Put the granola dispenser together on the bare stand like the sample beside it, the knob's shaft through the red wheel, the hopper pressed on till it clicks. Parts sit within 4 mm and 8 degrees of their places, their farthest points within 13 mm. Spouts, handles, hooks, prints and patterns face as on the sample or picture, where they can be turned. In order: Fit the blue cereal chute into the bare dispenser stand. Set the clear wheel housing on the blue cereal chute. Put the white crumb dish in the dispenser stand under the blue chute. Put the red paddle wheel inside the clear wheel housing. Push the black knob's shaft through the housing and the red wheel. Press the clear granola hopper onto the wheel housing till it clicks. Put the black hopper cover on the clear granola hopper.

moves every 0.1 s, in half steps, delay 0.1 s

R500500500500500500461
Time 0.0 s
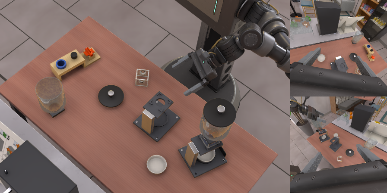C559 R512822566502560420402486487110e467800660 L544847473423559475469501595110e652827474

R494504498
R482510495
R459522486500504500500
R435536478500506498500
R415548473500508498500
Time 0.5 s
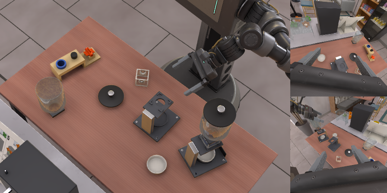C559 R507825564501560420402486488073e465803660 L544847473423559475469501595110e652827474

R405556472500508498500
R401564472500510500500
R403568474500514500500
R405570476500516498500e474556505
R407570475502516498500e476552507
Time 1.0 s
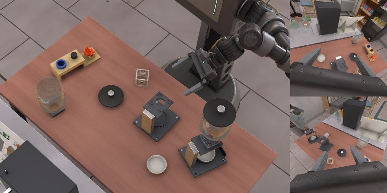C559 R484839557495560420401487496071e456817660 L544847473423559475469501595110e652827474

R405572478502518498500e478552505
R407576479500520498500e480552501
R407580481500522496500
R409582483500524496500
R413582485500524496500
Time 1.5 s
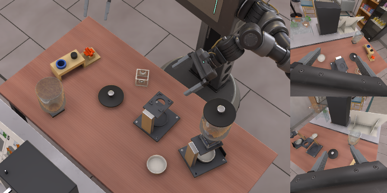C559 R463856552486561422401490510071e451830660 L544847473423559475469501595110e652827474

R415584487500526496500
R416586489500528496500
R418588491500530496500
R422592491500532496500
R424594493500532496500e493546480
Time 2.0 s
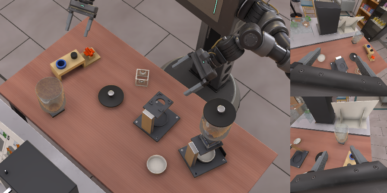C559 R440879549469562428406494534071e448843658 L544847473423559475469501595110e652827474

R430598495498534496500e495542480
R432600499498536494500e495544476
R442604500498538494500
R450604502498540494500
R466606501498534496500
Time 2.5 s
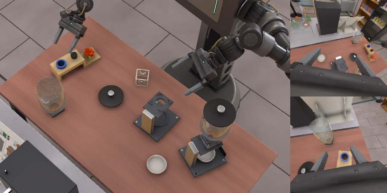C559 R424904548453564439420498560071e447854653 L544847473423559475469501595110e652827474

R482602501498524498500
R494584500
R500558502500504500500
R500532502
hold
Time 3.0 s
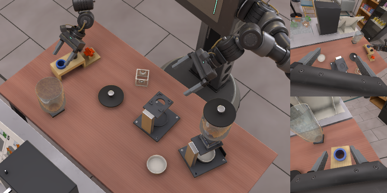C559 R420924548445564446430500571071e447866648 L544848473423559475469501595110e652827474

hold
hold
hold
R502510500
R502520500
R502528500
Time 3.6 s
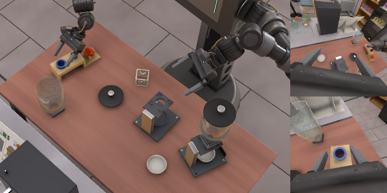C559 R420927548445564446430500571071e447868648 L544847473423559475469501595110e652827474

R500524500
R500516500
hold
R500500500
R500500500500500500470
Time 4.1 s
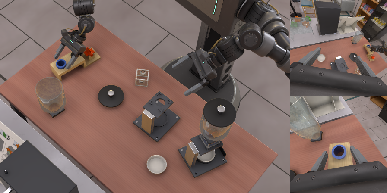C559 R420931548445564446430500571071e448871648 L544847473423559475469501595110e652827474

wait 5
R500500500500500500495
hold
hold
hold
hold
R502486500500500500490
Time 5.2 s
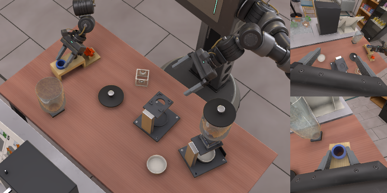C559 R420931548445564446430500571045e448871648 L544848473423559475469501595110e652827474

R502468500
R502440500500498500500e494460502
R508422496500492500500
R531412481500480500500
R559414466500470500500
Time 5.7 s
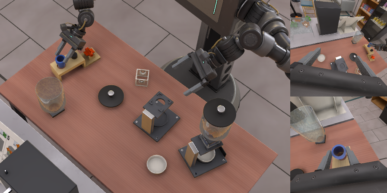C559 R421919548447564444427500569045e447864648 L544848473423559475469501595110e652827474

R582424453500464500500
R594436444500464500500
R602446440500464498500
R606452440500464500500
R606458440500464500500e508474454
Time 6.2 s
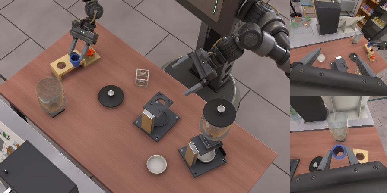C559 R443902535466564431411500545045e447856644 L544848473423559475469501595110e652827474

R606462440500464500500e510474446
R608464440500464498500e512476448
R610466440500464500500e516478439
R610468440500464500500
R610472442500464500500
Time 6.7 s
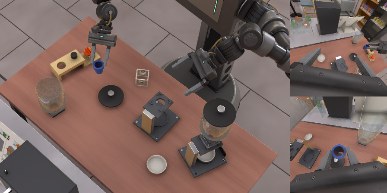C559 R469893521488564424401500516045e450850630 L544848473423559475469501595110e652827474

R610474442500464498500
R610474442500464500500
R610478442500464500500
R612480442500464500500
R614484442500464498500
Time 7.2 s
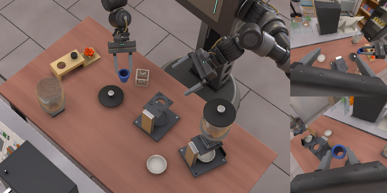C559 R496887506511565425401500485045e457847614 L544847473423559475469501595110e652827474

R612488442498464500500e547490424
R612496442498464500500
R610506444498462500500
R598528452500464500500
R577548463500468500500
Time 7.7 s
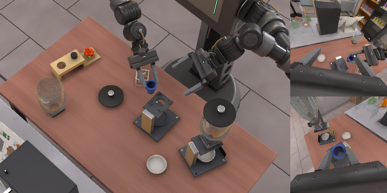C559 R524886492534564431411500455045e468845595 L544847473423559475469501595110e652827474

R545550478500478498500
R516540493
R502522502
hold
hold
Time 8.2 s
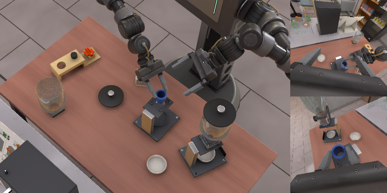C559 R531896488543564436417500444045e474852588 L544848473423559475469501595110e652827474

R500500500
hold
R498504500500500502505
R500512502
R500522502
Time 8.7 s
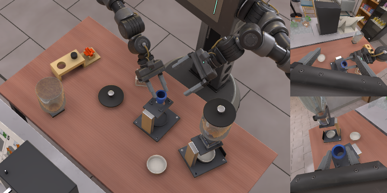C559 R531896488542565436417500444045e474852588 L544848473423559475469501595110e652827474

R500532500
R500536500
R500540500
R500538502
R500530500
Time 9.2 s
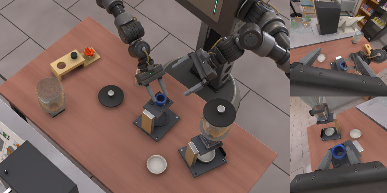C559 R532905488542565436417500444045e474857588 L544848473423559475469501595110e652827474

R500520500
hold
hold
hold
R500500502500500500526
hold
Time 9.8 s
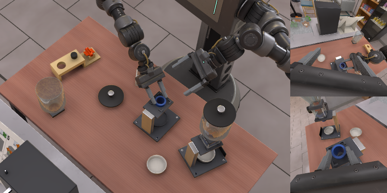C559 R532908488542565436417500444045e474860588 L544848473423559475469501595110e652827474

R500500500
hold
hold
hold
R500486500
R498468502500498500511
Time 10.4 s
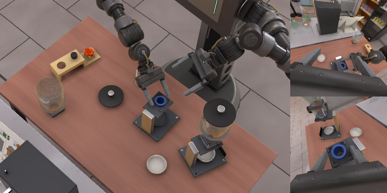C559 R532908488542565436417500444071e474860588 L544848473423559475469501595110e652827474

R498442510500488500500
R495428526500478500500
R486440557500468500500
R475468585500462500500
R466500603500458498500
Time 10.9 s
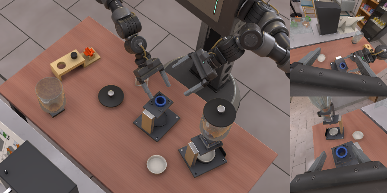C559 R531896493550565442425499434082e471852591 L544848473423559475469500595110e652827474

R464520609500458498500
R464538607500456498500
R466548605500456500500
R468560603502456500500
R470566597502456500500
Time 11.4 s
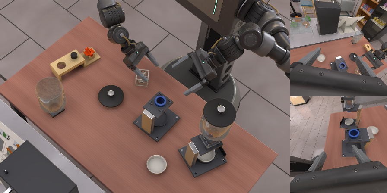C559 R522901518567564463452499412082e459853607 L544847473423559475469501595110e652827474

R473578587502456500500
R477588573500458500500
R486596549500466500500
R493596524502476500500
R498576508502488500500
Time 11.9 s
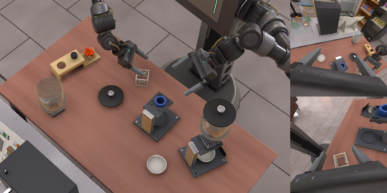C559 R516920538576564487484499401082e457858610 L544847473423559475469501595110e652827474

R500552502
R500526502
hold
R500500500
hold
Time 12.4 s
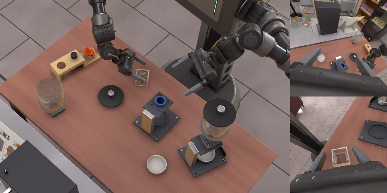C559 R516931539576564492490500401082e459863607 L544847473423559475469501595110e652827474

hold
hold
R500508500
R500520500
R500536500
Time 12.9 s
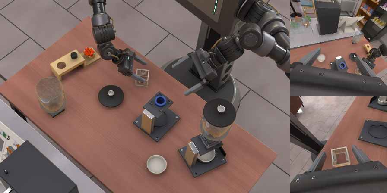C559 R516932539576564492490500401082e459863607 L544847473423559475469501595110e652827474

R500544500
R500540502
R500530500
R500514500
hold
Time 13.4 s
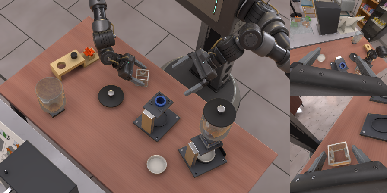C559 R516941539576564492489500401082e461868605 L544848473423559475469501595110e652827474

hold
R500500500500500500470
hold
hold
hold
hold
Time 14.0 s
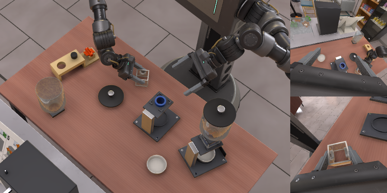C559 R516941539576564492490500401057e461868605 L544848473423559475469501595110e652827474

hold
R500500502500500500494
hold
hold
R500500500
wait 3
R500488500500500500490
R500472498500502500500
R502442492500508500500
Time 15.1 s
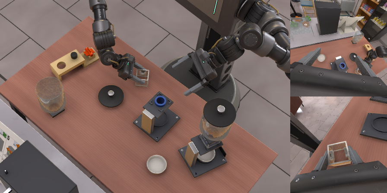C559 R516941539576564492490500401057e461868605 L544848473423559475469501595110e652827474

R505420484500514500500
R511402470500520500500
R514398457500522500500
R518398447500522500500
R520400441500522500500
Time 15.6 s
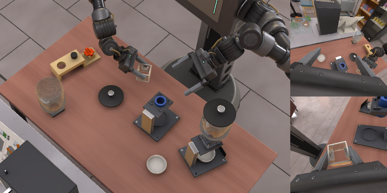C559 R518922533575564483477500403057e458860609 L544847473423559475469501595110e652827474

R524404437498524500500
R523408431498524500500
R525414425500524498500
R527420421500522498500
R531426413500524500500
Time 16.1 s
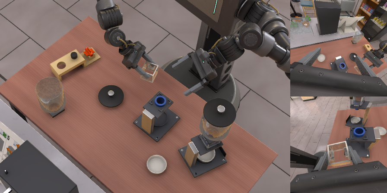C559 R522901519570565470461500408057e462851603 L544848473423559475469501595110e652827474

R533436409498524500500
R534454403498524500500
R534478403498524500500
R527516417500524500500
R518550441500522500500
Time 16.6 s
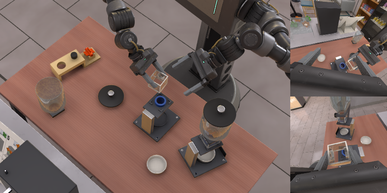C559 R531885495563564456442500419057e474844589 L544847473423559475469501595110e652827474

R507560470500514500500
R500546490498506500500
R498524500
hold
hold
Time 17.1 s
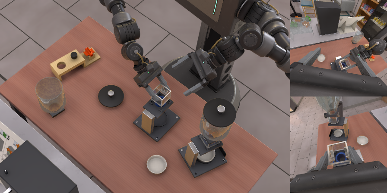C559 R533895487558564449434500425057e478851584 L544848473423559475469501595110e652827474

hold
hold
R500510502500500500504
R500520500
R500528500
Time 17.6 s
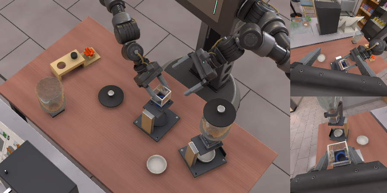C559 R533896487558564449434500425057e478851584 L544848473423559475469501595110e652827474

R500526500
R500524500
R500522502
R500514502
hold
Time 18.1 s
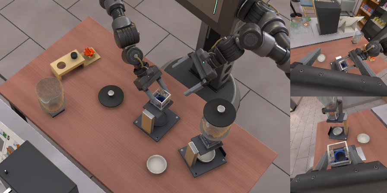C559 R533902487558564449434500425057e478855584 L544848473423559475469501595110e652827474

R500500500
hold
hold
R500500500500500500525
hold
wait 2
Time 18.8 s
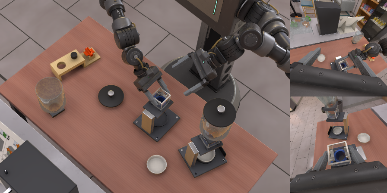C559 R533903487558564449434500425071e478856584 L544848473423559475469501595110e652827474

hold
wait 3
R500488500 L502496502
R500474500500500500528 L504490506
R500446502 L508480510
R502426508 L513470516
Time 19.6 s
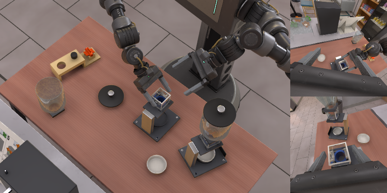C559 R533901486558564449434500425082e478854584 L545847473423559475469500595110e652827474

R503416532 L519458521
R504428562 L523448525e517458521
R505444588 L523442527e523450527
R506462602 L521442527e525450531
R508478602 L519450523e517462525
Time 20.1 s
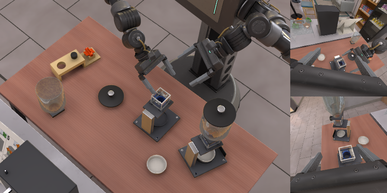C559 R534884496557564449434500425110e472845591 L549837478423559475469501595110e655819478

R507488590 L517462517
R504492566 L512474510
R504498542 L506484506e506486510
R503500520 Le506490508
R502500508
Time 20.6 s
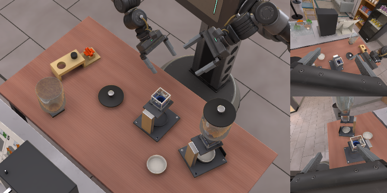C559 R535881515557564449434500425110e462845604 L553828482423559475469501595110e658813482

L500500500
hold
hold
B503500504
B512500516
L500500498 B525501534
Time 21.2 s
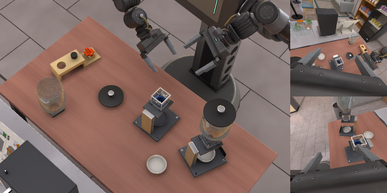C559 R536881516558564449434500425110e462845604 L553827482423559474469501595110e658812482

L500504492 B537502551
R500506488 B546503562
L502504490 B550503566
B551503567
B546503562
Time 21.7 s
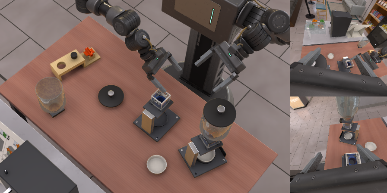C559 R543881491566564461449500414110e455845564 L566828461429559461452501588110e670812481

B539502553
B528501537
L500498506 B515501520
R496496508
L496496510
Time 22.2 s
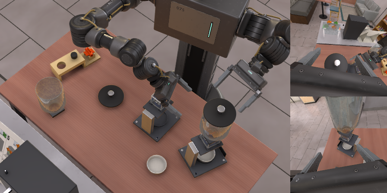C559 R554881469572564473464501407110e455845527 L582828443436559450438500579110e681812481

L498496508
hold
hold
R497504486500500500496 B500500500
R491504474
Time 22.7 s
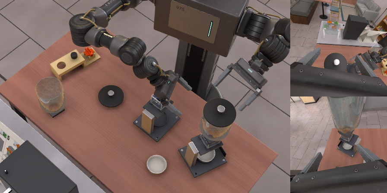C559 R554881471572564472464500407110e454845527 L582828444437559450438500579110e681812481

R480514451500502498500
R471526429
R465544411498504496500
R460554407498504496500
R457566414496506494500
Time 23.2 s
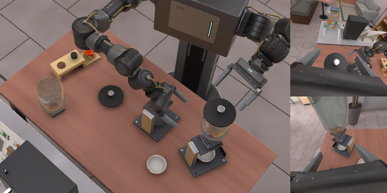C559 R549885458572563471463501407106e457848525 L582827444437559450438501579110e681812481

R457570424496506494500
R455582432496508492500
R458588438496508492500
R460598447496510492500
R462600457494510490500
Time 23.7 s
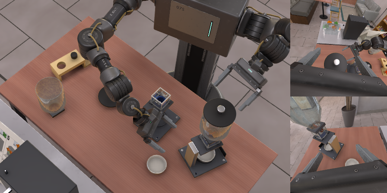C559 R538904439574558466458501409106e462860521 L582827444437559450438501579110e681812481

R469604471494512490500
R475606479494512490500
R486604489496510492500
R494598494496506494500
R500572498498504496500
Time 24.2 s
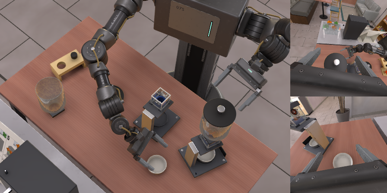C559 R531929431575550458451500413106e464879522 L582827444437559450438501579110e681812481

R500548500
R500522502
R500508502
hold
hold
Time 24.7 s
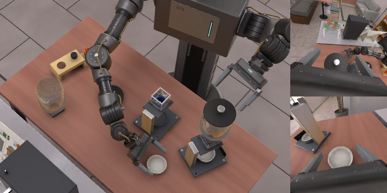C559 R531940431575549456449500414106e467886523 L582828444437559450438501579110e681812481

hold
R500510500
R500524502
R500534502
R498532500
R500520500
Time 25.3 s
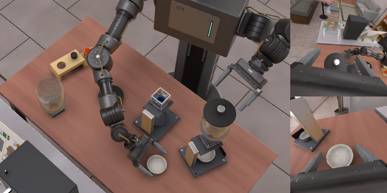C559 R531944431576549456449500414106e468888523 L582828444437559450438501579110e681812481

hold
hold
R500498502500500500472
hold
R498500500
hold
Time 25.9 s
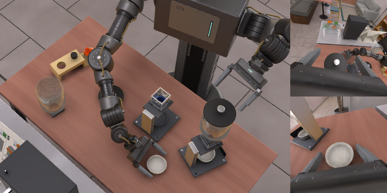C559 R531947432576549456449500414103e469890523 L582828444437559450438501579110e681812481

hold
hold
hold
R500500500500500500496
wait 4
R500486500500500500490
R500472496
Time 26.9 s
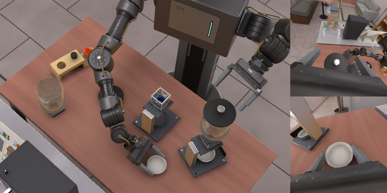C559 R531947431575549456449500414081e469890523 L582828444437559450438501579110e681812481

R501448478
R503432464
R505410468
R504396488
R499390518
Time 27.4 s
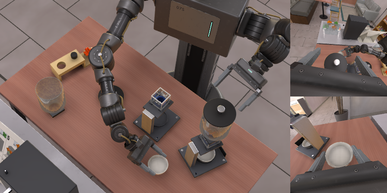C559 R532931426575549456449500414080e470882520 L582828444437559450438500579110e681812481

R496392540
R494394554
R494398558
R496406558
R498414554
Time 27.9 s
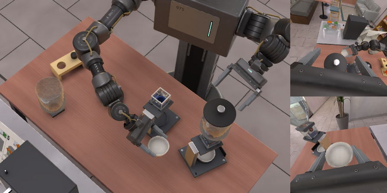C559 R531905436575549455449500414080e456869526 L582828444437559450438501579110e681812481

R498436542
R497460528
R499482514
R500494504
hold
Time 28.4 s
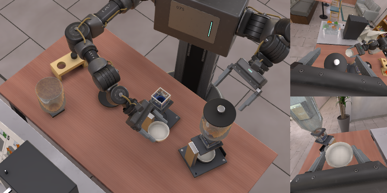C559 R530894444575549456449500414080e448862531 L582828444437559450438501579110e681812481

hold
hold
R500496500 L500496502
R500486500e500488500 L500486500e500486500
R500470500e500472500 L500470500e500470500
R500454500e500456500 L500454502e498456500
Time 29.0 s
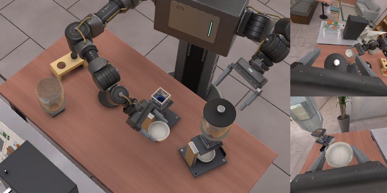C559 R530892444576549456449501414080e448861531 L582826444437559450438500579110e681811481

R500446502e500450500 L500446502e498452500
R500444502e500450500 L500444502e498450502
R500450500e500454500 L500450500e498452500
R500456500e500456500 L500456500e500454500
R500456500e500454500 L500456500e500454500
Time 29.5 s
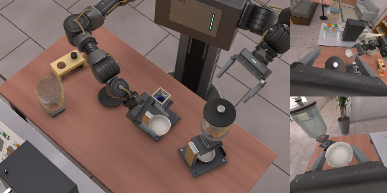C559 R530879444575549456449500414080e449850531 L582813444437559450438501579110e680800481

R500454500e500454500 L500454500e500454500
R500454500e500454500 L500454502e500456500
R500456500e500456500 L500458502e500458500
R500460500e500460500 L500460500e502460500
R500466500e500464500 L500468500e504462498
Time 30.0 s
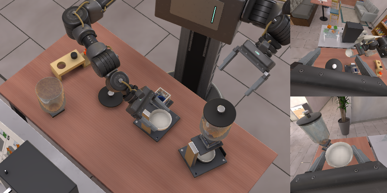C559 R530869444575549456449500414080e449839531 L582802445437559450438501579110e680789481

L500482500e504474498
hold
hold
R500498500
hold
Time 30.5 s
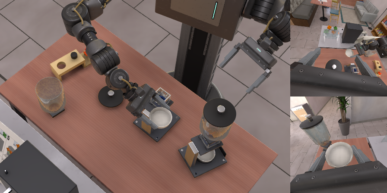C559 R530866444575549456449500414080e449834531 L582799444437559450438501579110e681784481

hold
B498500500
B489500500
B475500500
B461500500
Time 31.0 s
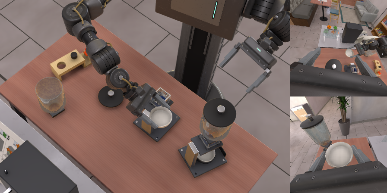C559 R531866445576549456449501414080e449834533 L582800445437559450438500579110e681784482

B450500501
B442500501
B438500501
B439500501
B444500501
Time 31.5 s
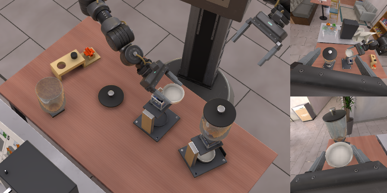C559 R544865473575549456449500414080e460834556 L595799473437559450438501579110e693784506

R498502496500500500500 B453500501
B464500501
B478500500
hold
hold
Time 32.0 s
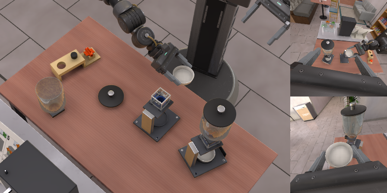C559 R553865491575549456450500414080e470834576 L604799492437558449438501578110e703784527

hold
hold
hold
hold
hold
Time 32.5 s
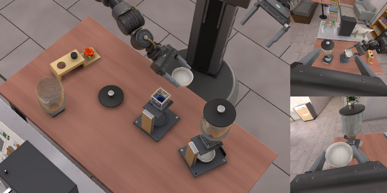C559 R552865489576549456450500414080e470834576 L603799490437559450438501578110e702784527

hold
hold
hold
hold
R500504512500504500500
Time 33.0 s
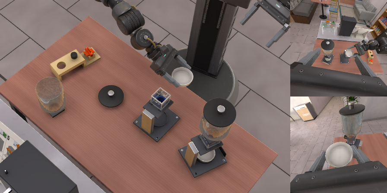C559 R552865489576549456450500414080e470834576 L603799489437559450438500578110e702784527

R499512524500508500500
R498530544500514500500
R496546562500518500500
R499562576500522500500
R499572578500524498500
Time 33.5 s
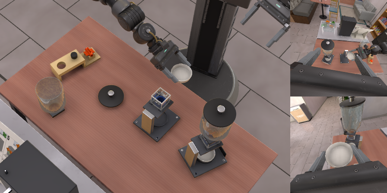C559 R552872498570549448441500419080e465839582 L603799490437559450438500578110e702784527

R501584574500524498500
R502590564500524500500
R504598552500526500500
R504604542500526500500
R501610528500526500500
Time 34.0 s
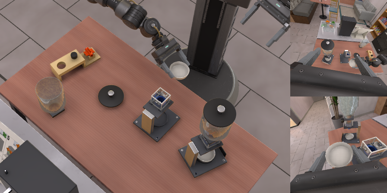C559 R552894514558548434425500434080e459857594 L603799490437559450438500578110e702784527

R500612512500526500500e525592533
R498614494500526500500
R495610476500526500500
R491606460500526500500
R484600447500526500500
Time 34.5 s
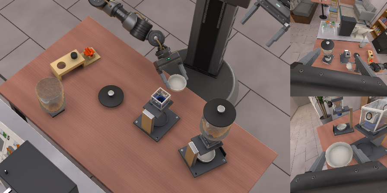C559 R551921514543549424412501452080e466880602 L603799490437559450438501578110e702784527

R474584439498526500500
R466566439498522500500
R468542449500514500500
R475522465500506500500
R485508483
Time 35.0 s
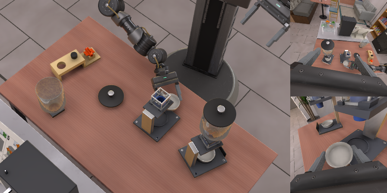C559 R545938501529549418406501467080e477891601 L603799490437559450438501578110e702784527

hold
hold
hold
hold
R492500490500502500507
R481504479
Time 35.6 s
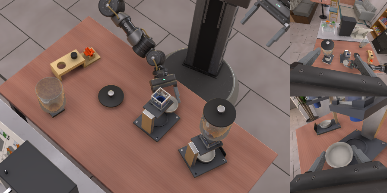C559 R544939500529549417406500467080e477891600 L603799490437559450438501578110e702784527

R464506459
R454510446
R452510444
R460512455
R475514473
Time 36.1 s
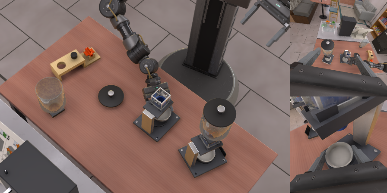C559 R535941489528549417405501468081e478889596 L603799490437559450438501578110e702784527

R489516486
R496512498
hold
hold
R500500500
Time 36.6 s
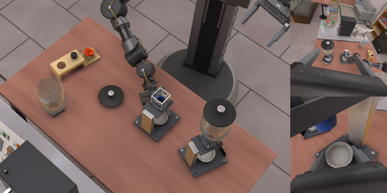C559 R532944486528549417405500468081e480889594 L603799490437559450438501578110e702784527

hold
R500500500500500500525
hold
hold
hold
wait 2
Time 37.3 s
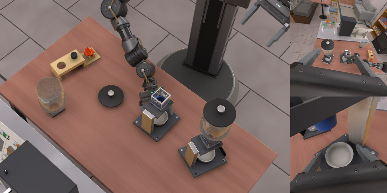C559 R532944486528549417405500468106e480889594 L603799490437559450438501578110e702784527

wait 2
R496492512
R491484528
R482468555
R473456575502498500460
R459450590506496504460
R447452594512492506460
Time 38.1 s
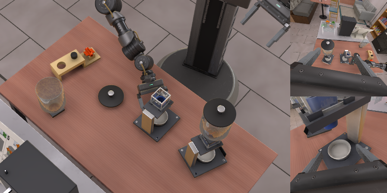C559 R530939493528549417405500468106e472886602 L603799490437559450438500578110e702784527

R435454592516490505500
R425458591520488507460
R419462587518488507460e428414561
R417464585518488507460e438416562
R413466585518490507460e446420566
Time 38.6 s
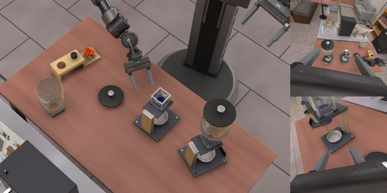C559 R513927517531560426408500461066e453870617 L603799490437559450438501578110e702784527

R411466583518490507460
R409468581518490509500
R409468581518488509467
R407470580518488509500
R407474580518490507500
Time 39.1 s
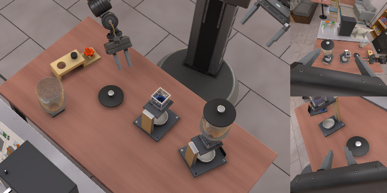C559 R494920536532571437411499454036e442853634 L603799490437559450438501578110e702784527

R405476580518490509500
R403480582516490509500
R401484582516490509500
R401492582516490509500
R403508578516488511500
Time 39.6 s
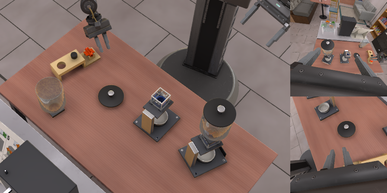C559 R469913557531582452416500446025e439841651 L603799490437559450438501578110e702784527

R411528573516488511500
R436560550514492509500
R465584527510494508500e501516486
R488580508e499518476
R498554502e499514482
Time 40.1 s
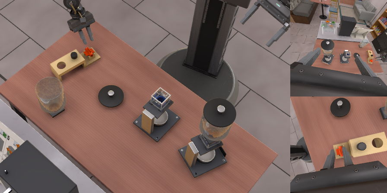C559 R451923572527589464421500439025e439841655 L603799490437559450438501578110e702784527

R500526500
hold
hold
hold
hold
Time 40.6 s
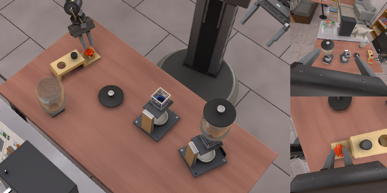C559 R450930572527590465421499439025e439842653 L603799490437559450438501578110e702784527

R500512498502500500500
R498524498
R500534500
R498532500
R500522500
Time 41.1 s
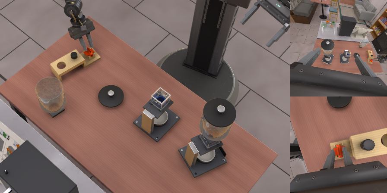C559 R450934572527590466421500439025e440844651 L603799490437559450438501578110e702784527

hold
hold
hold
R500498498500498500475
hold
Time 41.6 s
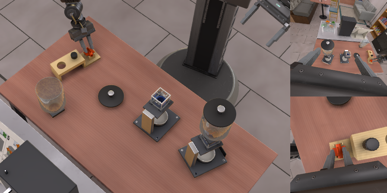C559 R450937572527590465421500439025e440845651 L603799490437559450438501578110e702784527

R500500500
hold
hold
hold
hold
hold
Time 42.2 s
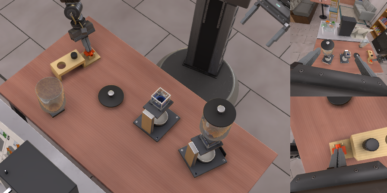C559 R450937572527590466421500438002e440845650 L603799490437559450438501578110e702784527

R500486500
R500470498500502500500
R502442492500506500500
R507422482500514500500
R518412457500522500500
R530418435500528500500
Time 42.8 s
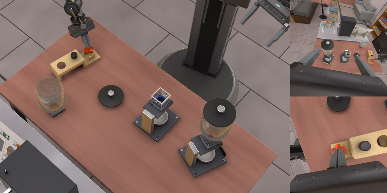C559 R451927570525590464419500442002e439842653 L603799490437559450438501578110e702784527

R537428419500532500500
R541434414500532500500
R547438412500532500500
R551440410500532500500
R555446412500532500500
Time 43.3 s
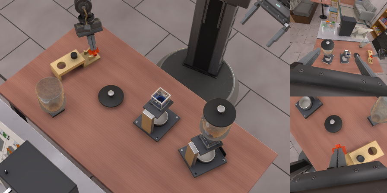C559 R459909552516590459407500464002e439838640 L603799490437559450438501578110e702784527

R557448414500532500500e518478397
R559450416500532500500e524472395
R561450416500532500500e532470391
R565452418500532500500e540460386
R569452417500532500500e552436386
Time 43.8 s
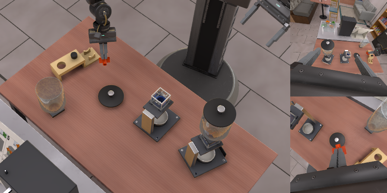C559 R473897531504590456400500491002e444833615 L603799490437559450438501578110e702784527

R571454421500532500500e564414388
R573456425500532500500e574416393
R577456427500534500500e586420397
R579460429500534500500e594432402
R581464431500532500500e607434408
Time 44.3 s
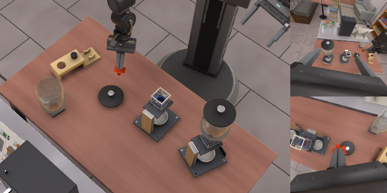C559 R491886512493590457402500518002e460815589 L603799490437559450438501578110e702784527

R586466435500532500500e617436416
R590470439498532502500e627440423
R596472442498534502500e637448429
R600482448500534500500e646460436
R600494454500534500500e650470448
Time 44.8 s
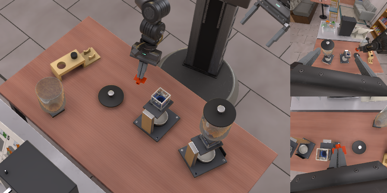C559 R512878496480590461410500544002e489801568 L603799490437559450438501578110e702784527

R587520467500532500500e636494457
R569540477498528500500e607520464
R538548491498518500500
R512540498
R498522500500502500500
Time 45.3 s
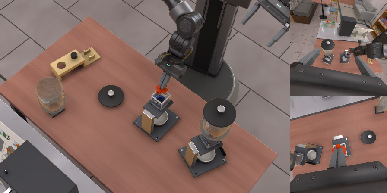C559 R532883488471590466424500565002e518801558 L604799490437559450438500578110e702784527

hold
R500500502
hold
hold
R500510500502500496500
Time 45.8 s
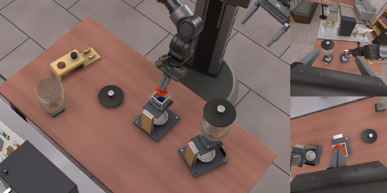C559 R531886488471590467425500566002e518803557 L603799490437559450438501578110e702784527

R498520500502500494500
R498530500
R500534500
R500540500
R502538500
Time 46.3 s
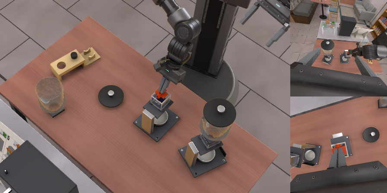C559 R531891488473591468425501566002e517806557 L603799490437559450438501578110e702784527

R500534500
R500528502
R498516502
hold
R500500500
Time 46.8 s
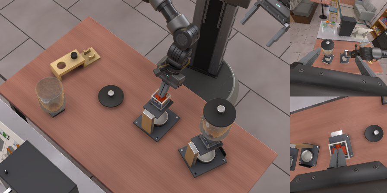C559 R531899488473591467425501566002e517811555 L603799490437559450438501578110e702784527

R500500500502500500500
hold
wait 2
R500500500500500500516
hold
hold
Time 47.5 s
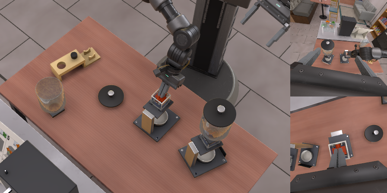C559 R531899488473591468424501566002e517811555 L603799490437559450438501578110e702784527

hold
hold
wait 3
R500486502
R498470500498502498536
R490444496496506496500
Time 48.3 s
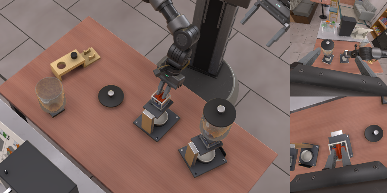C559 R532898488473591468424501566018e517811555 L603799490437559450438501578110e702784527

R478430491492512492500
R449428484485520487500
R423440479481526483500
R403456480481530479500
R395468484481530477500
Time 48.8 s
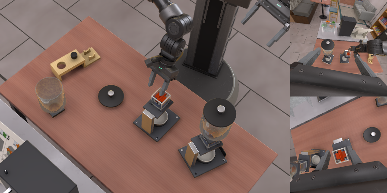C559 R523883485476590463434513574054e508803560 L604799490437559450438500578110e702784527

R392478494481528477500e401498542
R394486502483528475500e402504548
R394490512483528475500e400508556
R397496520485526473500
R397502530487526472500
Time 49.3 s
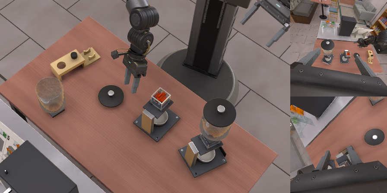C559 R498878484485588455458536584054e485803570 L603799490437559450438500578110e702784527

R399508538489526470500
R406512546489526470500
R410514551491526468500
R416518557493524468500
R420520563493524468500e431530587
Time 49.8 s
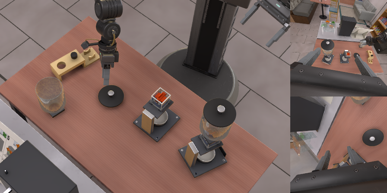C559 R473880493495586449488551585054e462810588 L603799490437559450438501578110e702784527

R425524569495524468500
R429526573497524466500
R435530577499524466500
R441530578501522466500
R447532582503522466500
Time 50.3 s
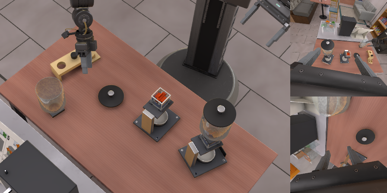C559 R455886510508583445521553582054e447819609 L603799490437559450438501578110e702784527

R451532584503522466500
R453536586505522466500
R457538586507522466500
R463540585509520466500
R467542585509520466500
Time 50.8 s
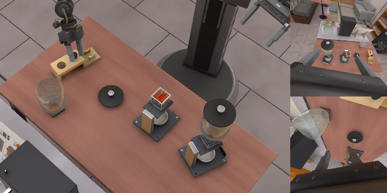C559 R443894530521581445550540577054e440827630 L603799490437559450438501578110e702784527

R471546585511520466500
R475548585513520467500e494516550
R479554581517520467500
R483560575517518469500
R490570550513514475500
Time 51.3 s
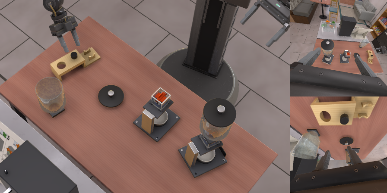C559 R436905551534578448571515569054e439833643 L603799490437559450438501578110e702784527

R495576530509510482500
R500566512
R500548504
R502522500
R500508500
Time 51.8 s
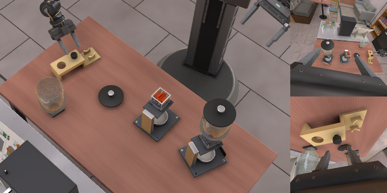C559 R434921559541576450577500564054e439840643 L603799490437559450438501578110e702784527

R500500500
hold
hold
R500506500502500500500
R500514502
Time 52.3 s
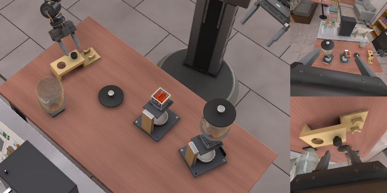C559 R435922559541576450577501564054e439841642 L603799490437559450438501578110e702784527

R502528502
R500536502
R500534500
R500524500
R502512500
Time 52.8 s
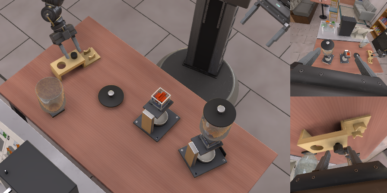C559 R435929559541577451576500564054e440844640 L603799490437559450438501578110e702784527

hold
hold
R500498500500500500460
R498500500500500500460
R498500500500500500460
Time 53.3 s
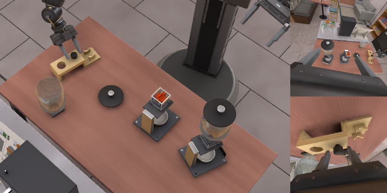C559 R435930559541577451577500564054e440844640 L603799490437559450438501578110e702784527

R500500500500500500460
hold
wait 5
R500484500 L496504500500500500472
R500468500 L490510500502500498500
R500444500 L480520499502498496500
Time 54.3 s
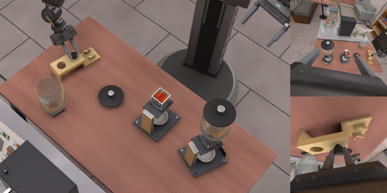C559 R435930559541577451576500564028e440844640 L603799490437559450438501578108e702784527

R502430500 L468530497504498496500
R504418498496498500500 L456542498506496496500
R516418495490496500500e499462536 L446550496506496494500
R550426486478492503500 L440556496506496492500
R583440477470490507500 L440556496506496492500
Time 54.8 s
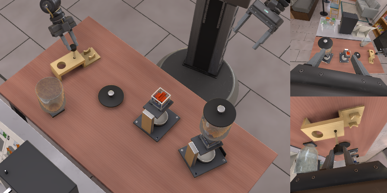C559 R436913558541576449576502565028e439836646 L594808489440563450436500577082e694782522

R609456472466490509500 L440556496506496494500
R617468468464492511500 L442556496506496494500
R621480467464492513500 L442558494506496494500
R621486465463492515500 L440560494506496494500e429498479
R621490465463494517500 L440558494506498494500
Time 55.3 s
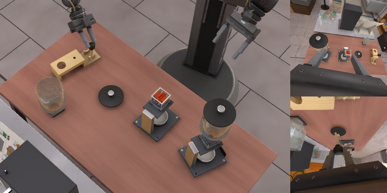C559 R460902552539564434570526567028e439837658 L580821488446569452434500575082e677780515

R619494468465496517500e501526480 L442558496506498494500
R621496467465498519500e501532466 L442558498506496494500
R621498465465498521500 L442558496506496494500
R619500466467498525500 L442558494506496494500
R617502466467500525500 L442560496506496494500
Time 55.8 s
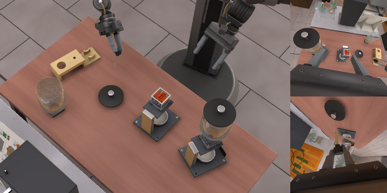C559 R489900543533547418561556557028e440844653 L565836487451574454432500573082e658782510

R611502468469502525500 L442560496506496494500
R601502470473504525500e535600427 L444560498506496494500
R589500473475504525500e545604432 L446560498506496494500
R583500475477504523500e556608440 L446560498506498494500
R575502475479504521500 L446560496506498496500
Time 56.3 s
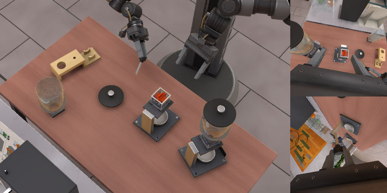C559 R515901536523532408546579540028e446866635 L551851486457579457429501570082e640788507

R571502475481506521500 L446562496508496494500
R569502475483506521500 L448564496508496494500
R571502473483508523500 L450566498506496494500
R575502471481508525500 L454568498506496496500
R581502467479510529500e629600461 L456570498506496494500
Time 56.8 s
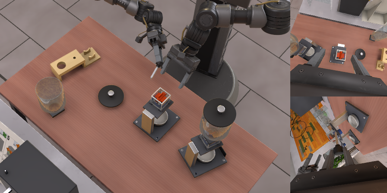C559 R533902530515521403533591525028e465892625 L538866485463584461427500569082e623797507

R584502457477510531500 L462570497506496494500
R584504449477512533500 L468570499506496496500
R564504440479514533500 L480566499506498496500
R538500437483512531500 L490554500504498498500
R506500446489508522500 L498538500
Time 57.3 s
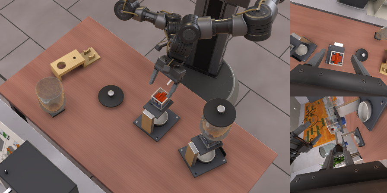C559 R552903519502505400510599506028e497912615 L529884484468588464425500566082e610808509

R489500462 L498524502
R485500483 L498512500
hold
hold
hold
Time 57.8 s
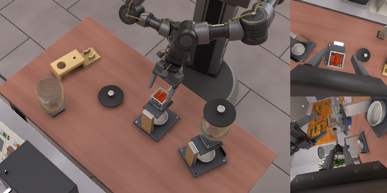C559 R552903510498501400500600501028e500911610 L528890484469588464425500566082e609812509

L502498500
hold
R498500500 L500500502
R496500500502500502500e496494492 L500512502e494500502
R496500498504502506500 L500526502
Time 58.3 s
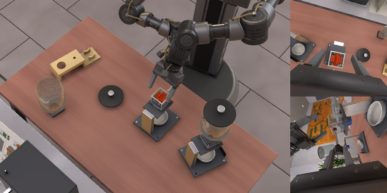C559 R552903510498501400500600501028e500911610 L528890484469588464425500566082e609812509

R494500496506502508500 L500544502
R496500496506500506500 L500554502500498500500
R496498496504500504500 L500552500
L500538500
L500520500
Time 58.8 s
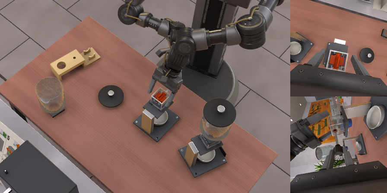C559 R550903509497505400496600505028e499909608 L528900485469588464424500565082e607818508

hold
hold
L500500502500500500469
hold
hold
hold
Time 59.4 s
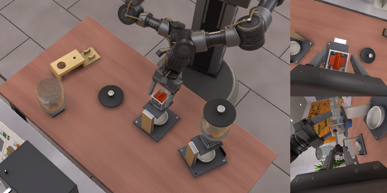C559 R550902509497505400496600505028e499909608 L528902485469588464424500565070e607819508

hold
hold
L500500500500500500494
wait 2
R500500500496500498500
R498500498494500494500
R496500496492500490500
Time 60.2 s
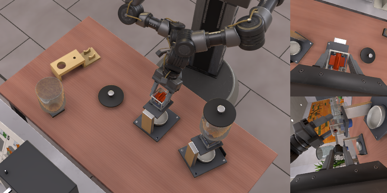C559 R550902509497503400496600503028e499910608 L528902485469588464424500565057e607820508

R494500494492500490500
R492500490494500492500
R489500486
R487498484
R485498483
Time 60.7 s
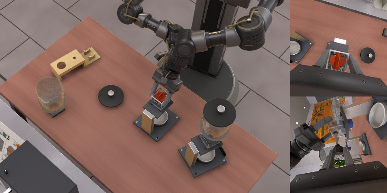C559 R549903507497499400502600499028e498909608 L528902485469588464424500565057e607820508

R481500477
R477500471
R471500467
R467500463
R467500461e477476479
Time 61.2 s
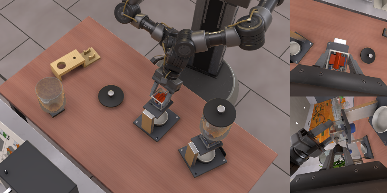C559 R544902501498499400502600499028e495907606 L528902484469588464424500565057e607820508

R469500463
R477500467
R481498473
R485498479
hold
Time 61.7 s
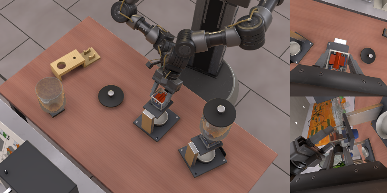C559 R540902496499499400503600499029e491903603 L528902484469588464424500565057e607820508

R489500486502504506500 L500500504
R494500492504504508500
R496500500506504510500
R500500506506502510500
R500500508
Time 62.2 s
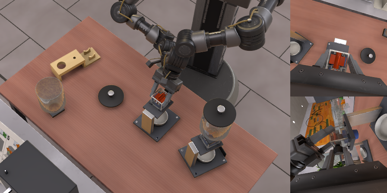C559 R540902496498502400498600503029e491902603 L528902484469588464424500565057e607820508

hold
hold
hold
R500500500500500500526 L500500498500500500525
hold
L500500500
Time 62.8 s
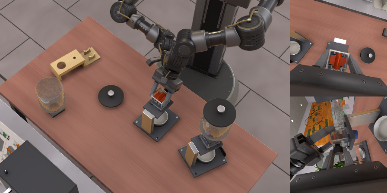C559 R540902497498504400496600504030e490902603 L528902485469588464424500565057e607820508

hold
hold
hold
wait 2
R501500514 L500496500
R501498532502500502472 L500492500
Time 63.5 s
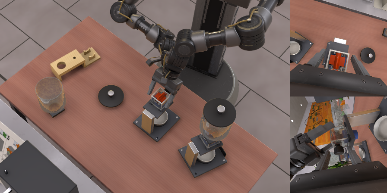C559 R540902497498504400496600504055e490902603 L528902485469588464424500565082e607820508

R500500562502500504500 L500486500
R493500578504500508500e480512545 L500482500
R464508565511498518500 L502474500
R433514533515494529500 L500468502500500500528
R410518501519490535500 L500462500500502500500
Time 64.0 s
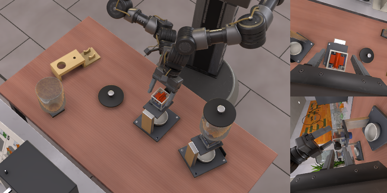C559 R536903511498509400488599509027e486904611 L529898485469588464424500565082e607817508

R405520484519488535500 L500460500500504502500
R403514476519488535500 L506454500496508504500
R405510476519488535500 L516454499492510506500
R403502474519488535500e422396503 L528458499490512508500
R403500474521486535500 L536466501492512508500
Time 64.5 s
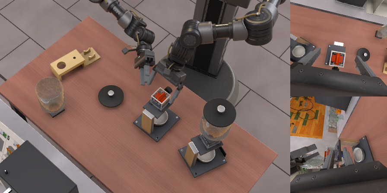C559 R513907507502524403457588521027e463885615 L530887485464586463428500569110e612811507

R403498474521484535500 L542476502492514508500
R405496478519482535500 L544482502492514508500
R405492480519482533500 L548488502492512508500
R403488480519482533500 L548490502492512510500
R405484482517480533500 L550492502492512510500e577498485
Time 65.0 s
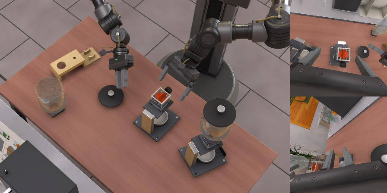C559 R489906501506540409431568526027e450863616 L541882485454580461436500577110e628808502

R407482483517478533500 L550496502494512510500e578504487
R407478485517478531500 L548496502494512508500
R405474488517478531500 L548498502494514508500
R408472489517476531500 L548498502494514510500
R410468491517476531500e499438476 L550500502494512510500
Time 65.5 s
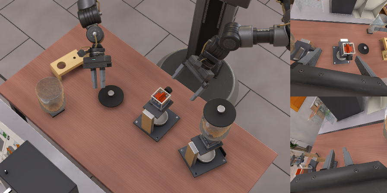C559 R466901497509555417411542519027e446848615 L552881486444574463445500583110e647809499

R414466495517476529500e503438474 L550502502494512510500
R412464499515474529500e505440474 L548502502494512510500
R410464503515472529500 L546502502494512510500
R412466507515472529500 L542502504494512510500
R414470509517472527500 L534498503496510508500
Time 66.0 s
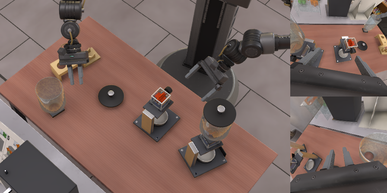C559 R444893497511568427401517501027e446833609 L564881486434567465453500588110e668816499

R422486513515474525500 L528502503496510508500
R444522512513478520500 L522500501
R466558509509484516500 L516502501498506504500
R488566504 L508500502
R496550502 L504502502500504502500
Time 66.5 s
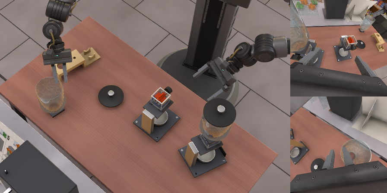C559 R430896499511577437401501483027e451828599 L570882487429562468459500591110e680821502

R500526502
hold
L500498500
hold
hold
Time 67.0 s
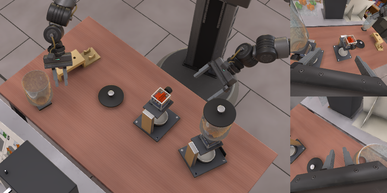C559 R430901499511577437401500483027e452832598 L571882487428562469460500592110e682822502

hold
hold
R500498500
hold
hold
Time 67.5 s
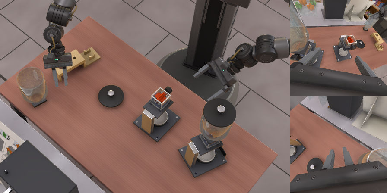C559 R430901499511577437401500483027e452832599 L570882487428562469460500592110e682822502

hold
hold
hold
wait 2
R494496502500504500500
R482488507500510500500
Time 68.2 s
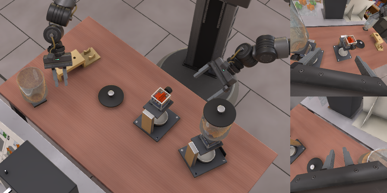C559 R430901499511577437401500483027e452832598 L570882487428562469460500592110e681822502

R456468514500520500500
R435452522500530500500
R415446527500538500500
R409458531500540500500
R429500525500532500500
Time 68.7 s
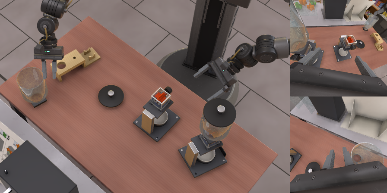C559 R415892504497576436400500506027e450828602 L570881487428562469460500592110e681822502

R458546514500522500500
R482562505
R494546500500504500500
R500522500
hold
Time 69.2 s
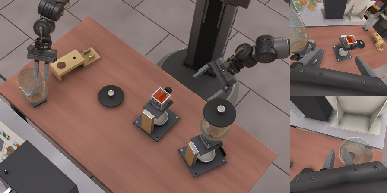C559 R407901506488577437402501519027e450832602 L570882487428562469460500592110e682822502

R502498500
hold
hold
R500508500500502502500
R500518500
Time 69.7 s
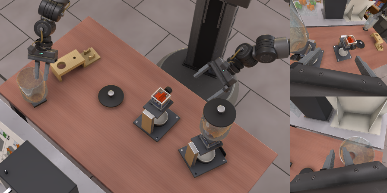C559 R408901506488577437402500519027e450833602 L570882487428562469460500592110e682822502

R500532502
R500540500
R500538500
R500526500
R500512502
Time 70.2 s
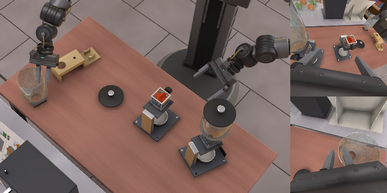C559 R408909506487577437402500520027e451837601 L570882487428562469460500592110e682822502

hold
hold
R500500500500500500474
hold
hold
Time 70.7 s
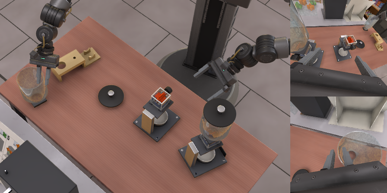C559 R408910506487576437402500520017e451839601 L570882487428562469460500592110e681822502

hold
hold
hold
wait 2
R502486500
R506470500500498500500
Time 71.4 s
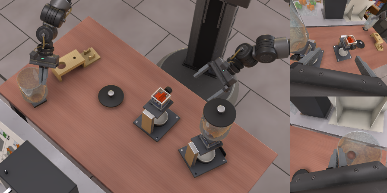C559 R408910506487576437402500520005e451839601 L570882487428562469460500592110e682822502

R524442497500492500500
R548422496500488500500
R574414493500484500500
R592418493500484500500
R602426490500482500500
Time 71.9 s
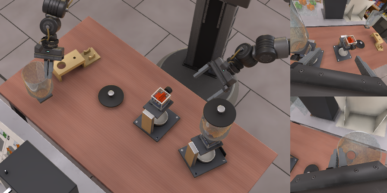C559 R418895505492577436401500512005e448830606 L570882487428562469460500592110e682822502

R604432488500484500500
R608436488500484500500e500458508
R610438488500484500500e504458502
R612440490500482500500e508460494
R612442490500482500500e510464492
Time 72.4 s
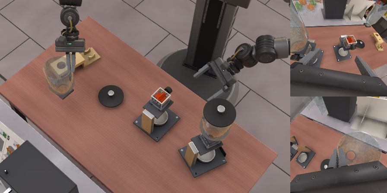C559 R444879503501577436400500498005e447819609 L570882487428562469460500592110e682822502

R612446490500484500500
R614446488500484500500
R614448488500484500500
R616448488500484500500
R616448488498484500500
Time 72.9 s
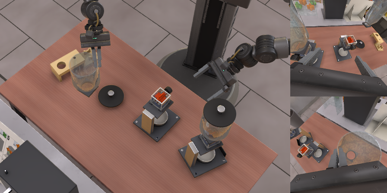C559 R471866500510577437401500485005e450811605 L570882487428562469460500592110e681822502

R616452490500484500500
R616452490500482500500e535462463
R616454490500482500500e540460458
R616456490500484500500e542462458
R618460490500484500500e544470456
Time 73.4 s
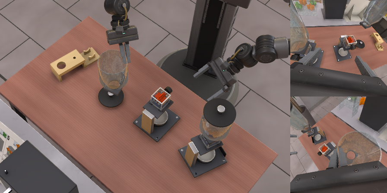C559 R500854497519577439404500471005e458802596 L570882487428562469460500592110e681822502

R620460489498484500500e550468454
R620466489498484500500
R620470489498484500500
R620480489500484500500
R610502490500484500500
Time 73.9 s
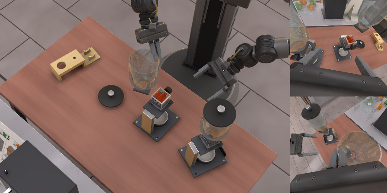C559 R529846495527576441409500459005e470795585 L570882487428562469460500592110e681822502

R590526493500484502500
R554538496
R520534499
R500522502
hold
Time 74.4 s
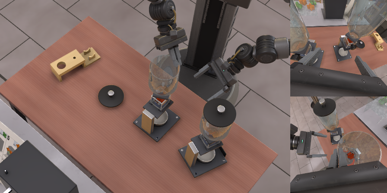C559 R545852493531577444413500451005e480797576 L571882487428562469460500592110e681822502

hold
hold
hold
R500504500498496500500
R498508500
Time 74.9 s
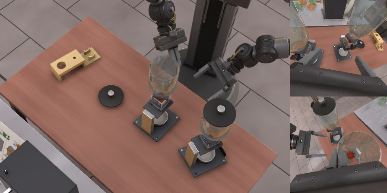C559 R544853493531577444413500451005e479798576 L571882487428562469460500592110e681822502

R498514502500496502500
R498516502500496502500
R500518502
R500520500
R500518500
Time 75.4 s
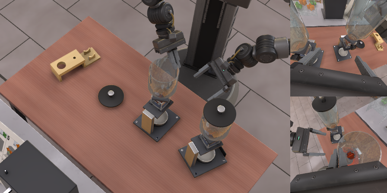C559 R544856493533577445414499448005e478800576 L570882487428562469460500592110e681822502

R500518500
hold
hold
hold
hold
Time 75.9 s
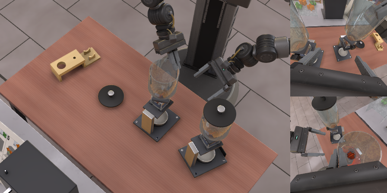C559 R545858493532576444414498448005e478802575 L571881487428562469460500592110e682822502

R498506500
R500502500
R500496500
R500492502
R500490502
hold
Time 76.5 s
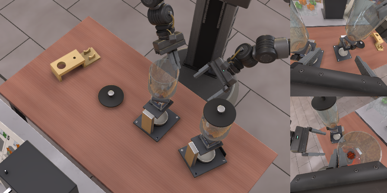C559 R544858493533577445414499448005e478801575 L570882487428562469460500592110e681822502

hold
hold
hold
hold
R496500502500498500500
R496502502
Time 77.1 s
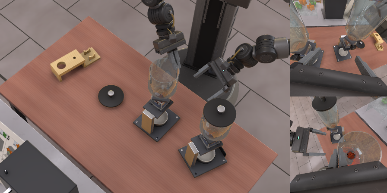C559 R544857493533577445414499448005e478801575 L570882487428562469460500592110e681822502

R494504500498496500500
R496510500
R498516500
R500512502
hold
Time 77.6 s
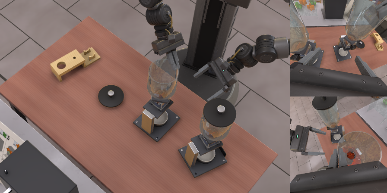C559 R544858493534576445416499446005e477802576 L570881487428562469460500592110e682822502

hold
hold
R498506498
R500502500
R500496502
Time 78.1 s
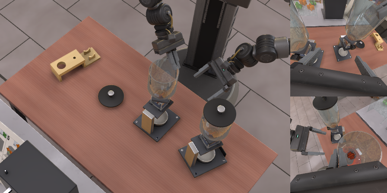C559 R544858494534576444416499446005e477803576 L571881487428562469460500592110e682822502

R502492502e506484502
R502490502
hold
hold
hold
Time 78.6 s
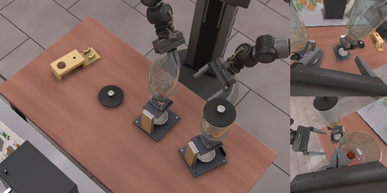C559 R544857494534576445416499446005e477801576 L570882487428562469460500592110e681822502

hold
R498500500
R498500500500498500500
R498502500500496500500
R498506500
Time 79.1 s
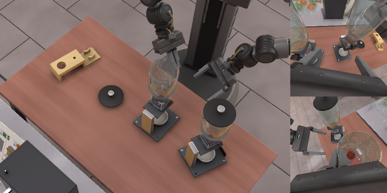C559 R544857494534576445416499446005e477801576 L570882487428562469460500592110e681822502

R498512502500498500500
R498514502
hold
R500512500
hold
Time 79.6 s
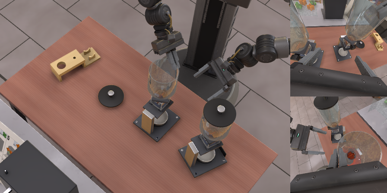C559 R544858494535576445417499445005e476802576 L571881487428562469460500592110e682822502

hold
R498506500
R500500500502500500500
R500496500
R500492502
R502490504
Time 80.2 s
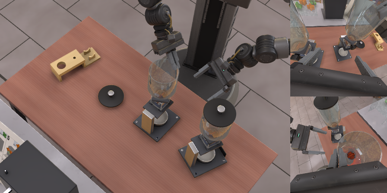C559 R544858494535576446417499445005e477802576 L570882487428562469460500592110e682822502

hold
hold
hold
hold
R498500500500498500500
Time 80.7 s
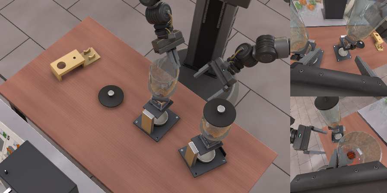C559 R544857494535576446417500445005e477801576 L570881487428562469460500592110e681822502

R498500500498496500500
R498504500498496500500
R498508500500496500500
R498512500
R500512500
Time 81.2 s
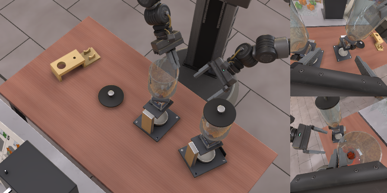C559 R544858494537576447418500442005e476802577 L570882487428562469460500592110e682822502

R500512502
hold
hold
hold
R498508498500504500500
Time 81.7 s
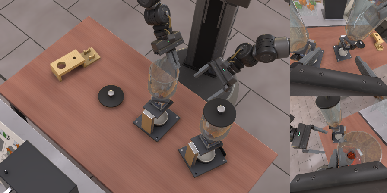C559 R544858494537576447419499442005e476802577 L571881487428562469460500592110e682822502

R496504498500510500500
R496496496502520500500
R496488496502530500500
R500484490500536500500
R503484484498540502500
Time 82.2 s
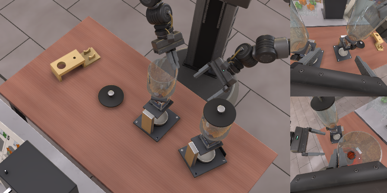C559 R543857494531576443412500452005e477801576 L570882487428562469460500592110e682822502

R507488480500540502500
R507492476500540500500
R505494474500538500500
R503494478498536500500
R501494486498528500500
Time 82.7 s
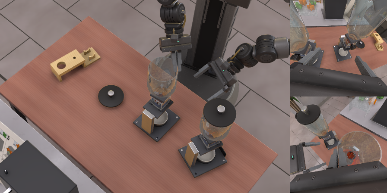C559 R544855488511576436401500483005e489796570 L571882487428562469460500592110e681822502

R502496492500518500500
hold
hold
hold
hold
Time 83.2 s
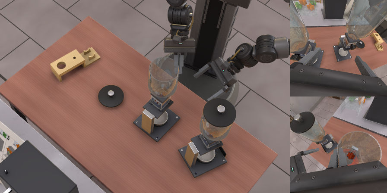C559 R545854486502576435400500498005e495794568 L570882487428562469460500592110e681822502

hold
R502502502500500502500
R502508502500500504500
R500516502
R500520502
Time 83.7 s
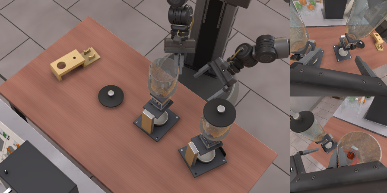C559 R545855486501576435400499497005e496795567 L570882487428562469460500592110e682822502

R498520500
R498518500
hold
hold
hold
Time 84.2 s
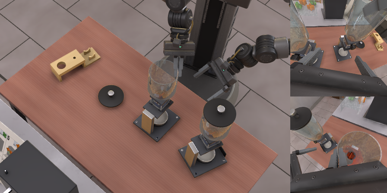C559 R545859486501576435400499497005e496797566 L570881487428562469460500592110e682822502

R500502500
hold
R500502500500500500522
hold
hold
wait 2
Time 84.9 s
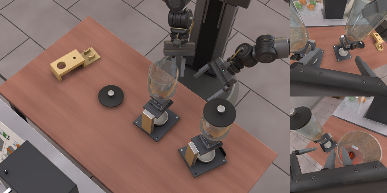C559 R545860486501576435400499497021e496797566 L570882487428562469460500592110e681822502

hold
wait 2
R500486500
R500470502500500500525
R498442506
R493422514498498500500e495448526
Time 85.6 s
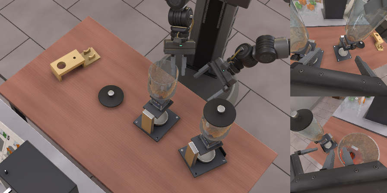C559 R545856486501576435400499497033e496796567 L570882487428562469460500592110e681822502

R477418539498496500500
R461436568496494498500
R441466586496494498500
R429494589496494500500
R423520581496494500500
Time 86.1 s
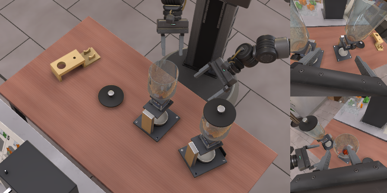C559 R538841497503574433400499494052e486786577 L571882487428562469460500592110e682822502

R423540573
R422560563498494498500
R424570553498494498500e412562565
R423578541496494500500
R425582533496494500500
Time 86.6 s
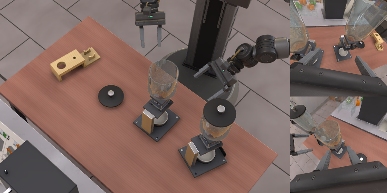C559 R518853515507572431401499489052e463796593 L571882487428562469460500592110e682822502

R429590523496494500500
R433594517496494498500
R436596508496494498500
R438596504e464584555
R440600500496496500500e472580551
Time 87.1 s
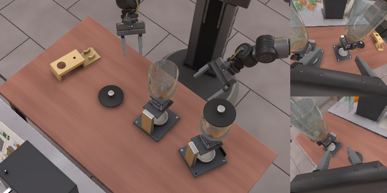C559 R501876520511570429401500484052e448818608 L570882487428562469460500592110e682822502

R444600496496494500500
R448602490494494498500
R450602488496494498500
R451606486496494498500
R455604482494494498500
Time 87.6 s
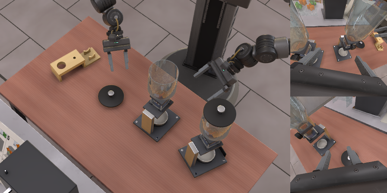C559 R487901518515568428402500480052e443837619 L570882487428562469460500592110e682822502

R461606479494494498500e510560498
R467606479496494500500
R477604485496496500500
R488596490496496498500
R498572496
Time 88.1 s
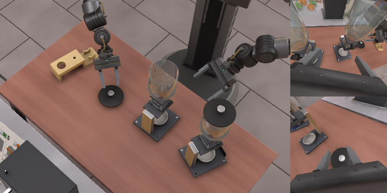C559 R479927514518565426403500475052e445852618 L570882487428562469460500592110e682822502

R500546498
R502520498
R502508500
hold
hold
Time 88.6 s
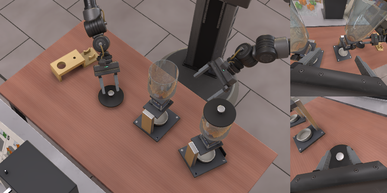C559 R479935513520564426403500474052e448859617 L570882487428562469460500592110e681822502

hold
R500506500
R500516500
R500532500
R500540500
R500536500
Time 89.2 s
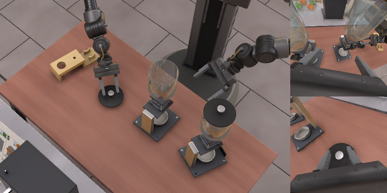C559 R478938513520564426403500475052e449861617 L570882487428562469460500592110e682822502

R500526500
R500512500500502502500
R502506502
hold
hold
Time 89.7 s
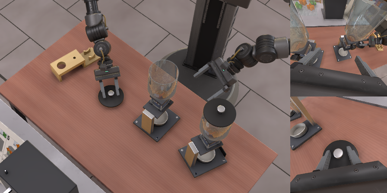C559 R479944513519564426403500475052e450864616 L570882487428562469460500592110e682822502

R500500500500500500460
R500500500500500500460
R500500500500500500460
R500498500500500500460
R500498500500500500471
hold
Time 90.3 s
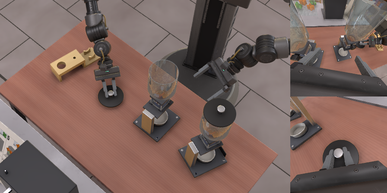C559 R479944513519564426403499475028e451864616 L570882487428562469460500592110e682822502

R500500500
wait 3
R500486500
R502468502
R506436506500502500500
R514410511e475444517
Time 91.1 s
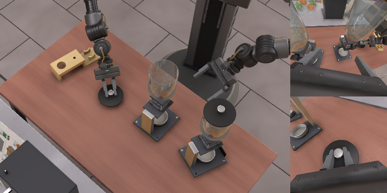C559 R479942513519564426403499475027e450863616 L570882487428562469460500592110e682822502

R523392515500504500500
R529386519500504500500
R535384517500504500500
R539382515500504500500
R540384512500504500500
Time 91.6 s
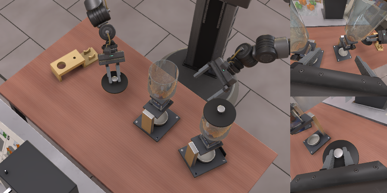C559 R484917517516564425402499478027e444849621 L570882487428562469460500592110e682822502

R542386510502504500500e494432488
R544384508502504500500e499428478
R546386504500504500500e505422470
R548386500500506500500
R550388496
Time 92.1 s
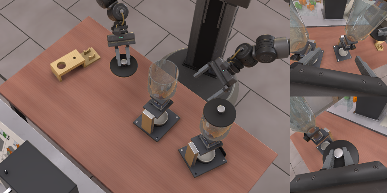C559 R494889520513564425402499482027e443833618 L570882487428562469460500592110e681822502

R552388490502504500500
R553390484502504500500
R555390478500506500500e544402442
R557394472500506500500e552402444
R559398462500506500500e558408444
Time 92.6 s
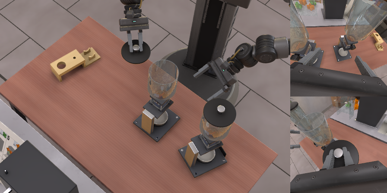C559 R507862517511565424401500486027e450811606 L570882487428562469460500592110e681822502

R560404454e566418443
R562414442500504500500e572428441
R561426430500504500500
R561444414500506500500
R557468406
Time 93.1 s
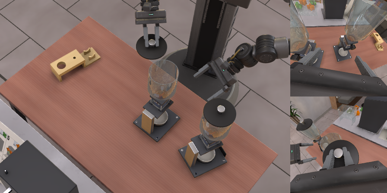C559 R521840505508565424401500490027e466792592 L570882487428562469460500592110e681822502

R545508410498504500500
R531542425498504500500
R516554455498504500500
R503544484
R498524500
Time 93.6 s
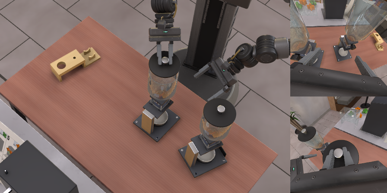C559 R532842486505565424400499493027e481794577 L571882487428562469460500592110e682822502

hold
R500502502
hold
R500502500
hold
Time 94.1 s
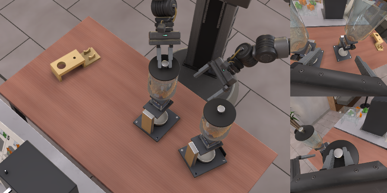C559 R532845486504565424400500494027e480796576 L570881487428562469460500592110e681822502

hold
R498500502
R498500502
hold
hold
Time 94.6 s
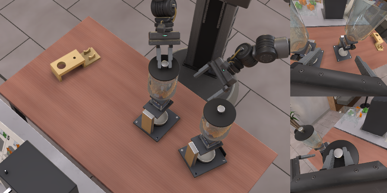C559 R531845486504565424400500494027e480796576 L570882487428562469460500592110e682822502

R500508500
R500516500
R500524502
R500524500
R500522500
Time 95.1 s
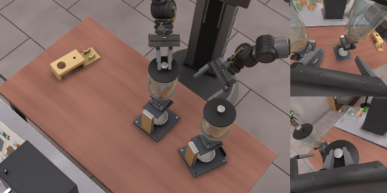C559 R531848486504565424400500494027e480798576 L570882487428562469460500592110e682822502

R500518500
R500512502
hold
hold
R500502500
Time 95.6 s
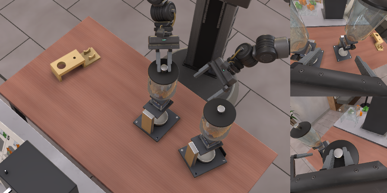C559 R531851486504564424400500494027e479800575 L570882487428562469460500592110e682822502

hold
R500506498
R500512498
R498520496
R496530492
R496538490e500516494
R496546490
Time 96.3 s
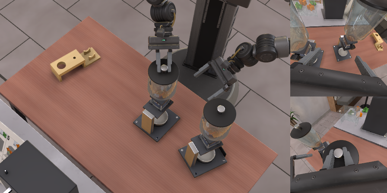C559 R531851485505563422400500494027e479801575 L571881488428562469460500592110e681822502

R496548490
hold
R494538494
R496526496
R496516498
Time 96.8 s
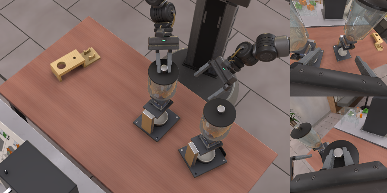C559 R531852485505561421400500494027e478802575 L571881488428562469460500592110e681822502

R498504502
R498498504
hold
R500498504
hold
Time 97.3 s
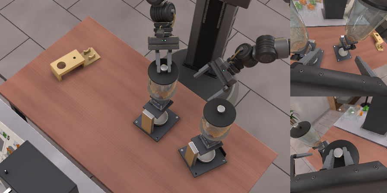C559 R531852486505564424400500494027e479800575 L570882487428562469460500592110e682822502

hold
hold
hold
R500500500500500500525
hold
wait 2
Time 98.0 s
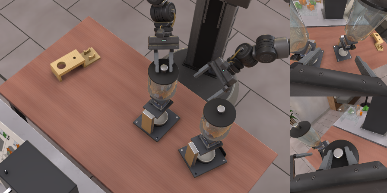C559 R531852486504565424400500494047e479800575 L570881487428562469460500592110e682822502

R498494504
R498484508
R497464518
R497442528
R498420540
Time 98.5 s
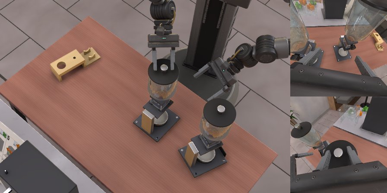C559 R531850487504565424400499494052e479798576 L570882487428562469460500592110e682822502

R500408550
R500406554
R502416554e500438544
R502432544e501448538
R501452532
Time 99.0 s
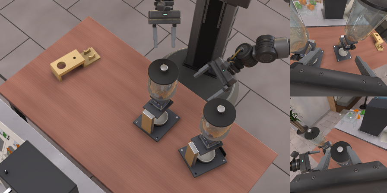C559 R531828499505564424400500494052e477784586 L570882487428562469460500592110e682822502

R501476518
R498492506
hold
hold
hold
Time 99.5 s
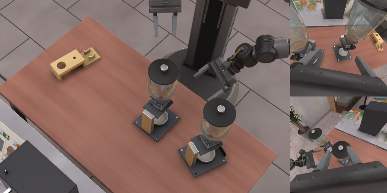C559 R531822503505565424400500494052e477779589 L570882487428562469460500592110e682822502

hold
hold
R502500500
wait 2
R500498500
hold
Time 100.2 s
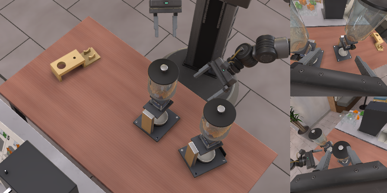C559 R531822503504565424400500494052e478779589 L570882487428562469460500592110e682822502

hold
hold
hold
hold
hold
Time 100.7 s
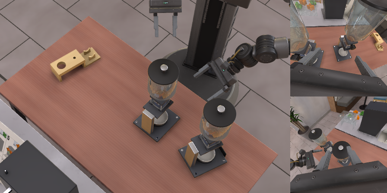C559 R531822503505565424400500494052e478779589 L570882487428562469460500592110e681822502

hold
hold
hold
hold
hold
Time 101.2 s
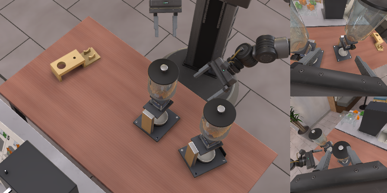C559 R531822503505565424400500494052e478779589 L570882487428562469460500592110e682822502

done
